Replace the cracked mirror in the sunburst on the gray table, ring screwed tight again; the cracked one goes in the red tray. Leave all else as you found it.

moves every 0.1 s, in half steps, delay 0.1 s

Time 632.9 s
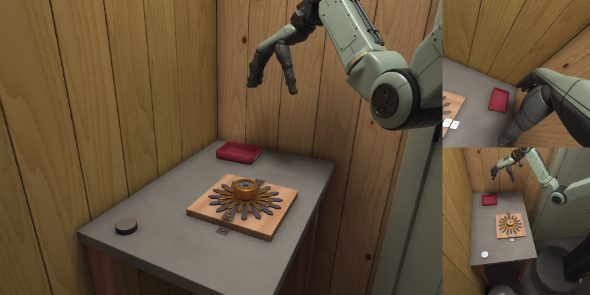C522 R535543468500600500429500570115t519487648i527625649m505626650r484626645e579532381

hold
R500502500
Re503492495
Re503484491
Re503482489
Re503482489
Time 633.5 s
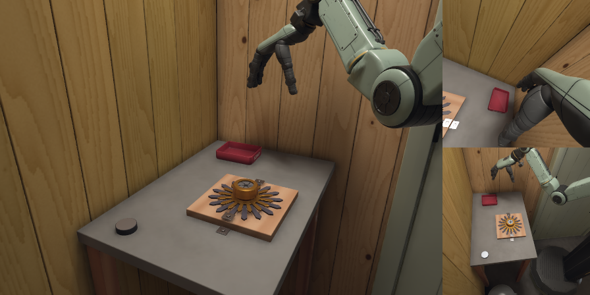C522 R535543468500600500429500570115t519487648i527625649m505626650r484626645e579530380

R500498500e502484491
hold
hold
hold
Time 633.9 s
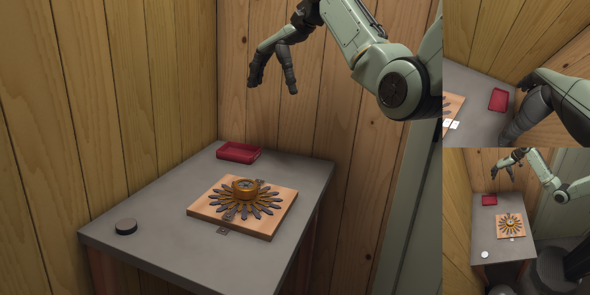C522 R535543468500600500429500570115t519487648i527625649m505626650r484626645e580527378

hold
hold
Ri501500500r500497500
Ri502500500m501500500r500471500
Ri503500500m502500500r501436480
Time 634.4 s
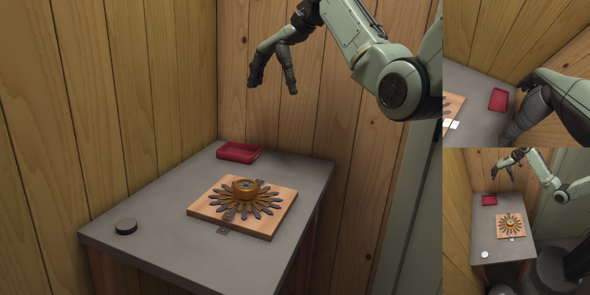C522 R535543468500600500429500570115t519487648i528625649m505626650r484623646e580527378

Rm503500500r502433450
Rr503458443
Rr502487462
hold
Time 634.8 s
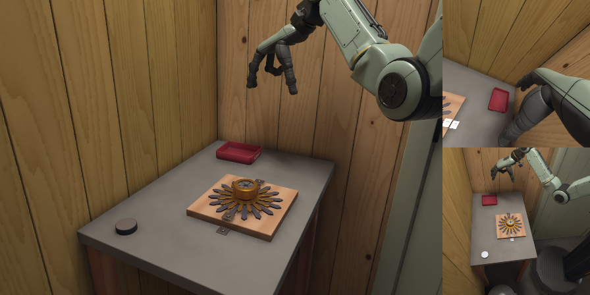C522 R535543468500600500429500570115t519487647i530625649m508626650r486548592e580527378

Rr500500493
R498502492500502500500t500502501i500496501m500498500r500501495
R488512468500510500500t500505501i500492501m500494500
R476524440500520500500t500508501i500490500m500491500
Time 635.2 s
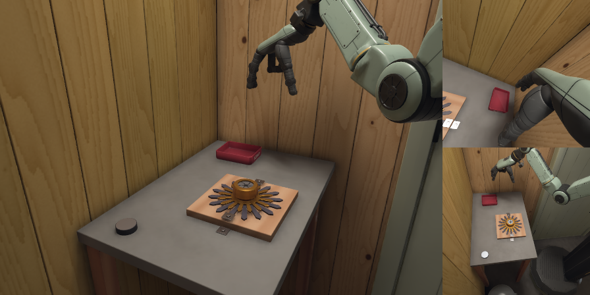C522 R534544467500600500430500571115t519488648i530622650m508624650r487548581e579528377

R466532414500532500500t500510501i500490500m500490500
R461538397500544500500t500509501i500490500m500490500
R460542393500552500500t500506500i500495500m500490500
R460542395499556498500t500504499i500496500m500495500
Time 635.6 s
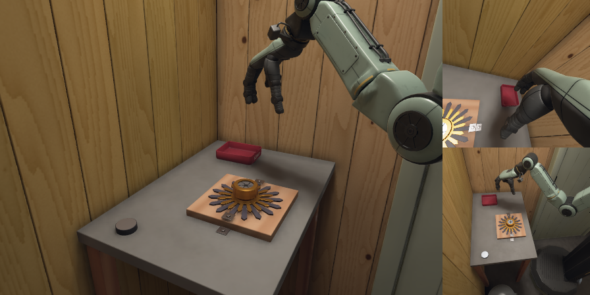C522 R527551447499600500453500588091t520500651i530608650m508611650r487549580e578537360

R460544401499554498500t500503498m500496500
R461546405500552500500t500501500i500498500m500497500
R465550412498548501500t500498500i501500500m500499500
R470556421498540501500t500501500i501500500
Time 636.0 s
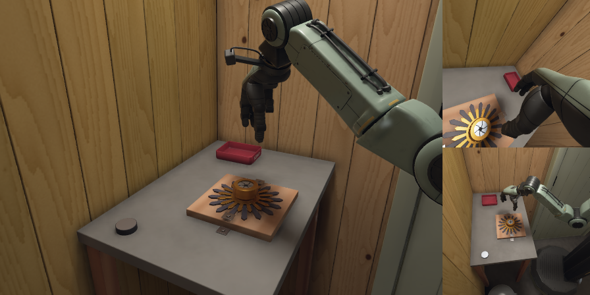C522 R519561425500600501492499600084t520503649i530606650m508606650r487549580e577543340

R476562442498530499500t500503500
R486560467498522499500
R494540485498512501500t500504500i499497500m500497500
R499516496t501519500i499490500m500489499r500500497
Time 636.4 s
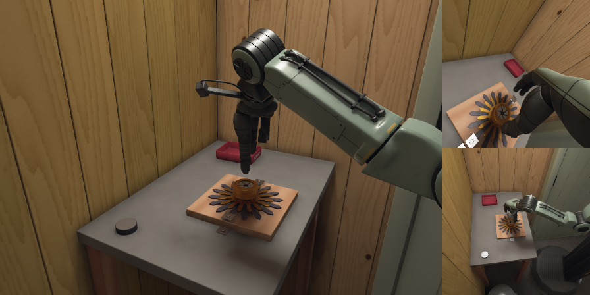C522 R514574414500600500514500599082t520505649i531606650m508606650r487549580e578545333

R500502500t500500499i500501500m500501500r500499500
R500498500500500500500t499497499i500503500m500503500r500500501
Rt499491500i500505500m500506501
R500500500500502500500t500501500i500499500m500499500
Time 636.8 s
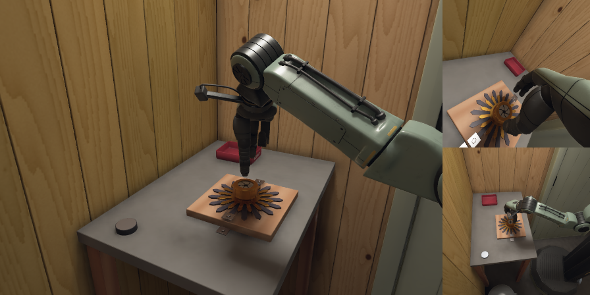C522 R514574414500600500514500599077t519509648i531604650m508605650r487548580e578545333

R500514500500522500500i500500499m500499500
R498532501500546500500t501515499i500494500m500493499r500500498
R498538501500560500500t500501500i500499500m500498500r500500499
R498534501500566500500i500499500m500499500
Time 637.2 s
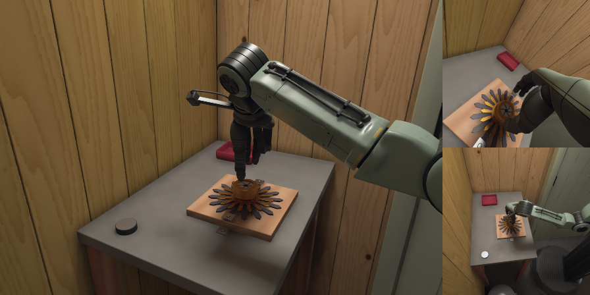C522 R514579414500600500537500593066t520516648i530601650m508601649r487549579e575544334

R498532501499568498500r500500501
R498532501498568499500t500498500
R501532502500562500500
R501532502500554500500
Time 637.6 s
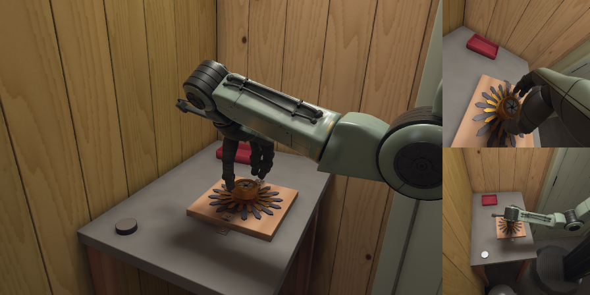C522 R514586414500600500578500562072t519511649i531602650m508601650r487548580e564540342

R500522500500532500500
R500508500500512500500
hold
hold
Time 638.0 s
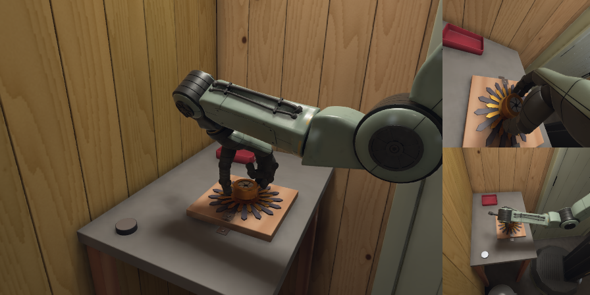C522 R514591414500600500589500545072t519511649i531602650m508601650r487548580e558536346

R500500500500498500500t500503500i500497500m500497500
R501500502500496500500t500505500i500495500m500495500
Rt500505500i500495500m500495500
R500500500t500504500i500495500m500495500
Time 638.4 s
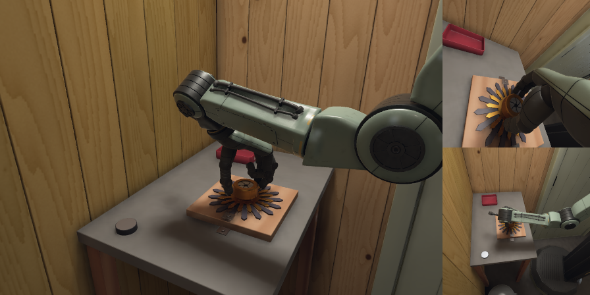C522 R514590415500600500589500546064t520514649i531598650m508598650r487548580e558536346

Rt500504500i500495500m500495500
Rt500504500i500495500m500495500
R500500500500498500500t500504500i500495500m500495500
R500500500500494500500t500504500i500501500m500501500
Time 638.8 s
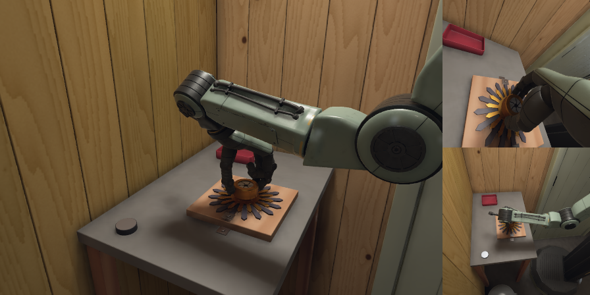C522 R514590415500600500589500547055t520519649i531592650m508593650r487548580e558537346

R499500498500484500500t500506499i500498500m500497499
R499500498500470500500t501521496i499490498m500490497r500500497
R500500500500444500500t502533492i499482497m500482495r500500496
R501498502500422500500t500535490i499481496m500481494
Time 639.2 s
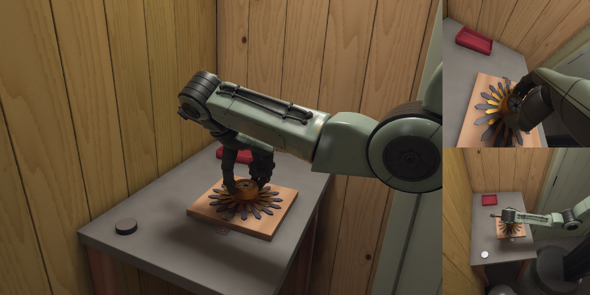C522 R514591414500600500579500562051t523522648i530592650m507592649r487549578e561538343

R499498502501414502500t498537490i499479496m500480495r500500497
R499498502501416502500t497537490i498480496r500500497
R498498501501420502500r500500497
R500498500501428502500t502538489i498482496m500481494r500501497
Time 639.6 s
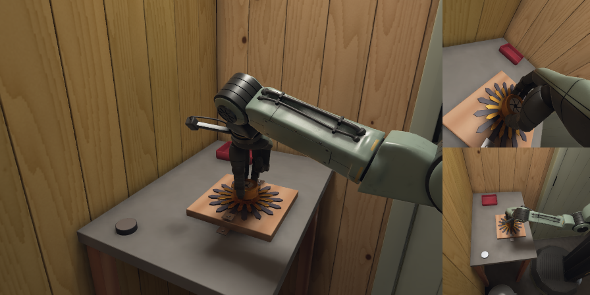C522 R514590414500600499527501596050t519521649i531590650m507591650r487549574e576544334

R502498499502434501500r500501497
R502498499502436499500
R500498500500440500500r500501497
R501498502501442502500
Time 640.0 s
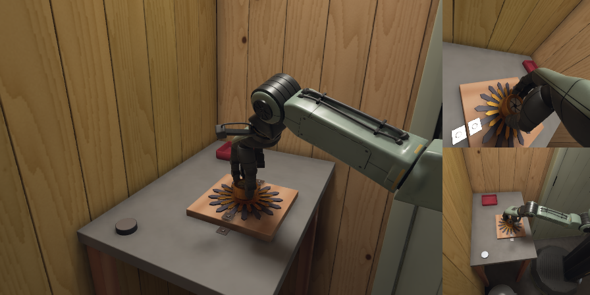C522 R514590414501600500476500597050t519521649i531590650m507591650r487550570e586546328

R501498502501444502500
R501498502500444500500r500501499
R501498502500444500500
R501498502500444500500
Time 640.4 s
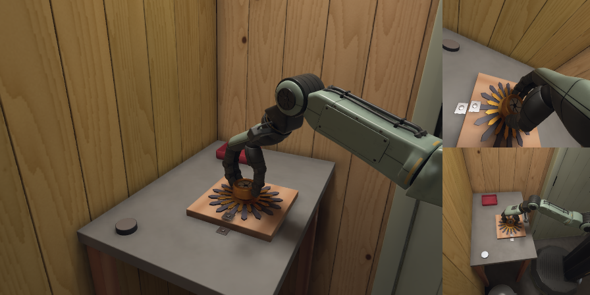C522 R514590414501600500438500578050t519521649i531589650m508591650r487551568e589547327

R499496502498444501500
R499496502498442501500
R499498502501438502500
R499496502500434500500
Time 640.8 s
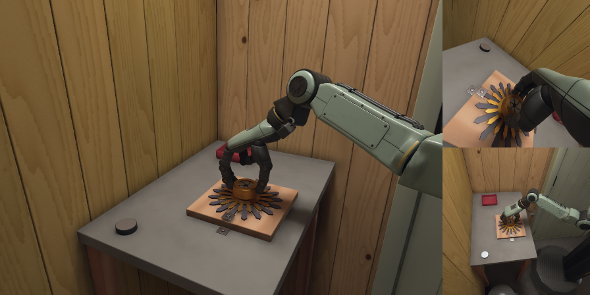C522 R514590414500600500410500544050t520521649i531589650m508591650r487551568e588546332

R499496502498432501500
R499496502498428501500
R499496502498422501500
R498496501498418499500
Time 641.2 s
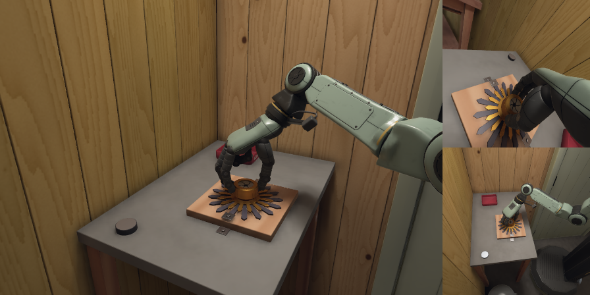C522 R514590414500600501400500492050t520521649i531589650m508590650r487551568e583544343

R496496501498412499500
R496496501498408499500
R498496501498408499500
R498496501498408499500
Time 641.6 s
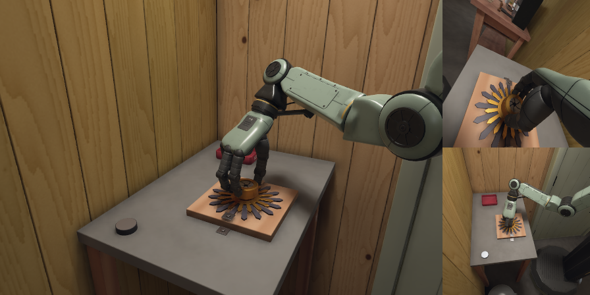C522 R514590414500600501427500432050t521521649i532590650m508590650r487551568e574536360

R496494501498430499500
R496494501498468499500
hold
R498494499499498498500
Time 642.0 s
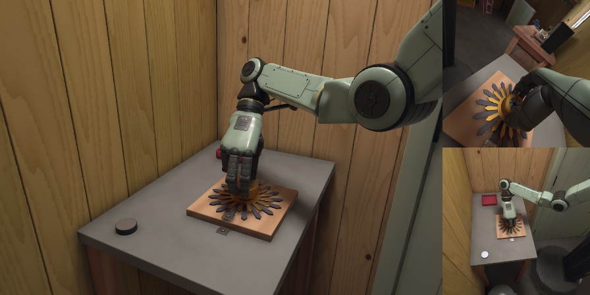C522 R514590415499600500459500409050t522521649i532590650m508591650r487551568e566529370

hold
hold
Rt499520497i498491499m500491498
R498496499500502500500t499500500i500499500m500499500
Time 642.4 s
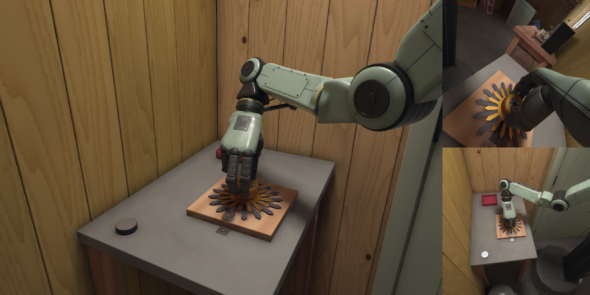C522 R514590414500600500460500408050t522521649i532590650m508591650r487551568e565528371

Rt500499500i500501500m500501500
R498496501499504498500
R498496501498506499500t500501500i500501500m500501500
R500498500498514499500t499500500i500501500m500501500
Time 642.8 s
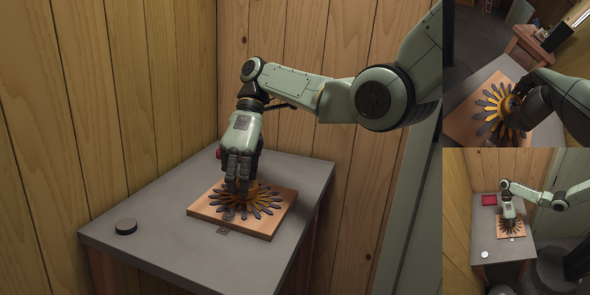C522 R514590415500600501458500409055t522519649i532592650m508592650r487551568e566529370

R502500499499544498500t499496500i500504500m500505500r500500501
R501500498500574500500t498493499i499508500m500507500r500498505
R501500496500588500500t499495500m500504500r500497508
R503502497500594500500t499499500i499502500r500498508
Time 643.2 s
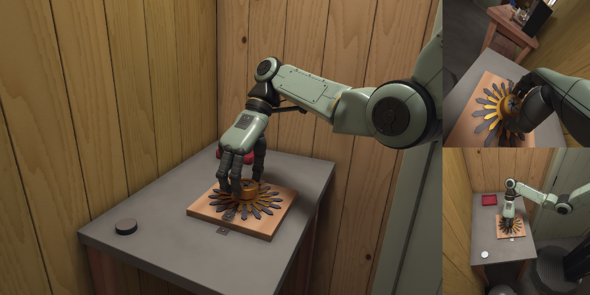C522 R514589415500600500426500433066t521513649i531598650m508598650r487550571e571533365

R501502498500592500500t499502500i500498500r500499506
R499502498501586502500
R500502500501580502500r500500502
R502502499502574499500
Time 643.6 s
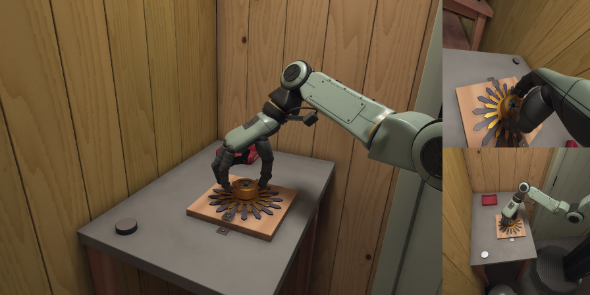C522 R514590415500600500400500495065t520514649i531598650m508598650r487548579e581542347

R501502498502572499500
R499502498500568500500
R499502498500562500500
R500500500502560499500
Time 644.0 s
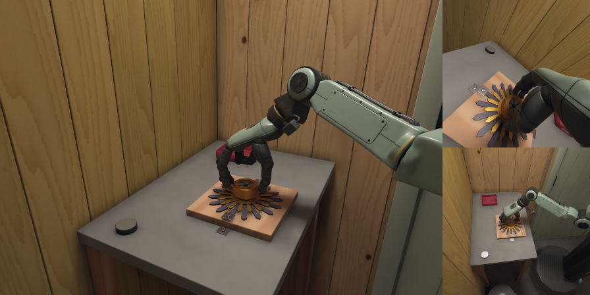C522 R514590415500600499411500546064t520514649i531598650m508598650r487548579e587546334

R502502499502558499500
R501502498502556499500
R499500498502556499500
R500502500500556500500
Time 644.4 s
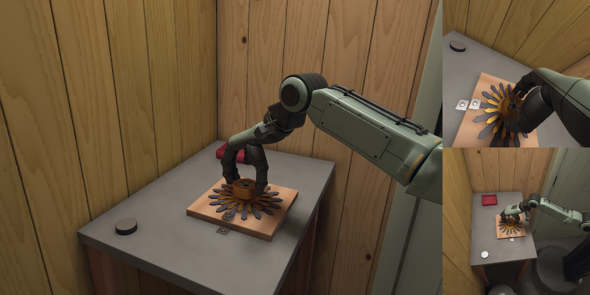C522 R514590414500600500440500580064t520514649i531598650m508598650r487548579e589547327

R500502500500556500500
R500500500499558498500
R498500501499558498500
R498502499500560500500
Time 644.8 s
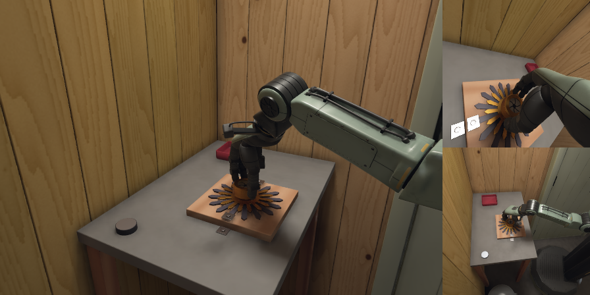C522 R514590414500600500480500598064t520514649i531598650m508598650r487548579e588546327

R498500499500566500500
R500500500499572498500
R500500500499576498500
R498502501498580499500
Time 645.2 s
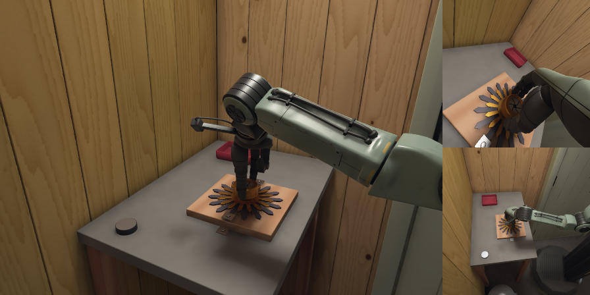C522 R514590414500600501532500595064t520514649i531598650m508598650r487548579e579545332

R498502501498584499500
R498500501499586498500
R500500500498580499500
R500498500498548499500
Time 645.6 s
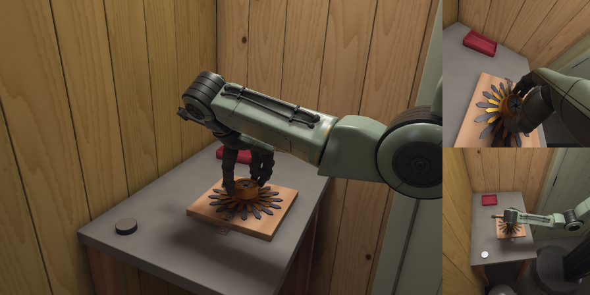C522 R514590414500600501582499557064t520514649i531598650m508598650r487548579e563539342

R502498499498516499500
hold
R500500500
Rt500502500i500498500m500498500
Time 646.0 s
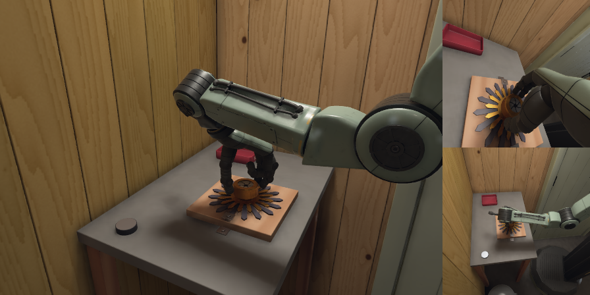C522 R514590414500600500589500545064t520514649i531598650m508598650r487548579e558536346

Rt500505500i500495500m500495500
R500502500500498500500i500495500m500495500
R500500500500496500500t500504500i500495500m500495500
R500500500500494500500t500504500i500495500m500495500
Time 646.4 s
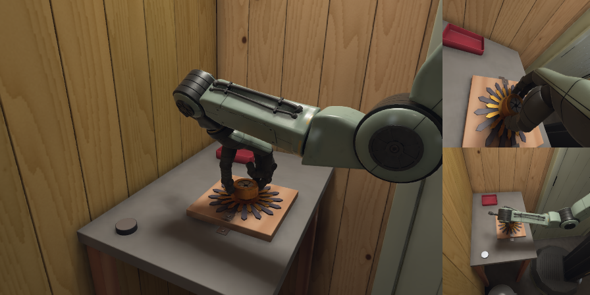C522 R514590415500600500589500546056t520518649i531593650m508593650r487548579e558536346

R500500500500486500500t500502500i499498500m500498500
R499500498501472502500t500510498i499495499m500496498r500500498
R499500498501448502500t501518497i499492498m500492497r500500496
R500498500500424500500t501520496i499490498m500490497
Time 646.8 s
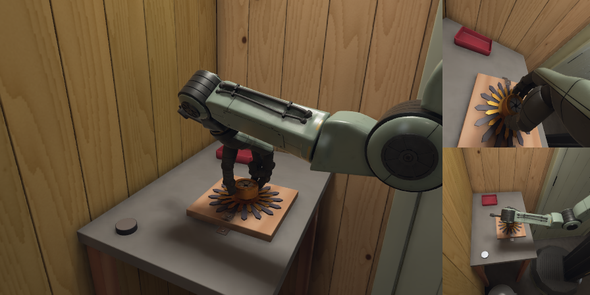C522 R514590414500600500580500560053t520520648i531592650m508592650r487548578e561538344

R500498500500416500500t501520497i499489499m500489498r500500496
R500498500501418502500r500500497
R500498500501422502500t500520497r500500497
R500498500502426501500r500501497
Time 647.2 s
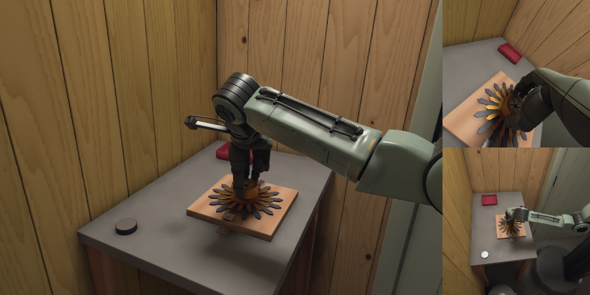C522 R514590414500600499529501596052t520521649i531591650m508591650r487548573e575544334

R500498500501430502500
R500498500501436502500r500501497
R500498500501440502500
R500498500500440500500r500501498
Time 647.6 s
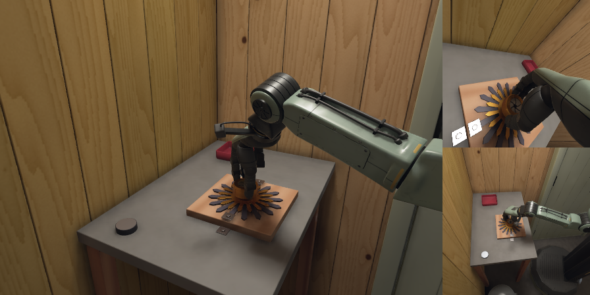C522 R514590414500600500478500598052t519520649i531591650m508591650r487550570e586546328

R501498502500442500500
R501498502501444502500t501521496r500502499
R501498502501444502500
R501498502500442500500
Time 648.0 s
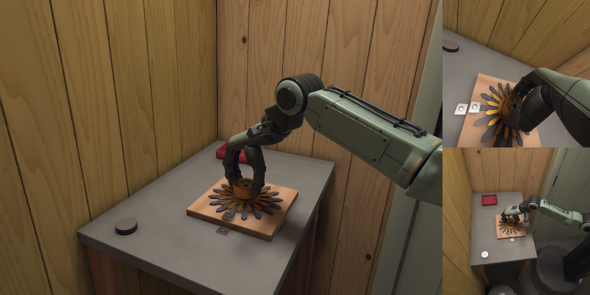C522 R514590414500600500438500579052t520520649i531590650m508591650r487551568e589547327

R501498502500442500500
R499498502500442500500
R499496502500440500500
R499496502498434501500
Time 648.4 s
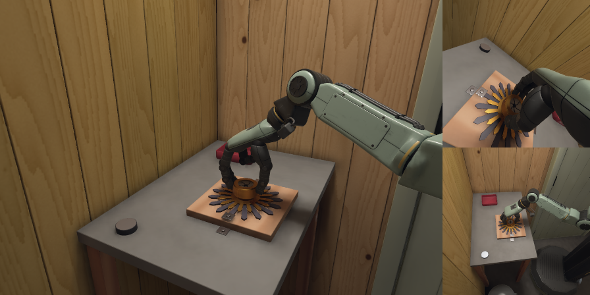C522 R514590414500600501410500544052t520520649i531590650m508590650r487552568e588546331

R499498502498430501500
R499496502500426500500
R499496502499418498500
R499496502498414499500
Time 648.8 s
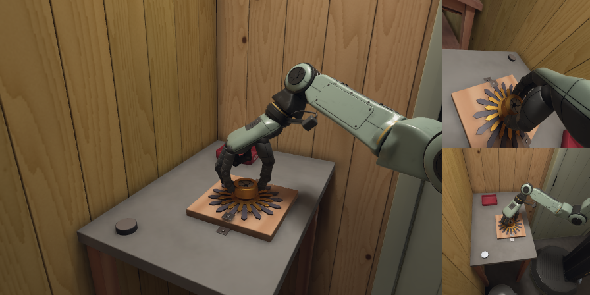C522 R514590414500600501400500491052t521520649i531590650m508590650r487552568e583544343

R499496502498410499500
R499496502499408498500t498521496
R498496501499410498500
R496496501498410499500
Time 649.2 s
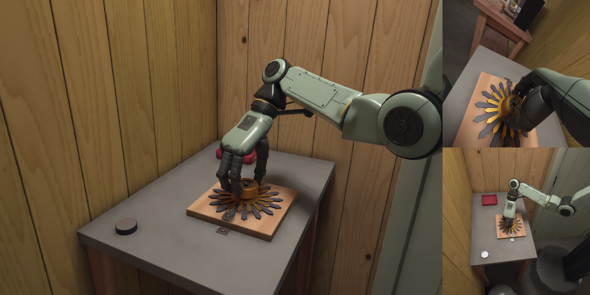C522 R514590414499600501429500430052t521520649i531590650m508590650r487552568e574536361

R496494501498434499500
R496494501499472498500
hold
R498494501499498498500
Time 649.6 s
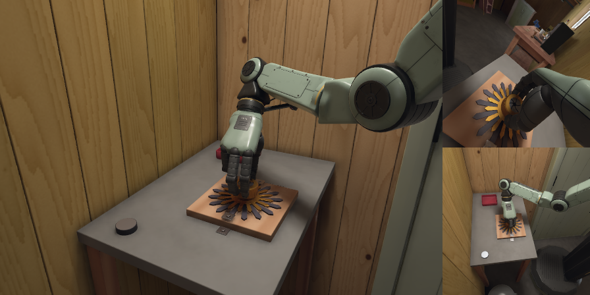C522 R514590414499600500460500409052t521520649i531591650m508590650r487552568e566529370

hold
Rt497520496i499491498m500491497
Rt498510499i500495499m500496499
R496496501500502500500t500499500i500499500m500499500
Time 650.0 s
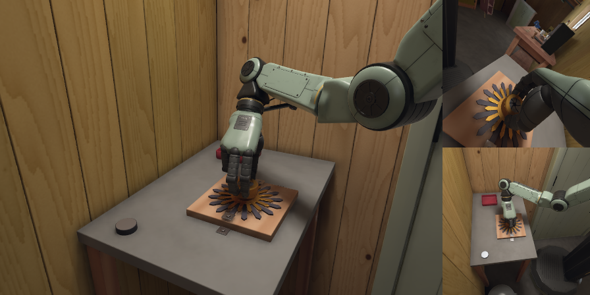C522 R514590414500600500460500408052t521520649i531591650m508591650r487552568e565528371

R496496501500504500500i499500500m500501500
R498496501i499501500
R500498500499504498500t499500500m500501500
R500498500499508498500t499499500i500501500m500501500
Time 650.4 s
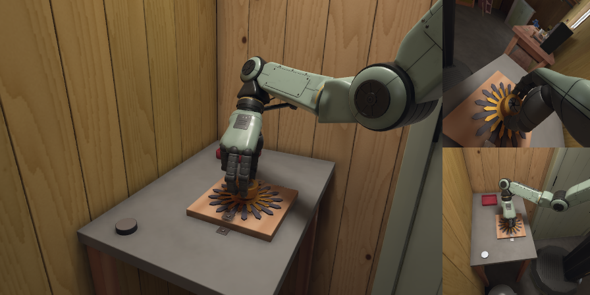C522 R514589415499600500458500409056t521518649i531593650m508592650r487552568e566528371

R500500500499532498500t499495500i500506500m500505500r500499501
R501500498499564498500i500507500m500505500r500498505
R503502497500584500500t499498500i500504500r500499506
R501500498500592500500r500499507
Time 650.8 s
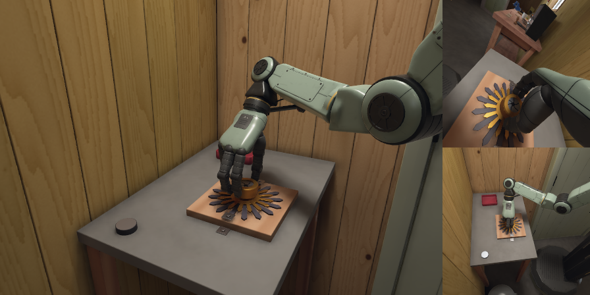C522 R514589415500600500430500428065t520514649i531599650m508597650r487550571e570532366

R501500498500592500500t499501500i500499500r500499506
R499502498501588502500r500498505
R499502498502584501500r500499503
R501502498502578499500
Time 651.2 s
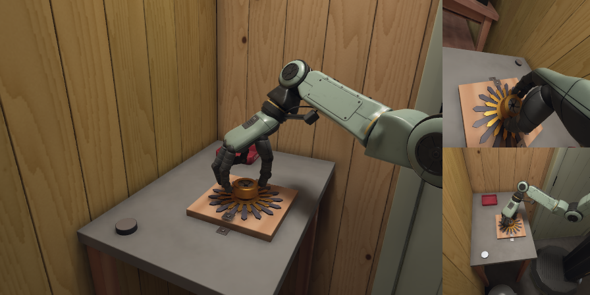C522 R514589415500600500401500489065t520514649i531598650m508597650r487548579e581542349

R502502499500572500500
R500502500500570500500
R500502500502564499500
R499502498502560499500
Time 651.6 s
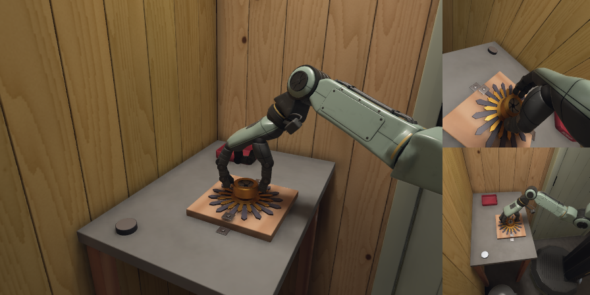C522 R514590415500600499409500542065t520514649i531598650m508597650r487548579e586545335

R499500498502558499500
R499500498502556499500
R499502498502556499500
R500502500500558500500
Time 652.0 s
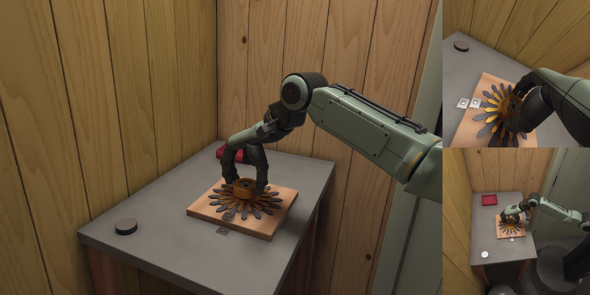C522 R514590414500600500436500577065t519514649i531598650m508597650r487548579e589547328

R500500500500558500500
R500500500500558500500
R500500500500560500500
R500500500500560500500
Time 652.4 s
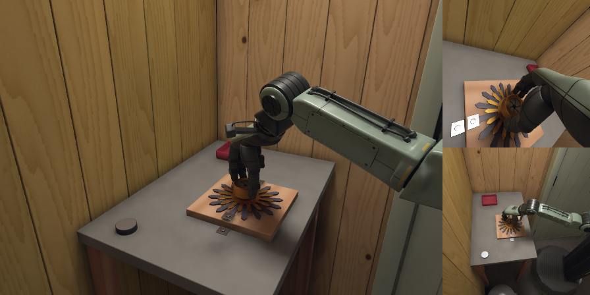C522 R514590415499600500476500597065t519514649i531598650m508597650r487548579e588546327

R498500501499564498500
R498502499499570498500
R498500499499574498500
R500502500499578498500
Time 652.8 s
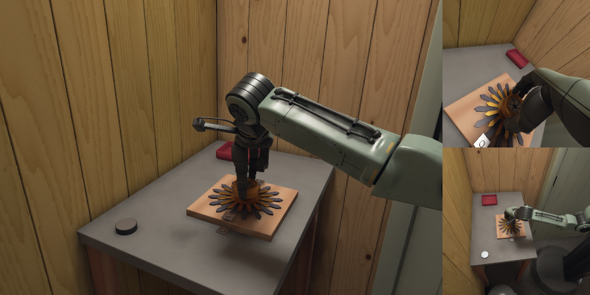C522 R514590414499600500527500596065t519514649i531598650m508597650r487548579e580545332

R500500500499584498500
R498500501498586499500
R498500501498584501500
R500500500498558499500
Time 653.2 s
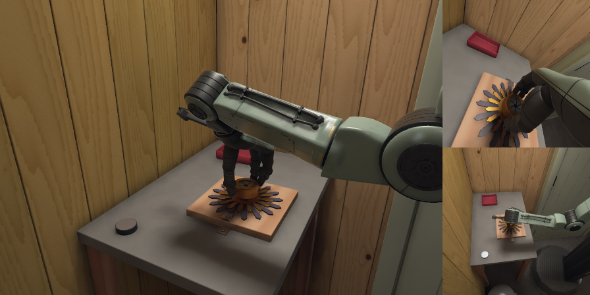C522 R514590414500600501579500561065t519514649i531598650m508597650r487548579e565540341

R502498499498524499500
R502500499
hold
Rm500499500
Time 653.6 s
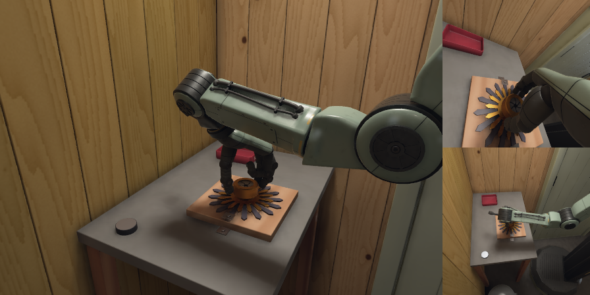C522 R514590414500600500589500545065t519514649i531598650m508597650r487548579e558536346

Rt500504500i500496500m500495500
Rt500505500i500495500m500494500
R500500500500496500500t500505500i500495500m500494500
Rt500504500i500494500m500499500
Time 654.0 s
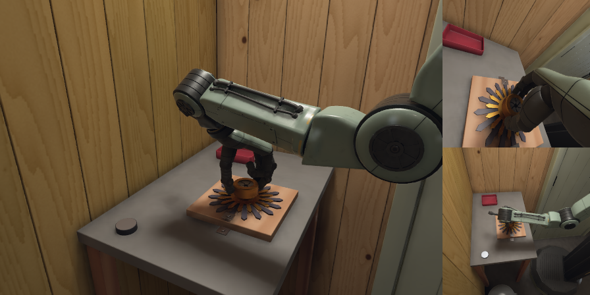C522 R514590415500600500589500546057t520518649i531594650m508593650r487548579e558536346

R500500500500488500500t500504500i500494500
R498500501500478500500t500501500i500499500m500497499
R499500498500456500500t500509499i499496499m500493498r500500498
R499500498500430500500t501517497i499492498m500490497r500500496
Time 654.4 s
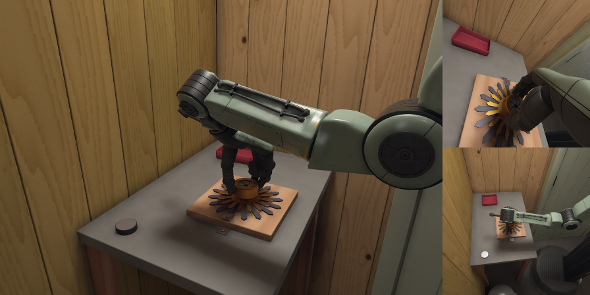C522 R514590415500600500582500558054t520519649i531592651m508593650r487548579e560538344

R500498500500418500500t501520496i499490498m500488497
R500498500501416502500r500500496
R500498500501420502500t501520496i499489498m500487497r500500497
R500498500501426502500m500488497r500500497
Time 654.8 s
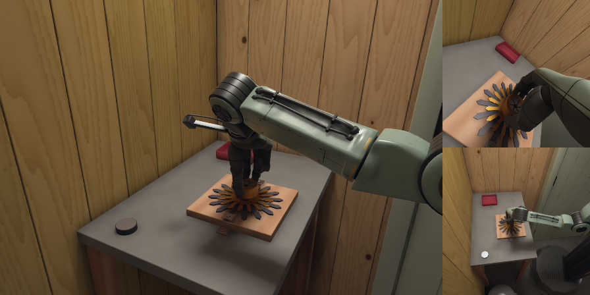C522 R514590414500600499534501594051t520521649i531591650m508591650r487548574e574544335

R500496500501430502500r500501497
R500496500501432502500
R500496500502436501500t500521496r500501497
R500496500501442502500
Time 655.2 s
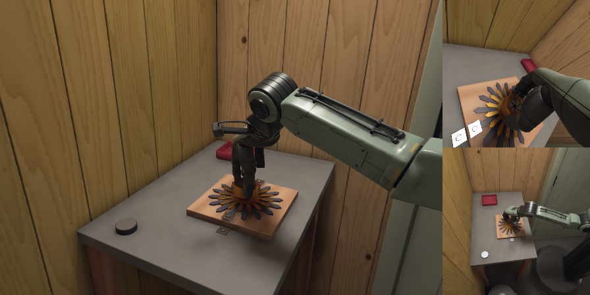C522 R514590414501600499481501598051t520520649i531590650m508591650r487549571e585546329

R500496500501442502500r500501498
R500496500501442502500
R500496500500444500500r500502499
R500496500500444500500
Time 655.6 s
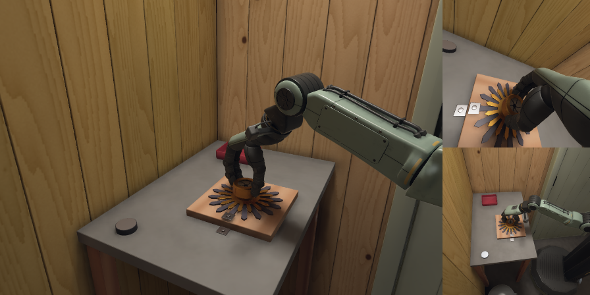C522 R514590414500600500440500580051t520520649i531590650m508590650r487551568e589547327

R500496500500442500500
R499496502500442500500
R499496502500440500500
R500496500500438500500
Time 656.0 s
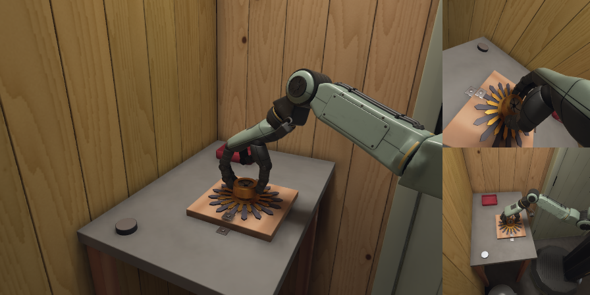C522 R514590414500600500412500547051t520520649i531590650m508590650r487552568e588546331

R498496501498432501500
R499496502498426501500
R501496502498420501500
R498494501500416500500
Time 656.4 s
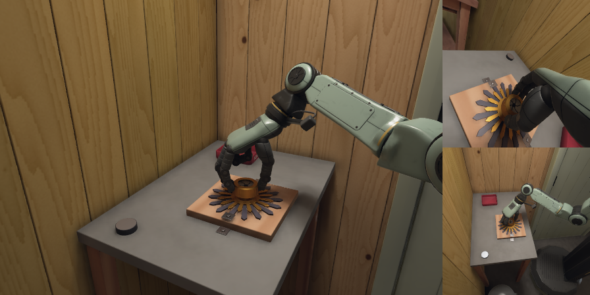C522 R514590414500600501400500495051t521520649i531589650m508590650r487552568e584544343

R498494501499412498500
R499494502498408499500
R500496500498408499500
R499500498499410498500
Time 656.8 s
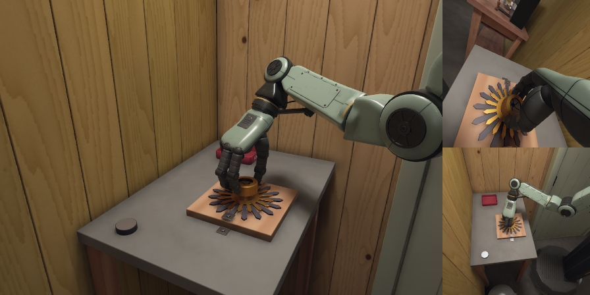C522 R514589415499600501425500433051t521520649i531589650m508590650r487552568e575536360

R499500498499426498500
R499498498499460496500t498522496i499491499m500490498
R500500500499488496500
hold
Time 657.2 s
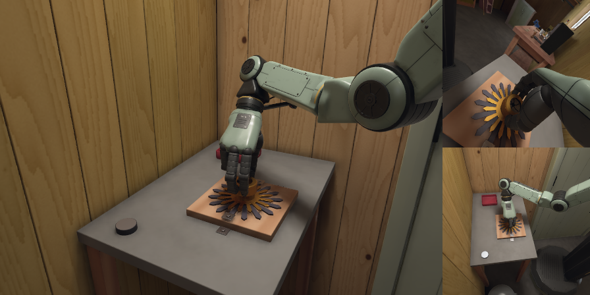C522 R514589414499600500460500408051t520520649i531590650m508590650r487552568e566528370

hold
R499498498
R499496498
hold
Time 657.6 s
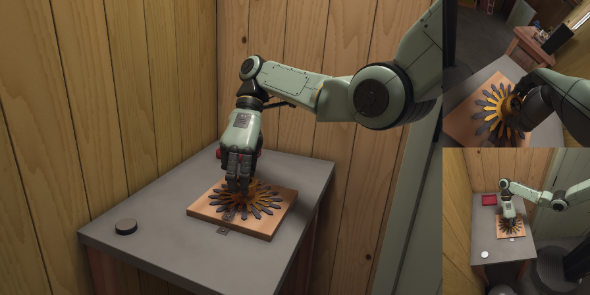C522 R514589415499600500460500408051t519521649i531590650m508591650r487552568e565528371

hold
hold
R500482500499516498500
R499464498499532498500
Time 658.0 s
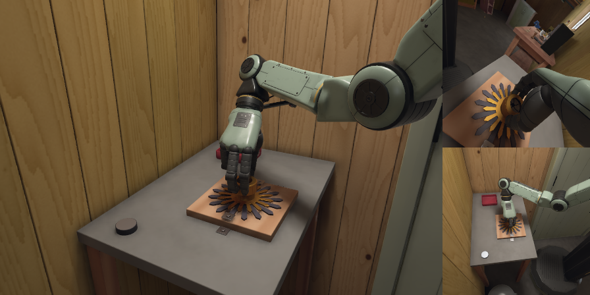C522 R514588415499600500459500409051t519521649i531590650m508591650r487552568e565528371

R502448491499540498500
R501446475499542498500t502521496m500488496
R492466440499528498500
R486492406499516498500
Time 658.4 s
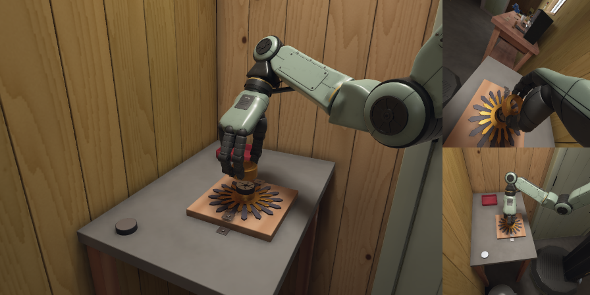C522 R513577411499600501435500424051t518521648i531590650m508591650r487552568e570533365

R485506394498528499500
R484508396498548501500
R486506398498556501500
R488506397498556501500
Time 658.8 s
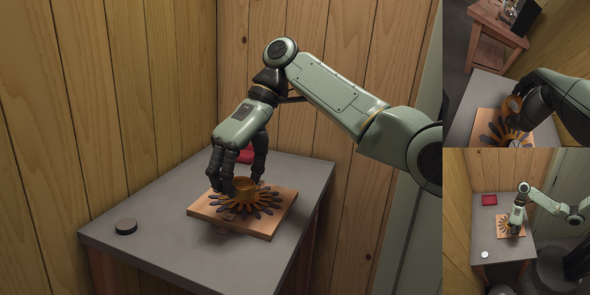C522 R510577389500600501417500445051t519520648i531590650m508591650r487552568e578542345

R487514402500554500500
R486532412500546500500
R489550434499536502500
R495564464499522502500
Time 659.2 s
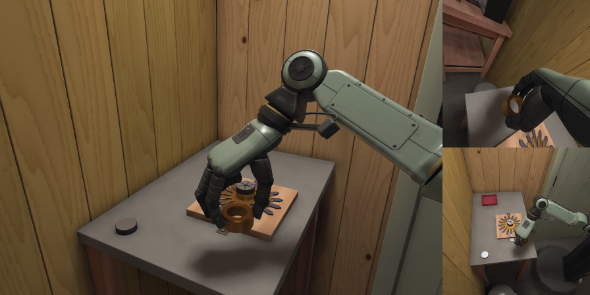C522 R507582368501600500402501479051t519520649i531590650m508591650r487552568e592547323

R500566485500510500500
R499560498500504500500t503521496m500489497
R500548500
R500536500
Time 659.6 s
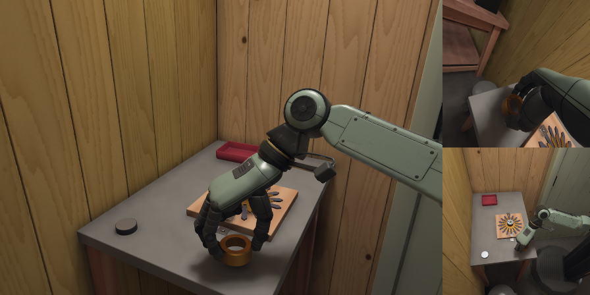C522 R506595365500600500401500487051t520520649i531590650m508591650r487552568e599547317

R500524500
hold
hold
hold
Rt500518497i498491499m500491498
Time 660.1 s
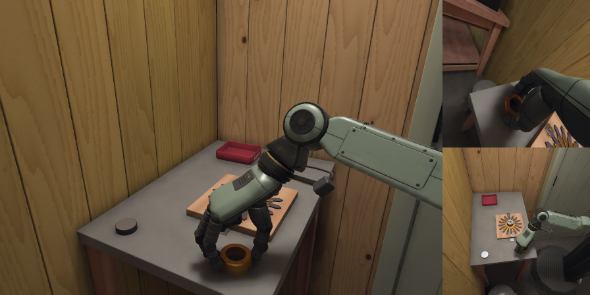C522 R506600365500600500401500487051t521520649i531590650m508590650r487552568e599547316

Rt500508499i499496499m500496499
Rt500499500i501500500m500501500
Ri500501500
Ri500501500
Rt501500500i500501500m500501500
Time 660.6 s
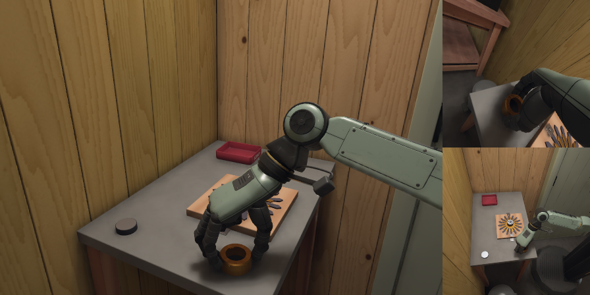C522 R506600365500600500401500487054t520518649i531591650m508592650r487552568e599547316

Rt500498500i500502500m500502500
Rt500494500i500507500m500506500r500499502
Rt499493500i499508500m500507500r500498506
Rt499496500i499505500r500499506
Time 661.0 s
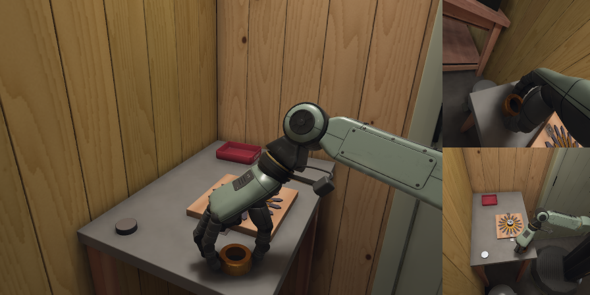C522 R506600365500600500401500487063t521515649i531596650m508596650r487551569e599547316

Rt499499500m500502500r500499507
Rr500499506
Rr500498504
R500480500r500499502
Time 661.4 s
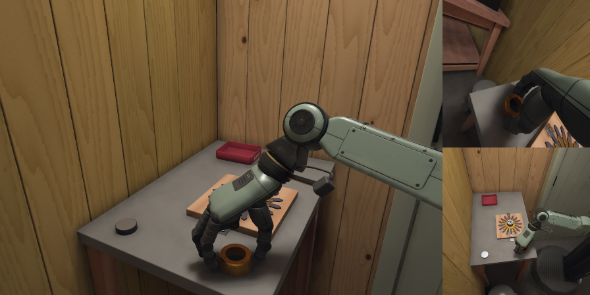C522 R506600365500600500401500487069t520512649i531599650m508600650r487549578e599547316

R501452502
R502424506500504500500r500500501
R503408516500508500500
R508424548500516500500
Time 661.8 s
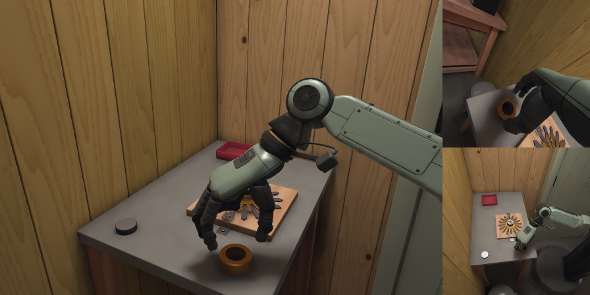C522 R507587366500600500401500489068t520512649i531599650m508600650r487548579e599547317

R513454586499526498500
R516482608499534498500
R515500614500536500500
R518506607500536500500
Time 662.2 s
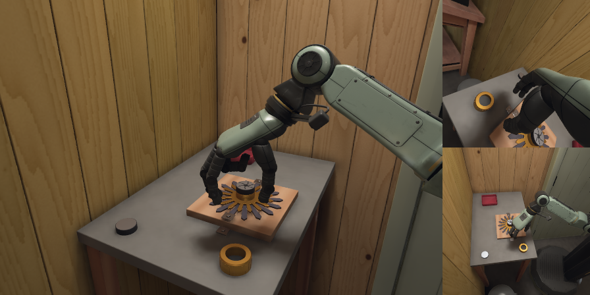C522 R509578385500600500401500510068t520512649i531599650m508600650r487548580e593547323

R517504599502534499500
R514504588502528499500
R510506574502520499500
R508504562502514499500
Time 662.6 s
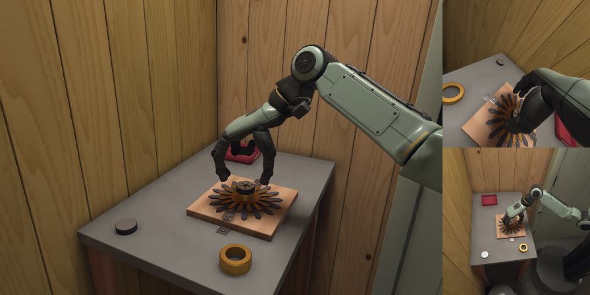C522 R513579406499600499405500533068t519512649i530599650m508600650r487548580e588546331

R508502548502510499500
R506502527
R500500508502502499500
R500500500
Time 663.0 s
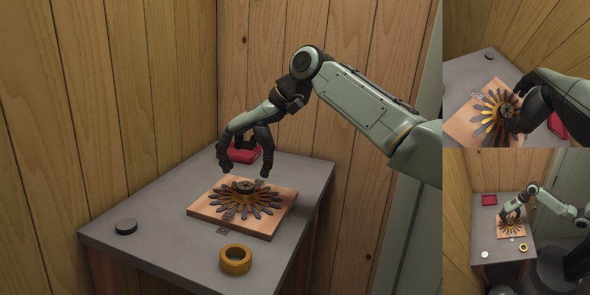C522 R514580415500600500408500538068t519512649i530599650m508600650r487548580e586545336

hold
R500502500t500501500i500499500m500499500
R500518500t500505500i500496500m500495500
R499538498i500495500
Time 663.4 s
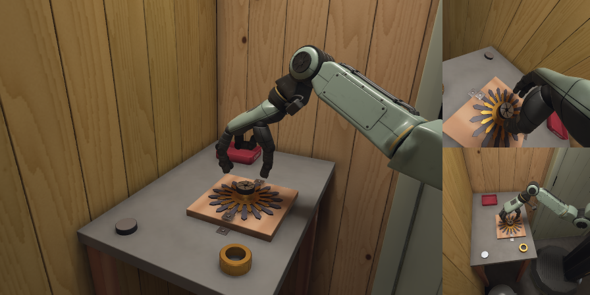C522 R514580415500600500408500539067t520513649i530599650m508599650r487548580e586545336

R501544498t500505500i500495500m500495500
R501538498t500504500i500496500m500497500
R500524500t500504500i500498500r500500499
R500510500t500499500r499500500
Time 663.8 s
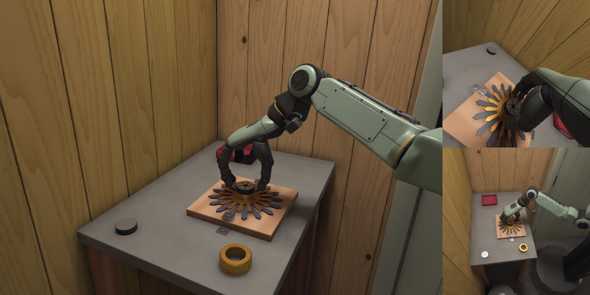C522 R514589414500600500408500538055t520519649i530593650m508593650r487548580e587546334

Rt499500500i500499500m500499500r499500500
Rr500500501
Rt500501500m500499500r501500500
Rt500504500i500496500m500496500
Rt500505500i500495500m500495500
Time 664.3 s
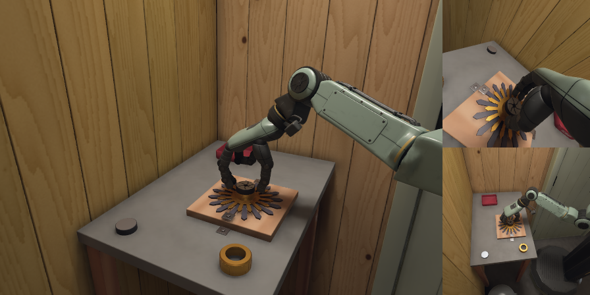C522 R514590414500600500408500539053t519519649i530592650m508592650r487548580e587546334

Rt500505500i500495500m500495500
Rt500504500i500495500m500495500
Rt500504500i500495500m500495500
Rt500504500i500495500m500495500
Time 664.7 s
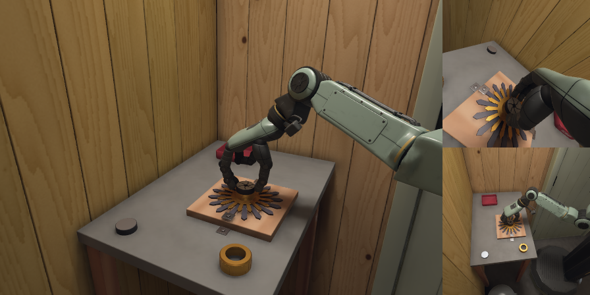C522 R514590414500600500408500539041t519525649i530585650m508585650r487548580e587546334

Rt500499500i500494500m500500499
Rt500504499i500498499m500498499
Rt501509498i500497499m500497499r500500497
Rt501510498m500496499r500500496
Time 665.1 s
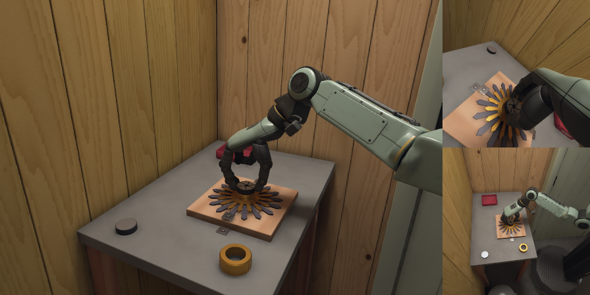C522 R514590414500600500408500539039t519525649i531582650m508584650r487548579e587546334

R500496500
R500490500i499496499m500495499r500500497
R500474500i499495499r500500497
R499456504t501509499r500500497
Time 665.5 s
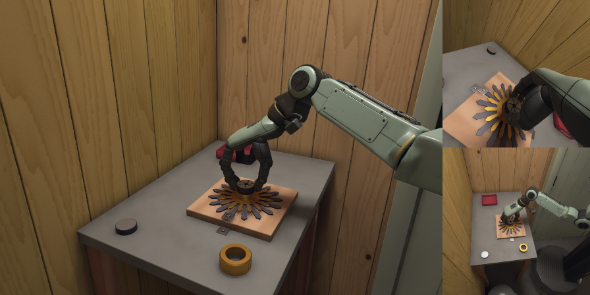C522 R514588414500600500408500538038t519526648i531583650m508583650r487549575e587546334

R501454537500504500500r500500497
R502466577500512500500r500501497
R500484606498520501500t501511498r500501497
R501498621498524499500i499495499m500495498r500501497
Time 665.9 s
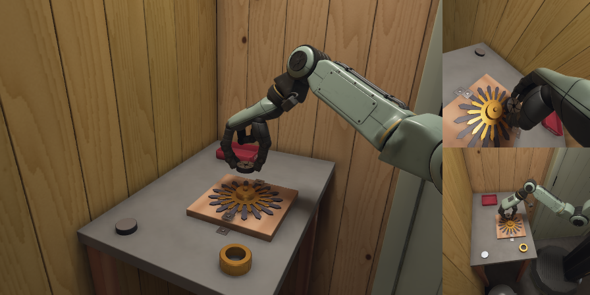C522 R514580425500600500410500544038t520526649i531582650m508583650r487549571e584544341

R502502627500530500500t501512498i499494499r499501498
R502502625502534499500m500494498r499501498
R501502623504534499500r500502499
R501502623504532499500
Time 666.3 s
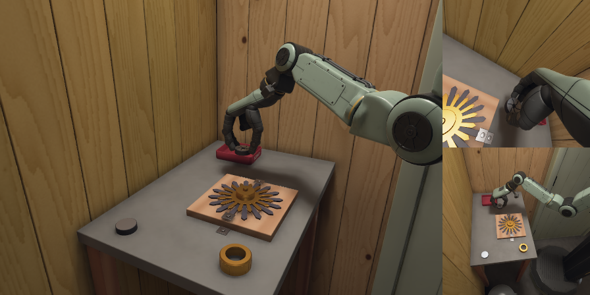C522 R515580453500600499423501564037t520526649i531582650m508583649r486551568e577537359

R501504616502528501500
R501504608502522501500
R502512589504516499500
R500518571504510499500
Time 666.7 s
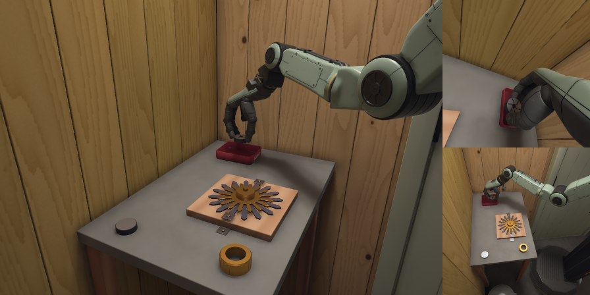C522 R515581478500600498436501577037t520526649i531582650m508583649r487552567e571526377

R501528552504506501500
R501536531
R500536515
R499520504502500499500
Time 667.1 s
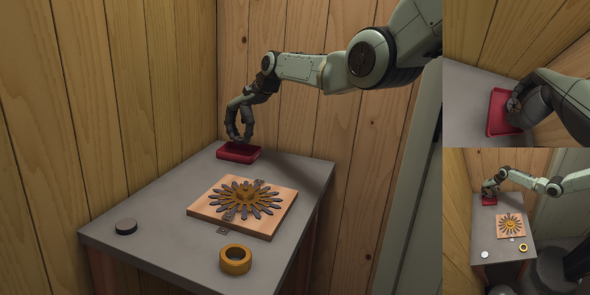C522 R515588488500600499439500579037t520526649i531582650m508583649r487552567e569516388

hold
hold
hold
hold
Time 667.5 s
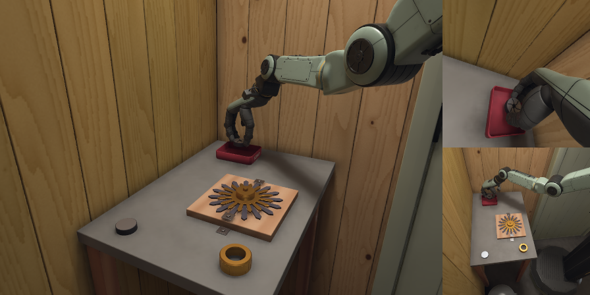C522 R515589488500600500439500579037t520526649i531582650m508583649r487552567e568515389

R500518500
R500536500
R500538500
R500532500
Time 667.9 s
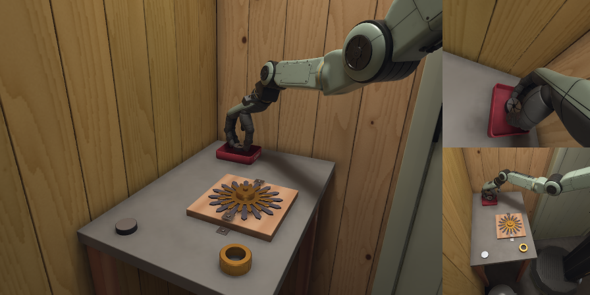C522 R515595488500600500439500579037t520526649i531582650m508583649r487552567e568514390

R500524500
R500518500
R500508500
R500502500
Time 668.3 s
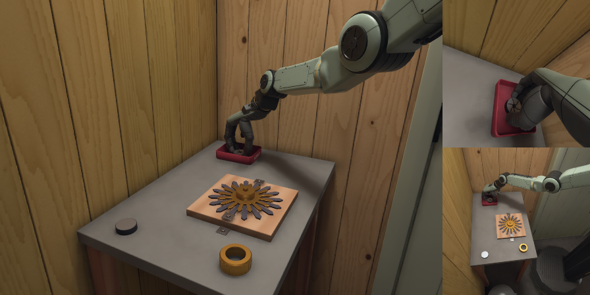C522 R515599488500600500439500579037t520526649i531582650m508583649r487552567e567510393

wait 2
R500500500t500506499i500497499m500497499
Rt500499500i500499500m500499500
Ri500501500m500501500
hold
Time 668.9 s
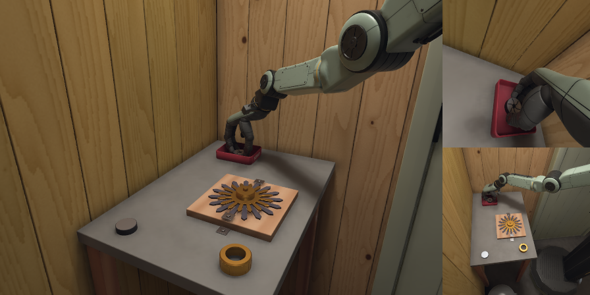C522 R515600488500600500439500579039t519525649i531583650m508583650r487552567e567510393

R500498500t501500500i500502500m500502500
Rt500499500
R500496500t500495500i500505500m500505500r500500501
R500490500t500493500i500509500m500508500r500498505
R500470500i500508500m500507500r500497508
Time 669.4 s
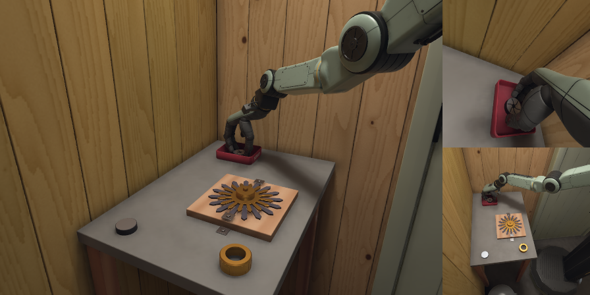C522 R515599488500600500439500579047t520522649i531587650m508588650r487552568e567511393

R498450499t500498500m500504500r500497508
R490440488m500502500r500499506
R484436475r500500504
R473444460
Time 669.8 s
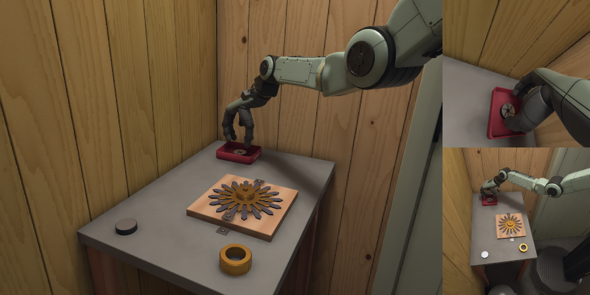C522 R514588487500600501439500579057t520518649i531594650m508594650r487548578e568516388

R453468433
R438492410498502501500
R430502400498506501500
R430502400499508498500
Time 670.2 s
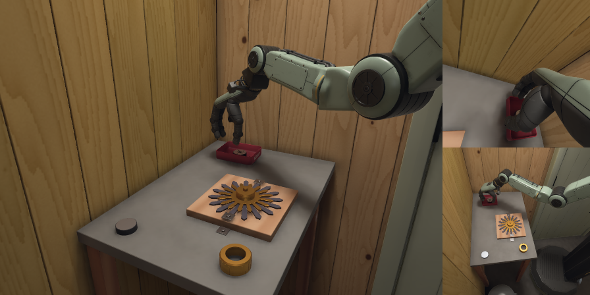C522 R503582471499600500440499580057t520518649i531594650m508594650r487549579e567526376

R430502400499508498500
R432502399498508501500
R433502401498508501500
R432500404498510501500
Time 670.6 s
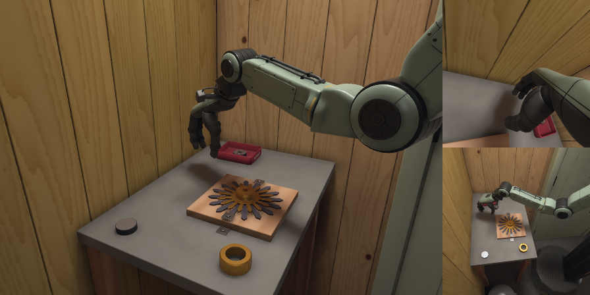C522 R488582449500600500446500584057t520518649i531594650m508594650r487549579e563533361

R431500402498510501500
R433500401500510500500
R433500403500510500500
R432500404500510500500
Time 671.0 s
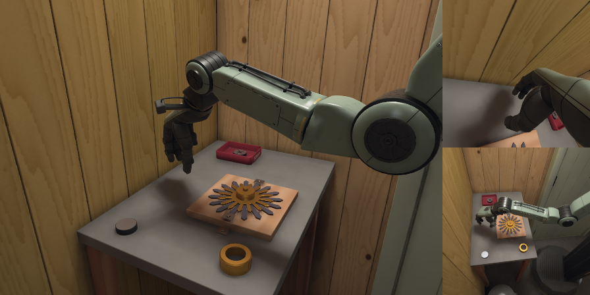C522 R473582427500600501453499588057t520518649i531594650m508594650r487549579e559535350

R433502401498510499500
R433500403498508499500
R436500411500506500500
R445506420500506500500
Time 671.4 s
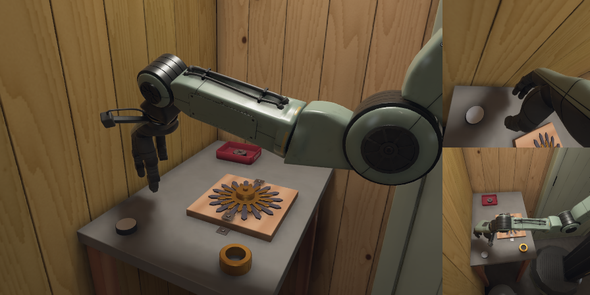C522 R458582405500600500460500592057t520518649i531594650m508594650r487549579e552535342

R458520435498504501500
R467532453498502501500
R481540472
R493536490
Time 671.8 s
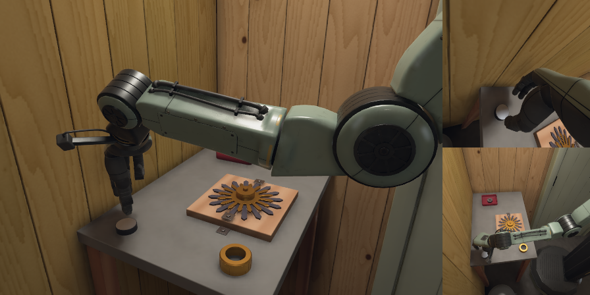C522 R449587392500600500463500593057t520518649i531594650m508594650r487549579e546533337

R499520496
R500504500
hold
hold
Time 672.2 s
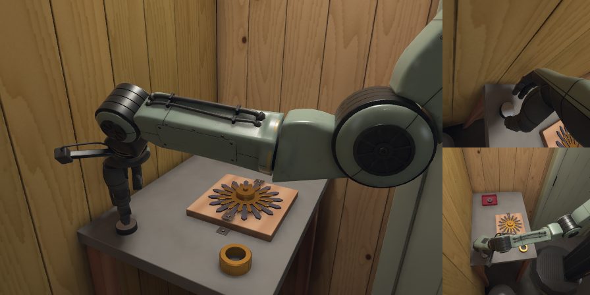C522 R449591391500600500462500593057t520518649i531594650m508594650r487549579e545532337

R500526500t500502500i500498500m500498500
R500548500t500504500i500497500
R502548499t500501500i500499500m500499500
R500532500t500501500m500499500
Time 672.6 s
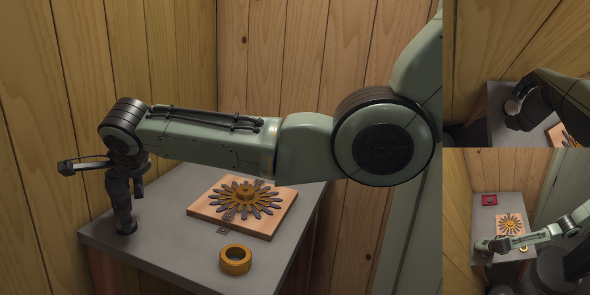C522 R449598391500600500462500593053t520520649i531592650m508592650r487549579e545532337

R500516500
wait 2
R501502502
hold
R502502499
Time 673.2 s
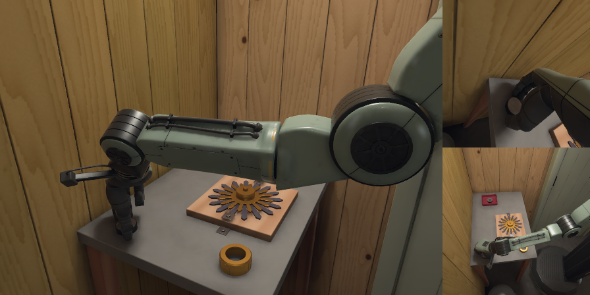C522 R449601392500600500462500593052t520520649i531592650m508592650r487549579e545532337

hold
R500502500
hold
Rt500501500i500497500m500498500
Rt500505500i500494500m500495500
hold
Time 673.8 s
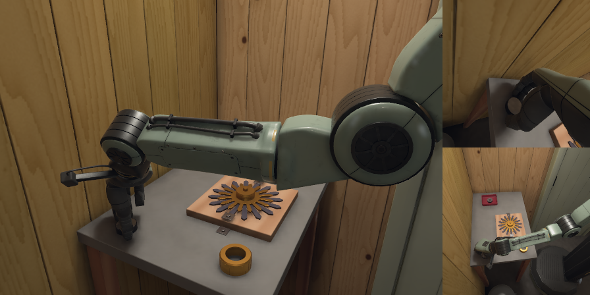C522 R449601392500600500462500593051t520521649i531591650m508590650r487549579e545532337

Rt500505500i500494500m500495500
Rt500505500i500494500m500495500
Ri500494500m500495500
Rt499500500i500493500m500501500
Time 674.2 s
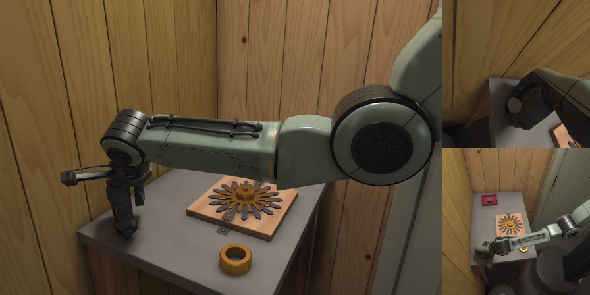C522 R449601392500600500462500593040t520525649i531584650m508585650r487549579e545532337

Rt500503499i499498499m500499499
Rt500508499i499497499m500497499r500500499
Rt501513498i499495499m500494499r500500496
Rt502514498i499494499
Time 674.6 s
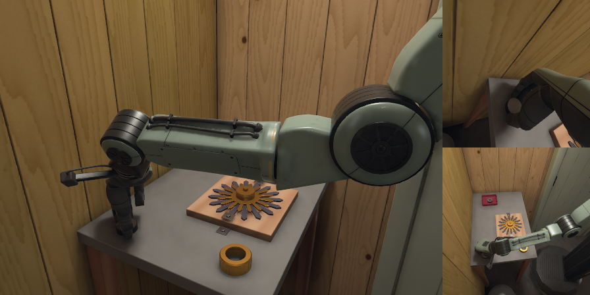C522 R449601392500600500462500593039t519525649i531583650m508584650r487549579e545532337

R500498500i499493498m500494498r500500496
R500492500m500493498r500500497
R500472500t501511498m500494499r500500497
R502448501t500510498i500495499m500495499r500501497
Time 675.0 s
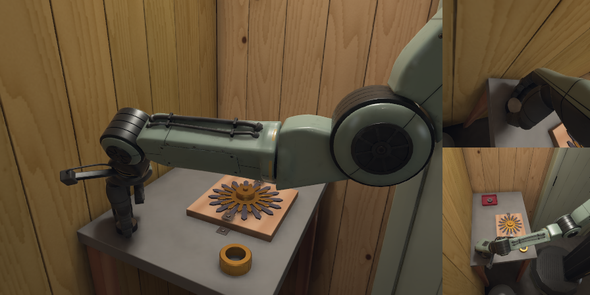C522 R449600392500600500462500593038t520526649i531582650m508584650r487549573e545532337

R509424503500496500500r500501497
R523412508500492500500r500501497
R556434519500484500500t501512498r500501497
R586466531500474500500t501514498i499494499m499494498
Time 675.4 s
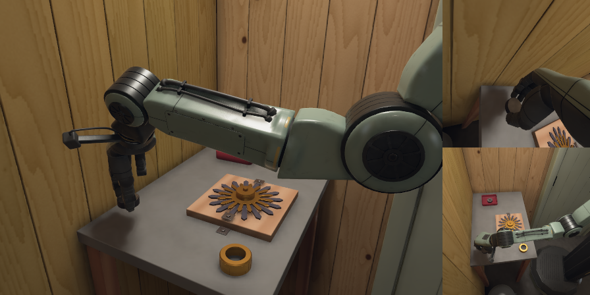C522 R452583393499600500458499591038t520526649i531582650m509584650r487550569e548534337

R605488537499464498500r500501498
R610496540499460498500
R612500540500458500500m500493498
R610502538500458500500
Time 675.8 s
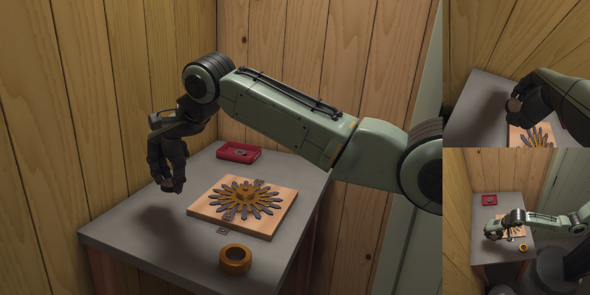C522 R476580401500600500435500576037t520527649i531582650m508584650r487551567e567542336

R609502536499462498500
R606500535499466498500
R596500534499474498500
R584502531499484498500
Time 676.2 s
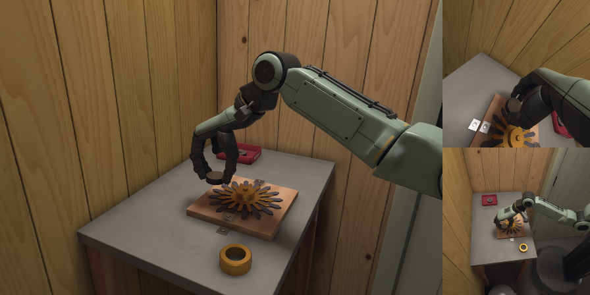C522 R499580409499600500417499555037t520527649i531582650m508584650r487551567e582545334

R570510525499492498500
R554520519
R533528511
R514532504t501511498m500494498
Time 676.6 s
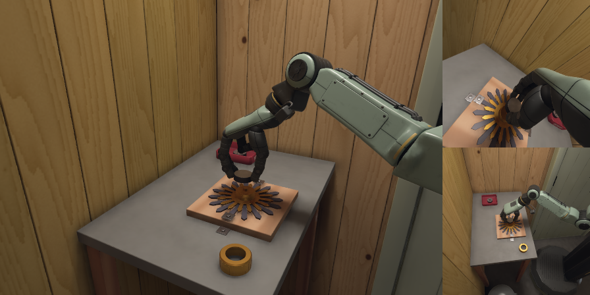C522 R513583414500600500414500550037t520527649i531582650m508584650r487551567e587546333

R502520501t501510498i499495499
R500506500t501509498m500495498
R500500500
hold
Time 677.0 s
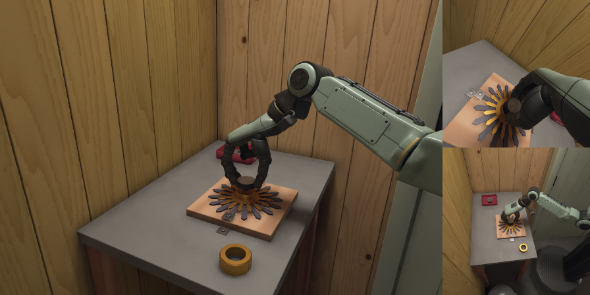C522 R514587414500600500414500550038t520526649i531582650m508583650r487551567e588546332

R500500500
R498506499
R498512499
R499516498
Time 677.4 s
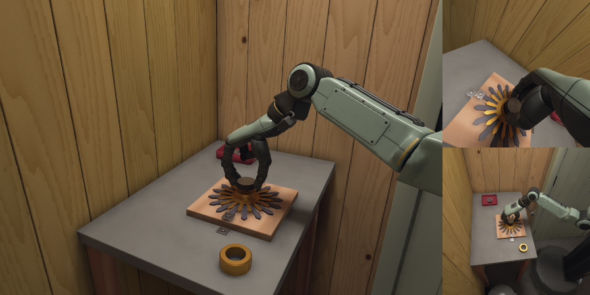C522 R514588414500600500414500550038t520526649i531582650m508583650r487551567e588546332

R500514500
R500510500
hold
hold
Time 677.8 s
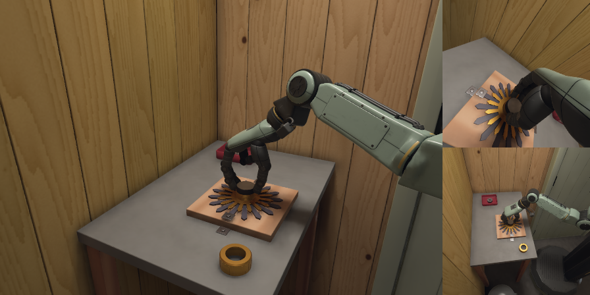C522 R514590414500600500414500550038t520526649i531582650m508583650r487551567e588546331

Rt500508499i500497499m500496499
Rt500503500i500499500m500499500
Rt500499500i500501500m500501500
hold
Rt500499500i500501500m500501500
Ri500501500m500501500
Rt500498500i500503500m500503500
Rt500495500i500507500m500506500r500499503
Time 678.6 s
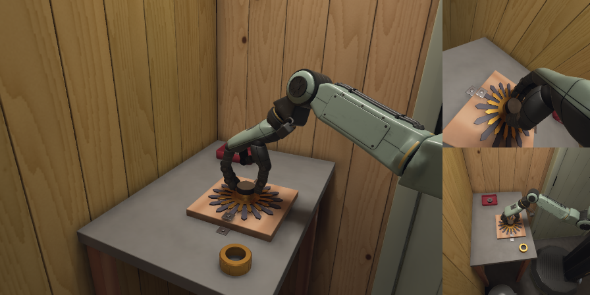C522 R514590414500600500414500550042t520524649i531584650m508585650r487551567e588546331

Rt500492500i500511500m500509500r500498506
Rt500490500i500512500m500510500r500499506
Ri500509500m500509500r500499507
Rr500499506
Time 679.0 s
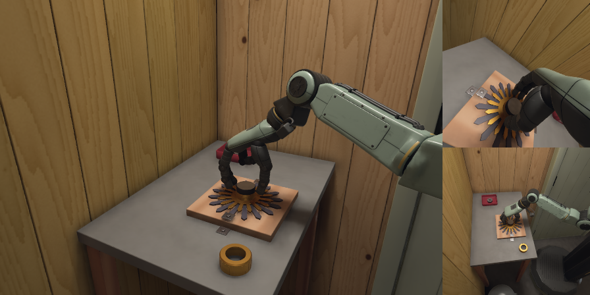C522 R514590414500600500414500550060t520516649i531595650m508595650r487549572e588546331

Rr500499505
hold
R500496500
R500480500
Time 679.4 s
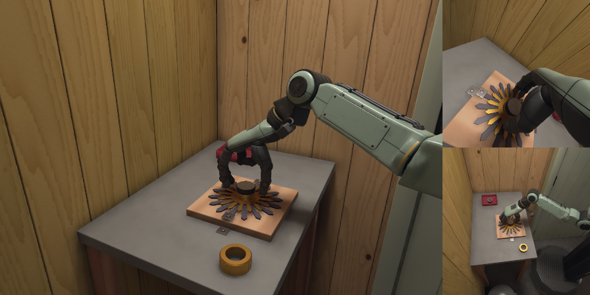C522 R514590414500600500414500550069t520512649i531600650m508600650r487548579e588546331

R499460496
R496452474500496500500
R492454444500492500500
R487472414500478500500
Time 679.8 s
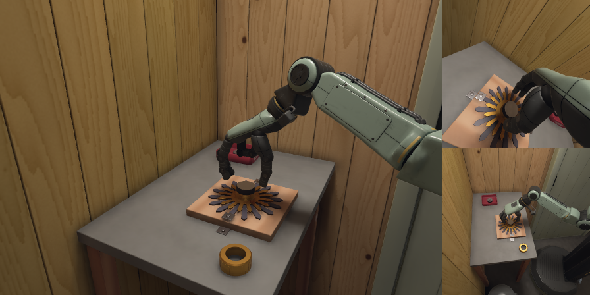C522 R514583412500600500413500550069t520512649i531600650m508600650r487548579e588546331

R483492394498464501500
R481500387498454501500
R481502387498448501500
R483504394498450499500
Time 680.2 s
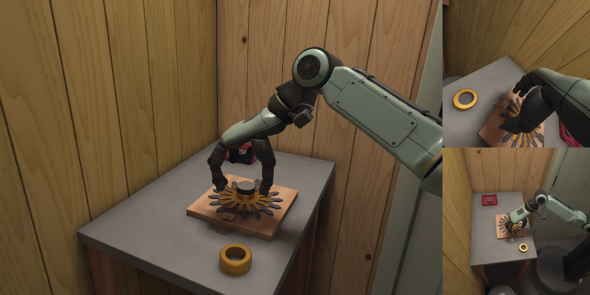C522 R510579390500600501404500527069t520512649i531600650m508600650r487548579e593547323

R486508404498456499500
R488522424498466501500
R492538444498474501500
R495544468498484501500
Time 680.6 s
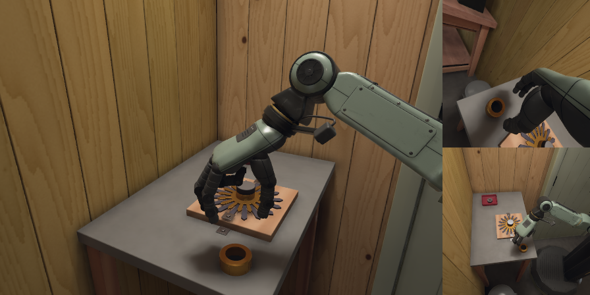C522 R507581370500600501400501495069t520512649i531600650m508600650r487548579e597547318

R498542486
R501526496498498501500
hold
R500500500
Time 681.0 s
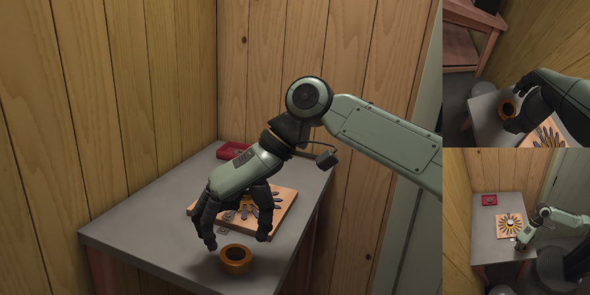C522 R506590365500600500401501487069t520512649i531600650m508600650r487548579e598547317

hold
R500502500
R498522501
R498546501
R498550501
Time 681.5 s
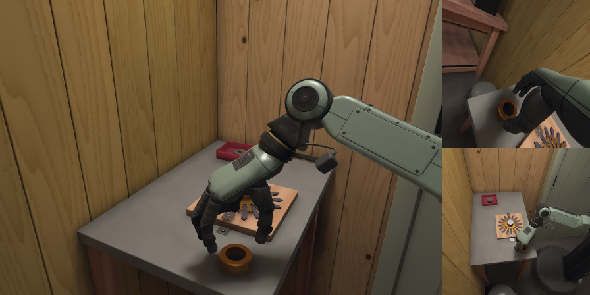C522 R506591365500600500401500487069t520512649i531600650m508600650r487548579e598547317

R498540501
R500522500
hold
hold
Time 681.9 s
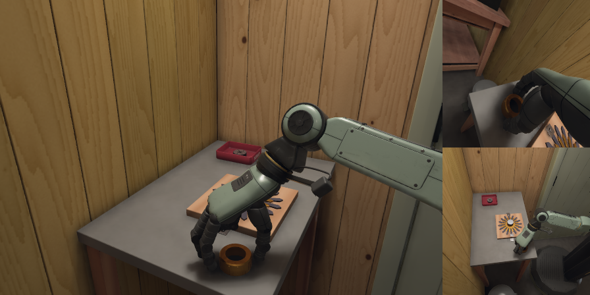C522 R506600365500600500401500487069t520512649i531600650m508600650r487548579e599547316

hold
Rt500501500i499499500m500499500
Rt500504500i499496500m500495500
Rt500504500
Rt500504500i500495500m500495500
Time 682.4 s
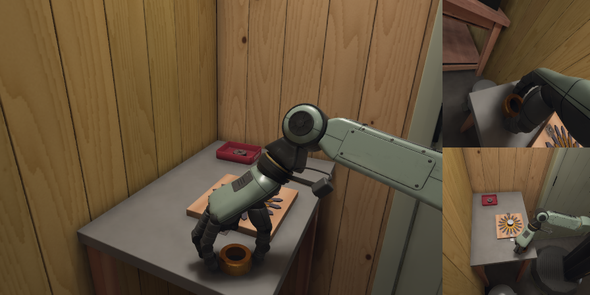C522 R506600365500600500401500487064t520514649i530597650m508597650r487548579e599547316

Rt500504500i500495500m500495500
Ri500495500m500495500
Rt500504500i500494500m500495500
Rt500500499i500494500m500495500
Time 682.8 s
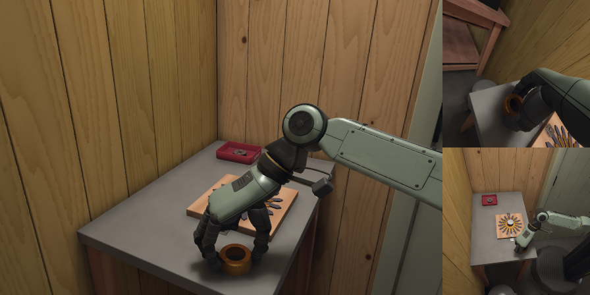C522 R506600365500600500401500487055t520517649i530592650m508591650r487548579e599547316

Rt500505499i500498499m500498499
Rt501516498i500495499m500495498r500500498
Rt502526496i499491498m499492497r500500496
Rt502527495i499488498m499489497
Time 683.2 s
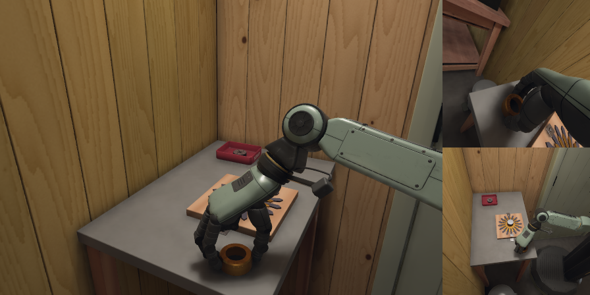C522 R506600365500600500401500487052t520519649i531590650m508590650r487548578e599547316

Rt501527495i499486498m500487497r500500497
R500498500t501526495i499485497r500500497
R500492500r500500497
R500470500500498500500i498486497r500501497
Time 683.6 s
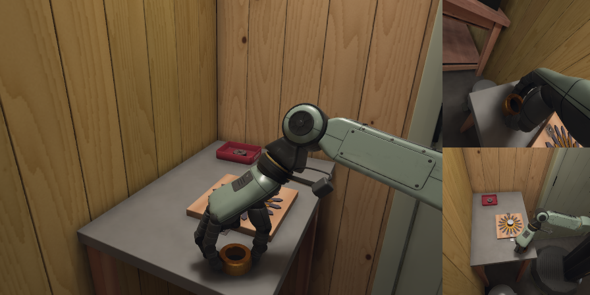C522 R506600365500600500401500487051t519520649i531589650m508589650r487548573e599547316

R501444502500496500500t502527495r500501497
R502420514500482500500
R505406530500466500500r500501497
R508432562498454501500
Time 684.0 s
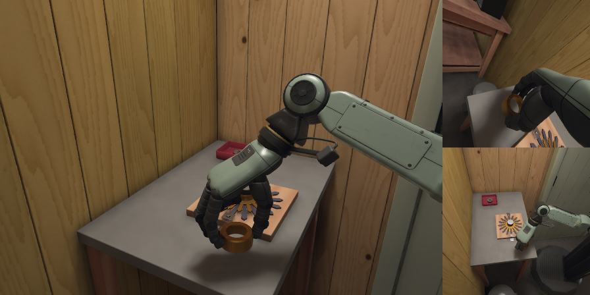C522 R506586367500600501403500478051t519520649i531589650m508589650r487549570e596547319

R514470594498448499500
R516492610499446498500r500502499
R518498609499444498500
R519500605499450498500
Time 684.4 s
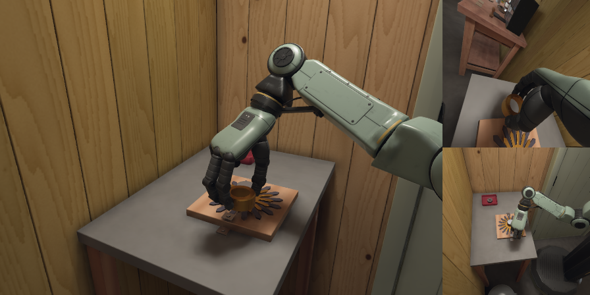C522 R509580387499600500419500442051t519520649i531589650m508589650r487551568e582545338

R517500599499460498500
R514502590502472499500
R512504576502482499500
R510512555501486498500
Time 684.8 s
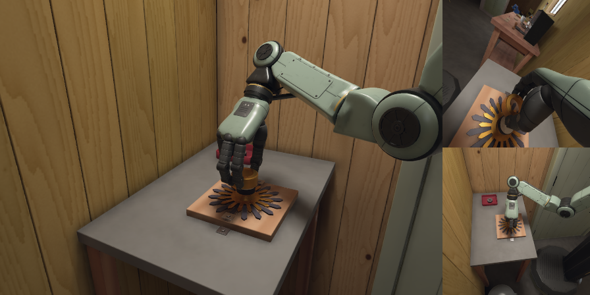C522 R513580408499600500438499422051t519520649i531589650m508589650r487552567e572536360

R505522532502484499500t503527494
R502522512502486499500
R501512504502492499500
hold
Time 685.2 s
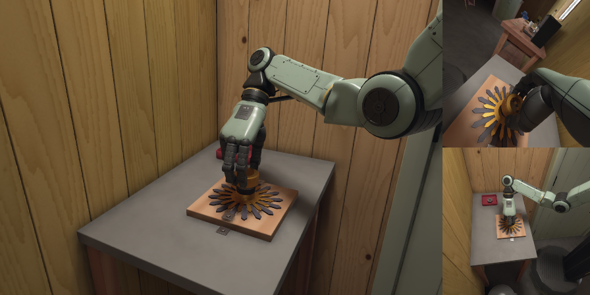C522 R514584414500600500446500416051t520520649i531589650m508589650r487552567e568531368

hold
R499506498
R499514498
R500516500
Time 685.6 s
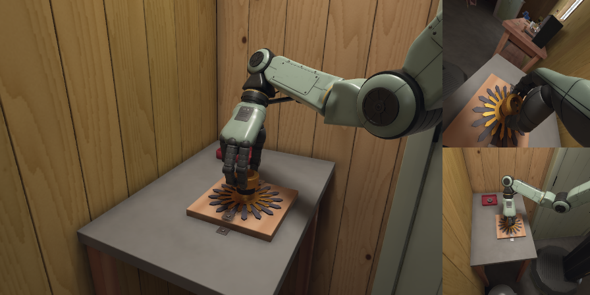C522 R514585414500600500447500415051t520520649i531589650m508589650r487552567e568531368

R500514500
hold
R500502500
hold
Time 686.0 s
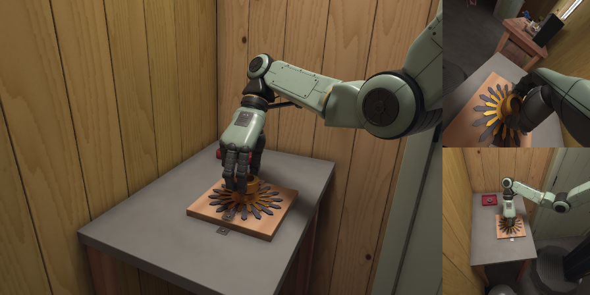C522 R514588414500600500447500415051t520520649i531589650m508589650r487552567e568531368

hold
R500506500500490500500
R500512500500480500500
R498512501500480500500
R500512500500484500500
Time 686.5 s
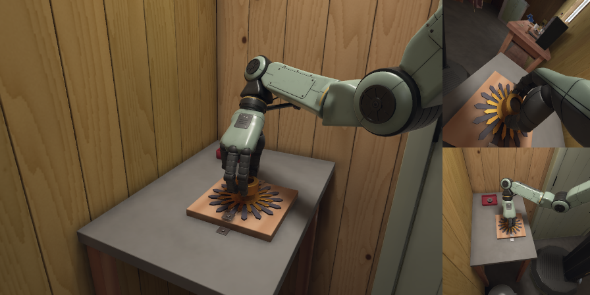C522 R514589414500600500453500412051t520520649i531589650m508589650r487552567e567530369

hold
R500502500500498500500
hold
hold
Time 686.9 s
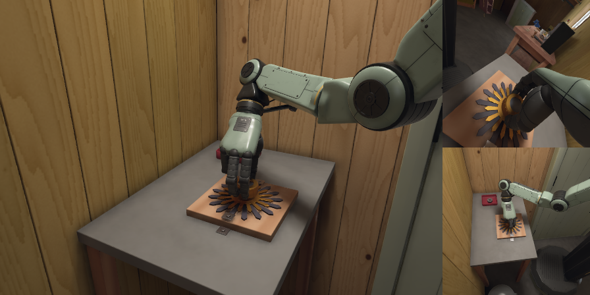C522 R514591414500600500460500409051t521520648i531589650m508589650r487552567e565528371

R500502500500536500500t502525495
R500502500500574500500t502523496i498487498m499488497
R502502499500588500500t501523496m499489497
R502502499500590500500
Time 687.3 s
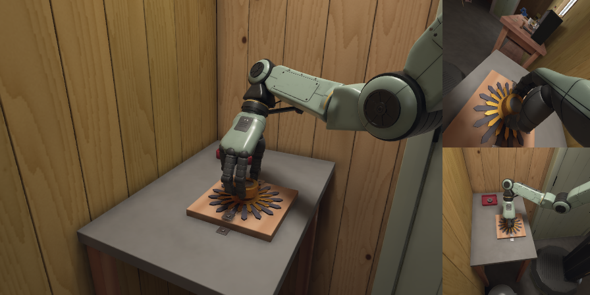C522 R514591414500600500437500423051t521520649i531589650m508589650r487552567e570533366

R500502500500590500500t501522496m500489497
R500502500502588499500i499488498
R502502499502586499500
R502502499501580502500
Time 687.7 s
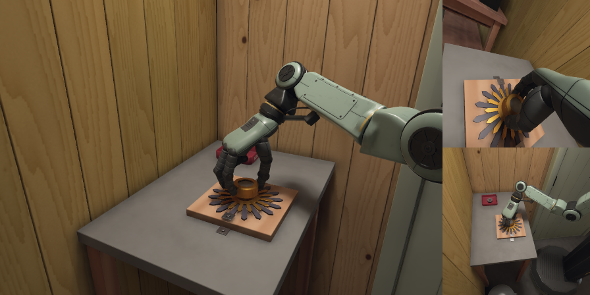C522 R514591414501600500402501478051t520520649i531589650m508589650r487552567e580541350

R502502499501576502500
R501502498502572499500
R501502498502566499500
R499502498500560500500
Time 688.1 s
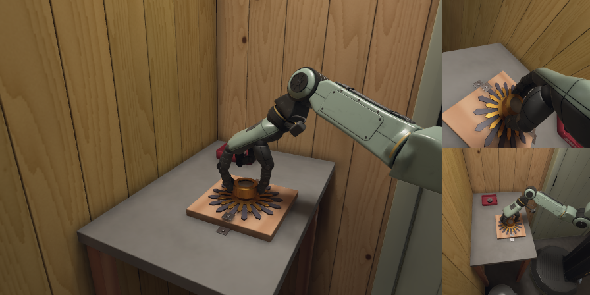C522 R514591414500600500406500535051t520520649i531589650m508589650r487552567e587546335

R501502498500558500500
R501502498500560500500
R499502498500560500500
R499502498502558499500
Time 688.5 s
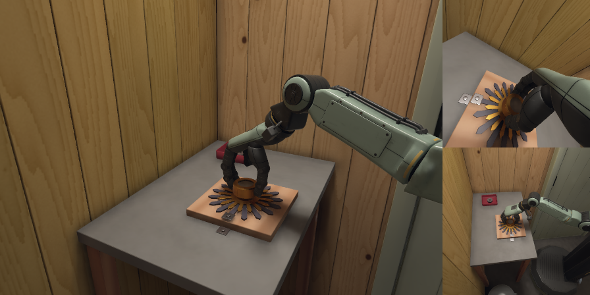C522 R514591415500600500431500573051t519520649i531589650m508589650r487552567e589547328

R501502498502558499500
R499502498500558500500t503521497
R499502498500560500500
R499502498500562500500
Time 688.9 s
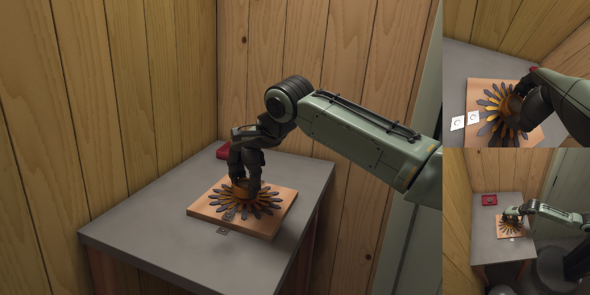C522 R514591415500600500469500595051t519520649i531589650m508589650r487552567e588547327

R499502498499564498500
R499502498498570499500
R499502498500574500500
R499502498500578500500
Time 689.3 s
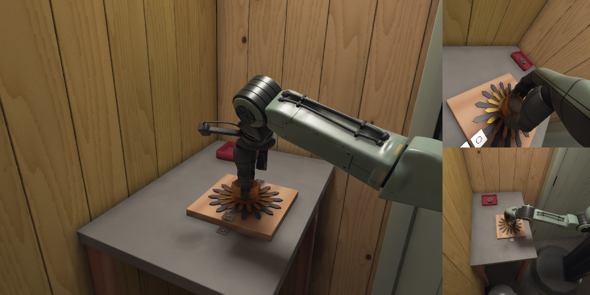C522 R514591415500600500517500598051t520520649i531589650m508589650r487552567e580545331

R499502498500582500500
R498502499499586498500
R498502499498588499500
R498502499498568501500
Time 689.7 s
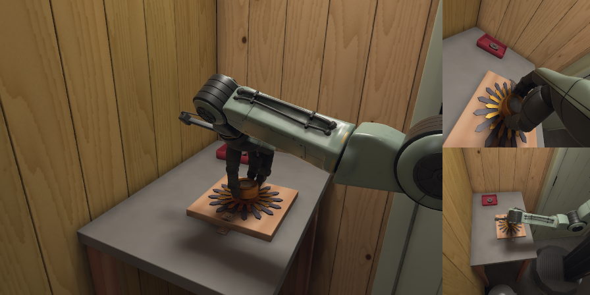C522 R514591415500600501571500570051t520520649i531589650m508589650r487552567e566541340

R498500499499532498500
hold
hold
R498502499t502516498i498491498m500492498
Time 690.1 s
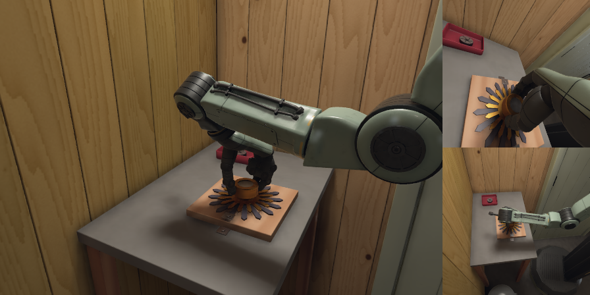C522 R514591414501600500589499546051t520520649i531590650m508589650r487552567e558537346

Rt500505500i499497500m500497500
R498502499501498502500t499500500i501500500m500501500
Rt500499500i501500500
R498502499500494500500i500501500
R498502499498484501500t500499500m500501500
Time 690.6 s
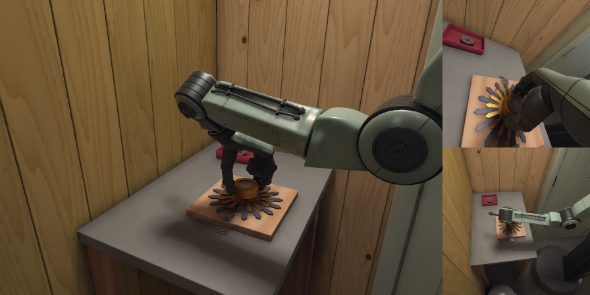C522 R514591414500600501589500547054t520518649i531591650m508591650r487552567e559537346

R498502501498456501500t500497500i499502500m500503500
R500502500500430500500t500494500i500507500m500507500r500498503
R502498499502418501500t500496500m501507500r500497507
R502498499501418502500i500504500m500504500r500497508
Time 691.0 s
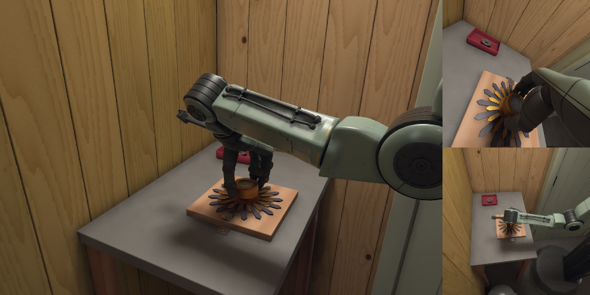C522 R514591414500600499569500572061t520515649i531595650m508595650r487551568e566541340

R502500499501420502500t499500500i500500499m501500500r500499507
R500500500502424501500m500499500r500500505
R500500500502428501500t500501500i500499500m500499500r500500503
R500500500501434502500
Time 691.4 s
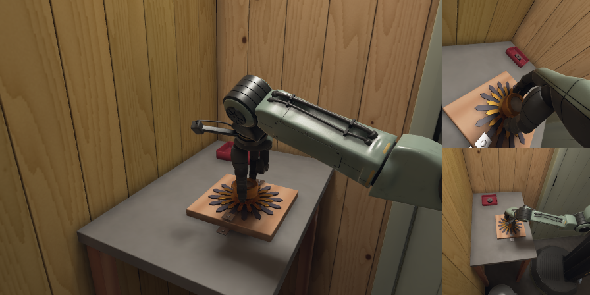C522 R514591414501600500515500599066t519513649i531598650m508599650r487549578e581545331

R502500501501440502500r500500501
R502498501501442502500
R500500500501442502500
R500500500501444502500
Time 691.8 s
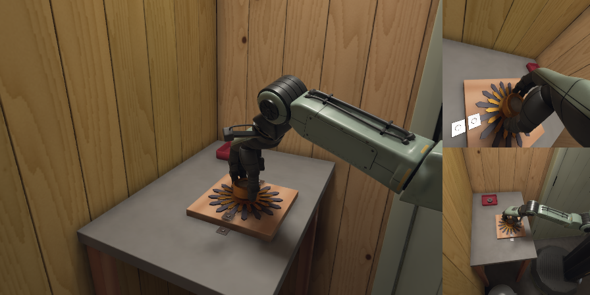C522 R514591414501600500467500595065t520514649i531598650m508598650r487549579e588547327

R502500499500444500500
R500500500500444500500
R501500502498444501500
R501500502498442501500
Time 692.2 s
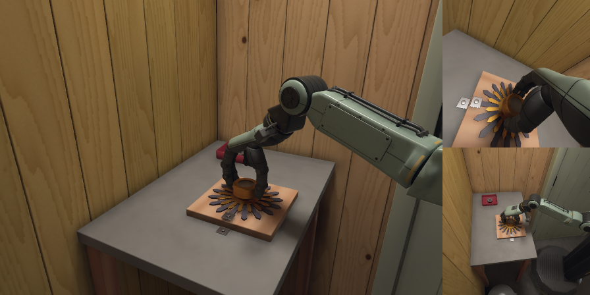C522 R514591414500600501430500572065t520514649i531598650m508598650r487549580e589547327

R501500502500442500500
R500500500500440500500
R500500500500436500500
R500500500498432501500
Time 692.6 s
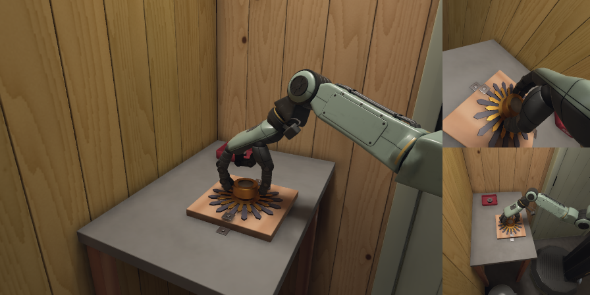C522 R514591414500600501406500534065t520514649i531598650m508598650r487549580e587546335

R501500502498426499500
R501500502499420498500
R500500500499414498500
R502498499498410499500
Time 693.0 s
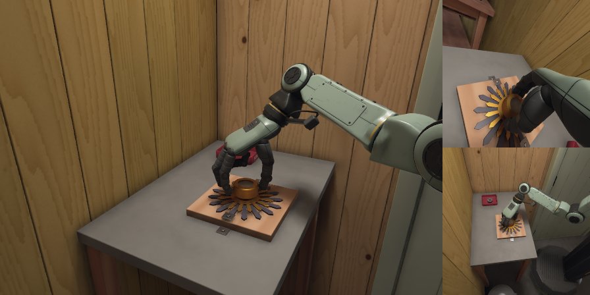C522 R514591414500600501402500478065t520514649i531598650m508598650r487549580e581542349

R500498500498408499500
R500498500499408498500
R500498500499414498500
R500498500499446498500
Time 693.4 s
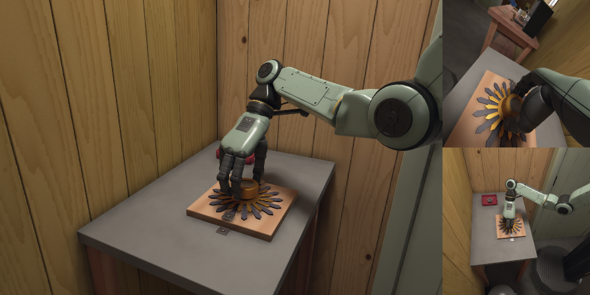C522 R514591414499600501439500421065t520514649i531598650m508598650r487549580e570533366

R499500498499480498500
hold
hold
R501498502499502498500t500501500i500499500m500498500
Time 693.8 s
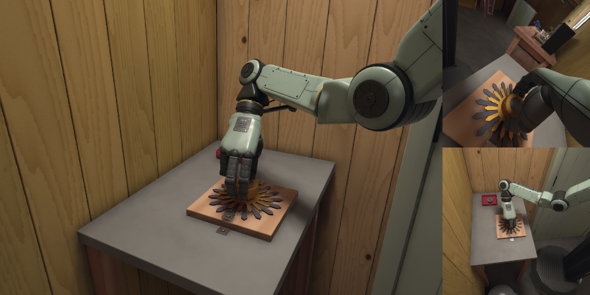C522 R514591414499600500460500408065t520514649i531598650m508598650r487549580e565528371

R501500502499504498500t500505500i500495500m500495500
R500500500500504500500m500495500
R500500500500506500500t500504500i500495500m500495500
R500500500500514500500t500499500i500494500m500495500
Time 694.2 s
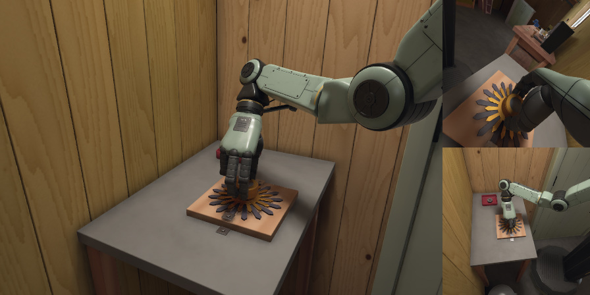C522 R514591414500600500459500409058t520517649i531594650m508594650r487549580e566528371

R502500499500526500500i500494500m500495500
R502500499502552499500t500504499i500499499m500498499
R501500502502576499500t501513499i499496499m500495499r500500497
R501502502500588500500t501520497i499492498m500492497
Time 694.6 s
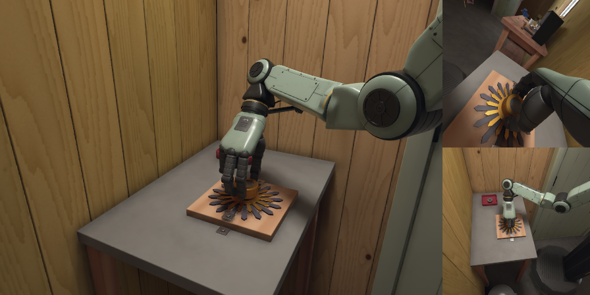C522 R514591414500600500439500421055t519517649i531590650m508591650r487549580e570532366

R500500500501592502500t501520497i499490498m499490497r500500496
R500500500501588502500t501520496i499488498m499488497r500500497
R500500500501584502500r500500497
R500500500502578501500r500500497
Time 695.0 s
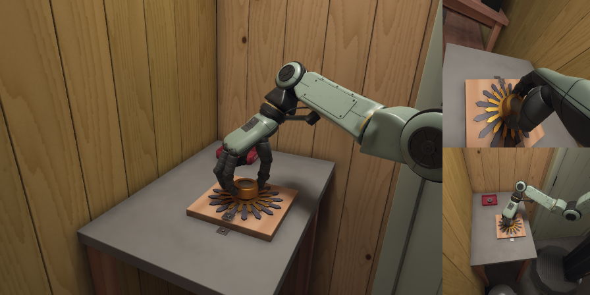C522 R514591414500600499403500477051t519520649i531590650m508591650r487549575e580541350

R500500500502572499500r500501497
R500500500500568500500r500501497
R500500500501564502500
R502500499502560499500r500501497
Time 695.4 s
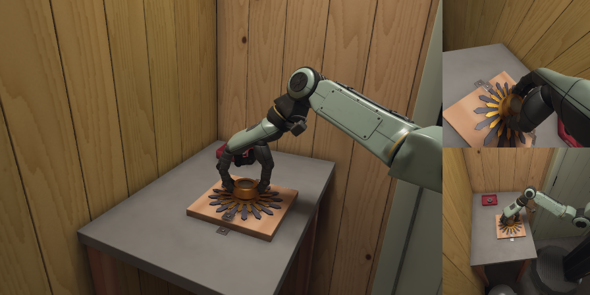C522 R514591414500600500406500533051t519520648i532589650m508590650r487550571e586545335

R502500499502556499500
R500500500500556500500
R502500499500556500500r500501499
R502500499500556500500
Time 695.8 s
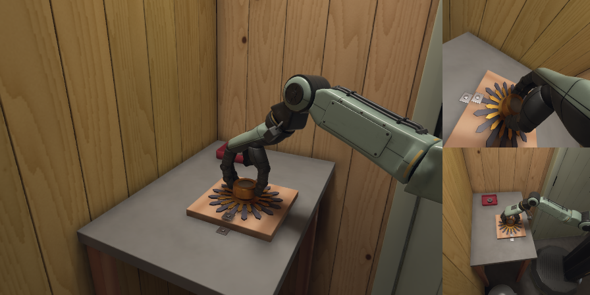C522 R514591414500600500429500571051t519520648i532589650m508590650r487551568e589547328

R500500500500558500500
R500500500500558500500
R501500498500558500500
R502500499500560500500
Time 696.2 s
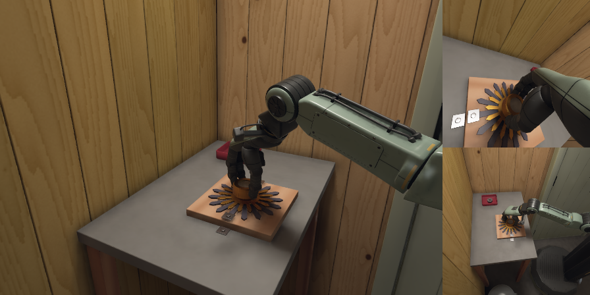C522 R514591414500600500466500594051t519520648i532589650m508590650r487552568e588547327

R500500500499562498500
R499500498499566498500
R500500500500570500500
R500500500500576500500
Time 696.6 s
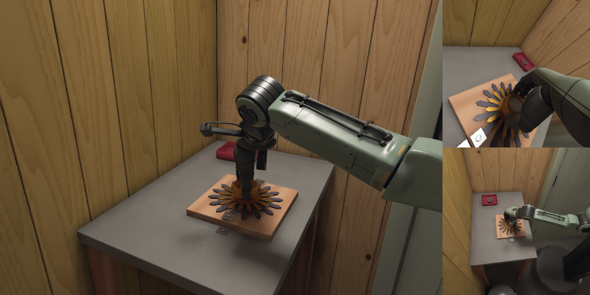C522 R514591414500600500513500599051t519520648i532590650m508591650r487552568e581546331

R499500498498580499500
R499500498498584499500
R499500498499586498500
R499500498499576498500
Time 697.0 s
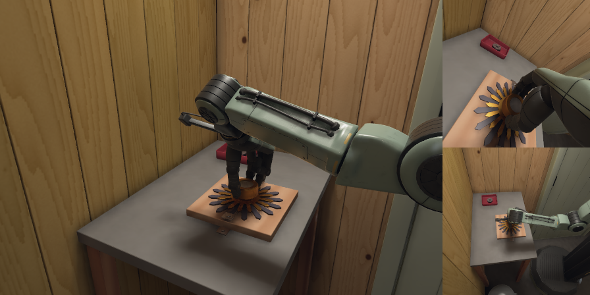C522 R514591415500600500568500573051t519520648i532589650m508590650r487552568e567541339

R499500498498542501500
R500498500498512501500
hold
hold
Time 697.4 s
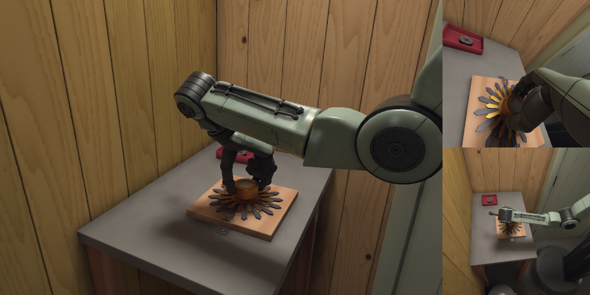C522 R514591415500600500589500545051t519520648i532589650m508590650r487552568e559537346

R499500498t501513498i498493499m500493498
R499500498500498500500t500503500i500498500m500498500
Rt500499500i500501500m500501500
R499500498500496500500
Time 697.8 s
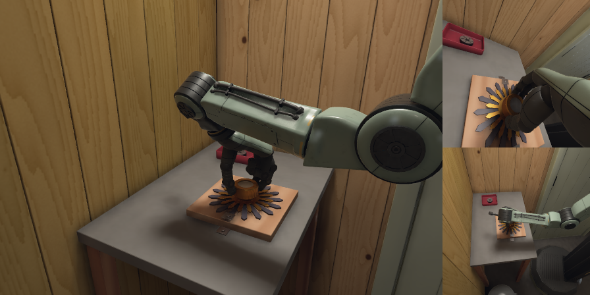C522 R514591415500600500589500546053t519519648i532590650m508591650r487552568e559537346

R499500498500494500500t500499500i500501500m500501500
R500500500500486500500
R500500500498456501500t499496500i500503500m500503500
R500500500498428501500t500495500i500507500m500506500r500498504
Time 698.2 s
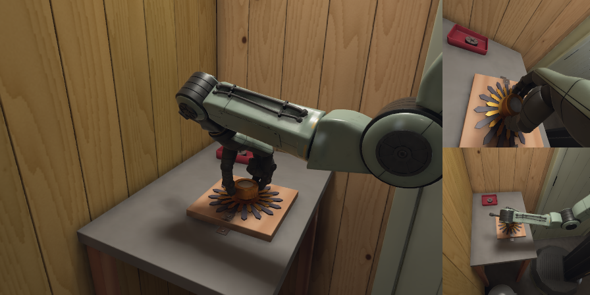C522 R514591414500600500584500555056t519518648i532592650m508593650r487552568e560537345

R502500499501418502500t500497500i499507500r500497507
R502500499502418501500i499503500r500497508
R502500499502420501500r500499507
R500500500501424502500m501500500
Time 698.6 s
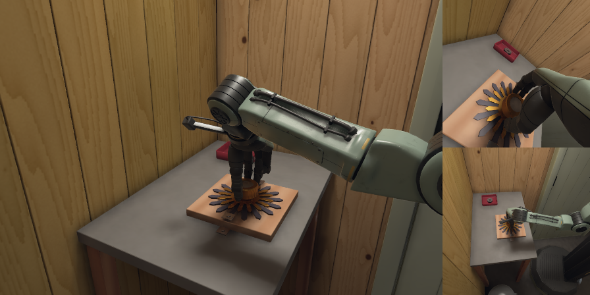C522 R514591414500600500537500593066t519514648i531599650m508599650r487548576e574544335

R501500502501428502500r500500503
R500500500502432501500
R502500499502438501500r500500501
R500498500501442502500
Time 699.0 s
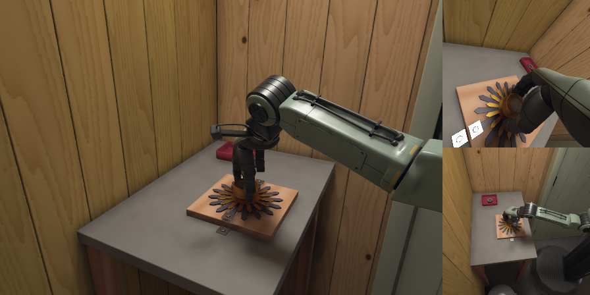C522 R514591414501600500484500599066t519514648i531599650m509599650r487548580e585546328

R501500502501442502500
R501500502501444502500
R502500499500444500500
R500500500500444500500
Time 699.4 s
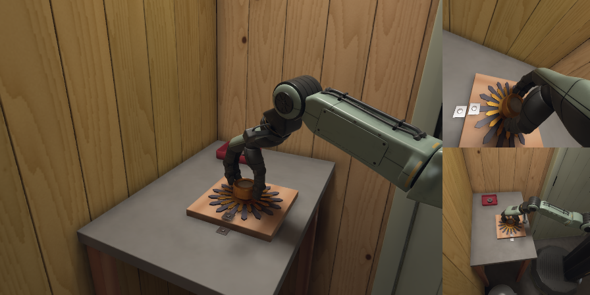C522 R514591414500600500443500582066t519514648i531599650m509599650r487548580e589547326

R501500502498444501500
R501500502498442501500
R501500502500442500500
R500500500500440500500
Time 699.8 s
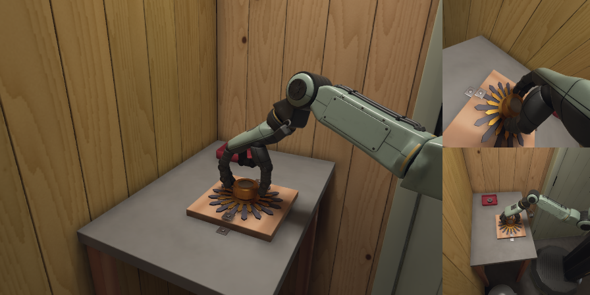C522 R514591414500600500413500550066t519514648i531599650m509599650r487548580e588546330

R500500500500436500500
R500500500498432501500
R500500500498426501500
R501500502499420498500
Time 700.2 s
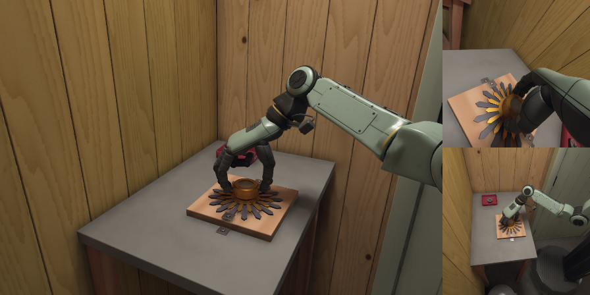C522 R514591414500600500400500501066t519514648i531598650m509599650r487548580e584544341

R501500502499416498500
R501500502499410498500
R502500499499408498500
R500498500498408499500
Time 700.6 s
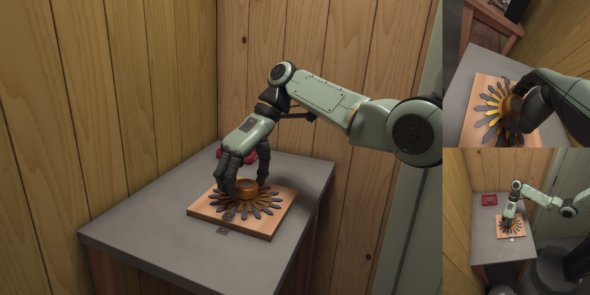C522 R514591414499600501420500440066t519514648i531598650m509599650r487548580e576538358

R500500500499414498500
R500498500499444498500
R499498498
hold
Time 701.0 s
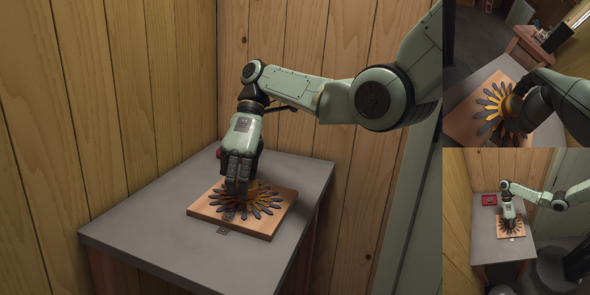C522 R514591415499600500460500408066t519514648i531598650m509599650r487548580e566529370

hold
Rt500502500i500499500m500498500
R500502500499502498500t500505500i500495500m500495500
R500502500499504498500t500505500m500495500
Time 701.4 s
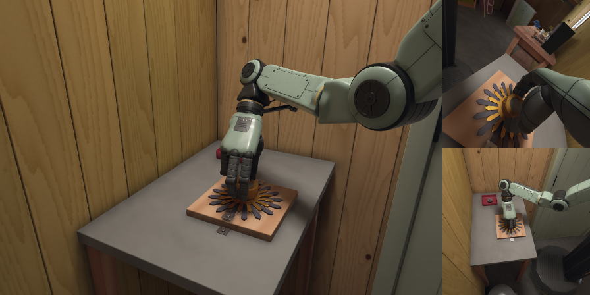C522 R514591414500600500460500409064t519515648i531598650m509597650r487548580e565528371

R500500500500506500500t500505500i500495500m500495500
R502498499500514500500t500504500i500495500m500495500
R502498499500526500500t500499500i500495500m500495500
R500500500500552500500t501501500i500499500m500499499
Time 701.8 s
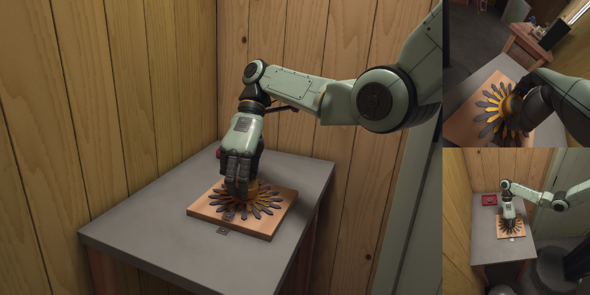C522 R514591414500600500452500412054t519519649i531592650m509592650r487548580e566529370

R500500500502576499500t502507500i499498500m499497499r500500498
R502500499502588499500t502512499i499496499m499495498r500500496
R502500499501592502500t501513498i499494499m499494498
R500502500501590502500t501513498i499492499m500492498r500500496
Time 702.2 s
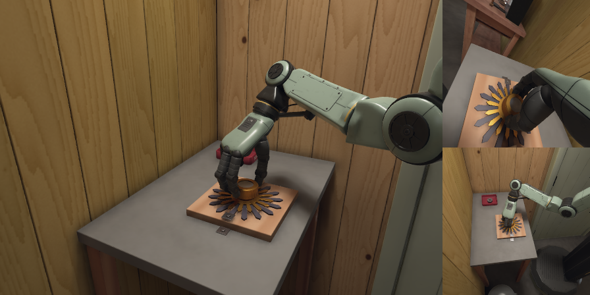C522 R514591414501600500412501453053t519520649i531592650m508591650r487548577e575537359

R499500498501584502500r500500497
R499500498502580501500r500500497
R500500500502574499500m500493499r500501497
R500500500502568499500
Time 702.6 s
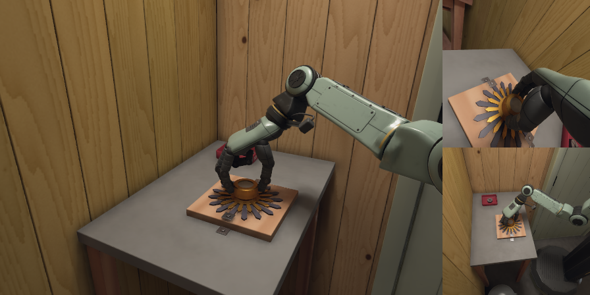C522 R514591414500600500401500515052t519520648i531591650m508591650r487548573e584544342

R500500500502564501500r500501497
R502500499502562501500
R500500500500558500500r500501497
R499500498500556500500
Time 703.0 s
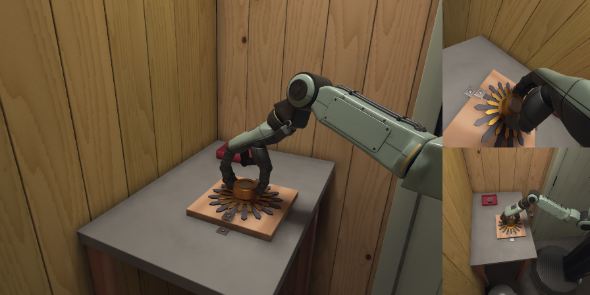C522 R514591414500600500420500559052t519520648i531591650m508591650r487550569e588546330

R500500500502554499500
R500500500502556499500r500502499
R499500498500556500500
R500500500500556500500
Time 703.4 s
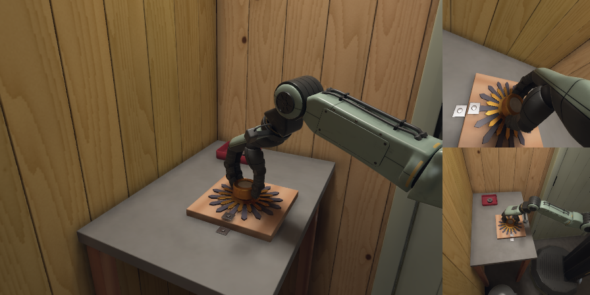C522 R514591414500600500451500587052t519520648i531591650m508591650r487551567e590547326

R500500500499558498500
R499500498499560498500
R500500500500562500500
R500500500500566500500
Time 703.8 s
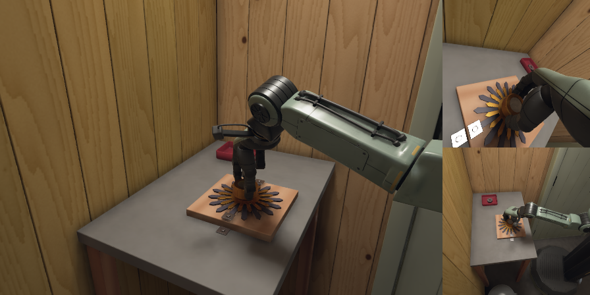C522 R514591414500600500494500600052t519520648i531591650m508591650r487552567e586546328

R500500500500572500500
R500500500500574500500
R502500499499550498500
hold
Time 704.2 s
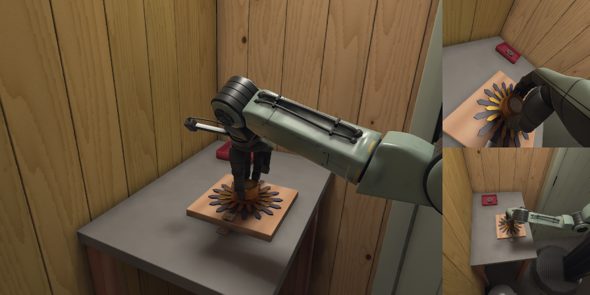C522 R514591414500600501544499590052t515520648i531590650m509591650r487552567e575544334

Rt508513499i499494499
hold
R502500499498504501500t508516498i499493499m499491498r500499501
R500500500498522501500t508528495i498487498m499486496r500499502
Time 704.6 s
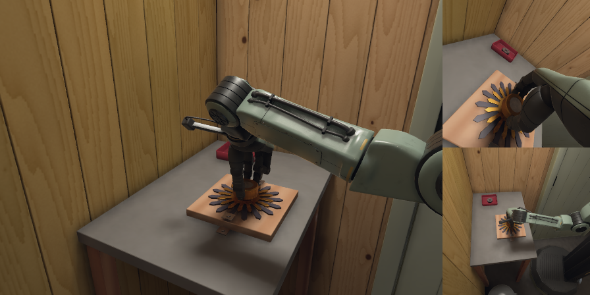C522 R514591414500600501547499588052t516520648i531590650m509591650r487552567e573543335

R500500500500542500500t509538490i497481496m499481494r500499501
R499500498500552500500t510539490m499481494
R500500500500552500500t513540489i497480495m499479493r500501499
R502498499498536501500t518539489i496480495
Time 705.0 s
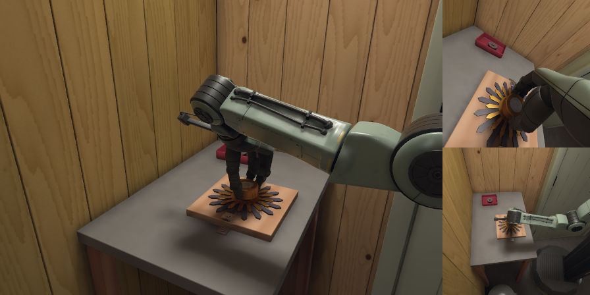C522 R514591415500600501570500571049t508522647i533589650m509591650r487551568e567541339

Rt522539490
Rt525539489m498478493
R503498497499506498500t526540489i494482496
Rt527540489
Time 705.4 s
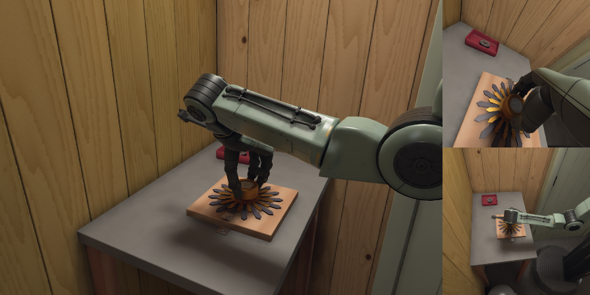C522 R514591415500600501576500565048t506522647i534587650m509591650r487552568e564540342

R503498497
Rt519533493i496484497m498482495
R503498497498508501500t506513499i498494499m499493499
Rt497500500i501500500m501500500
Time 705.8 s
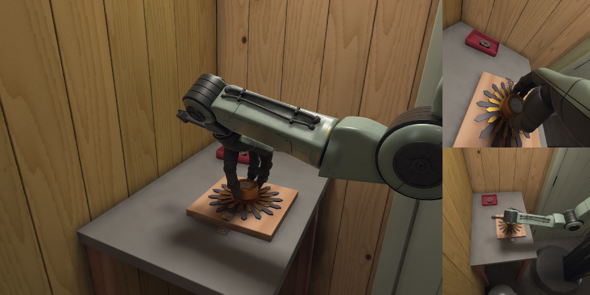C522 R514591415500600501576499565049t510522648i534588650m508591650r487552568e564540342

Ri500501500m501500500
R503500497t498500500m500501500
R501500498t499500499i499501499
Rt499499499i499502500m500503500
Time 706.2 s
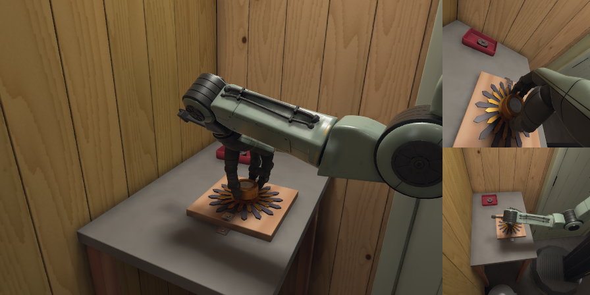C522 R514591414500600500578500563053t507520648i535590650m509593651r487552568e563539342

Rt503494500i498506500m500506500r500499503
Rt507492501i498509500m500508499r500498506
Rt509492501i498511500m499509499r500499506
Rt508495501i498506500r500499506
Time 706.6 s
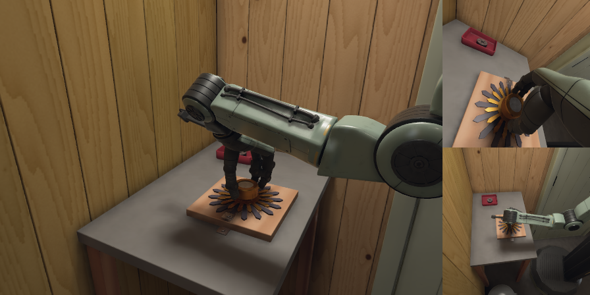C522 R514591414500600500578500563067t512513648i532598650m509600650r487550572e563539342

Rm499502500r500499506
R500498500m500499500r500498505
R500478500500496500500t502500500m500498500
R500456500500490500500t501501500
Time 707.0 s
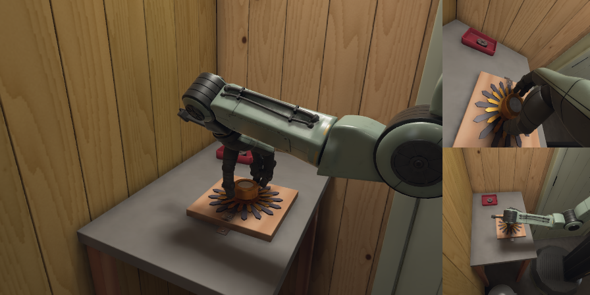C522 R514591414500600500578500563074t518509649i531602650m508603650r487549579e563539342

R500438500500482500500
R502428499500476500500
R500428500500476500500
R500434500500480500500
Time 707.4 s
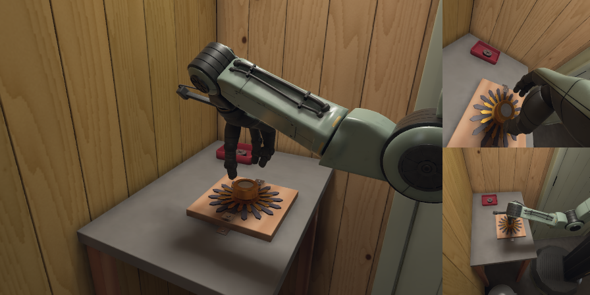C522 R514576414500600500568500574073t519510649i531602650m508602650r487548580e565540341

R500444500499486498500
R500456500499490498500
R500474500500494500500
hold
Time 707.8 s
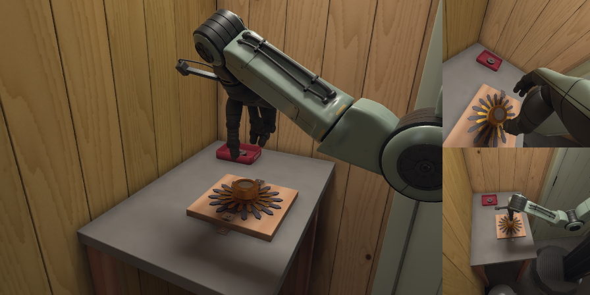C522 R514565414500600500560500580073t519510649i531602650m508602650r487548580e565540341

hold
R500500500
hold
hold
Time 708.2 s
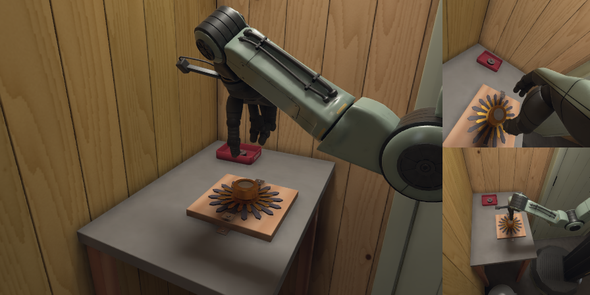C522 R514564414500600500560500580073t519510649i531602650m508602650r487548580e565540341

hold
hold
hold
hold
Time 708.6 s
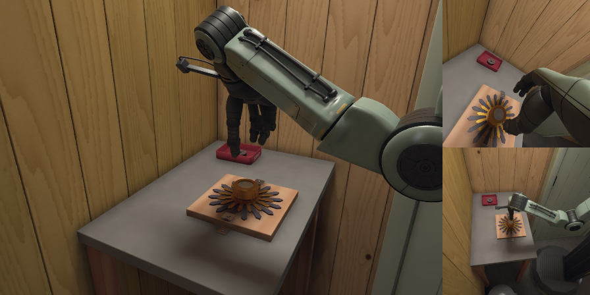C522 R514564414500600500560500580073t519510649i531602650m508602650r487548580e565540341

done
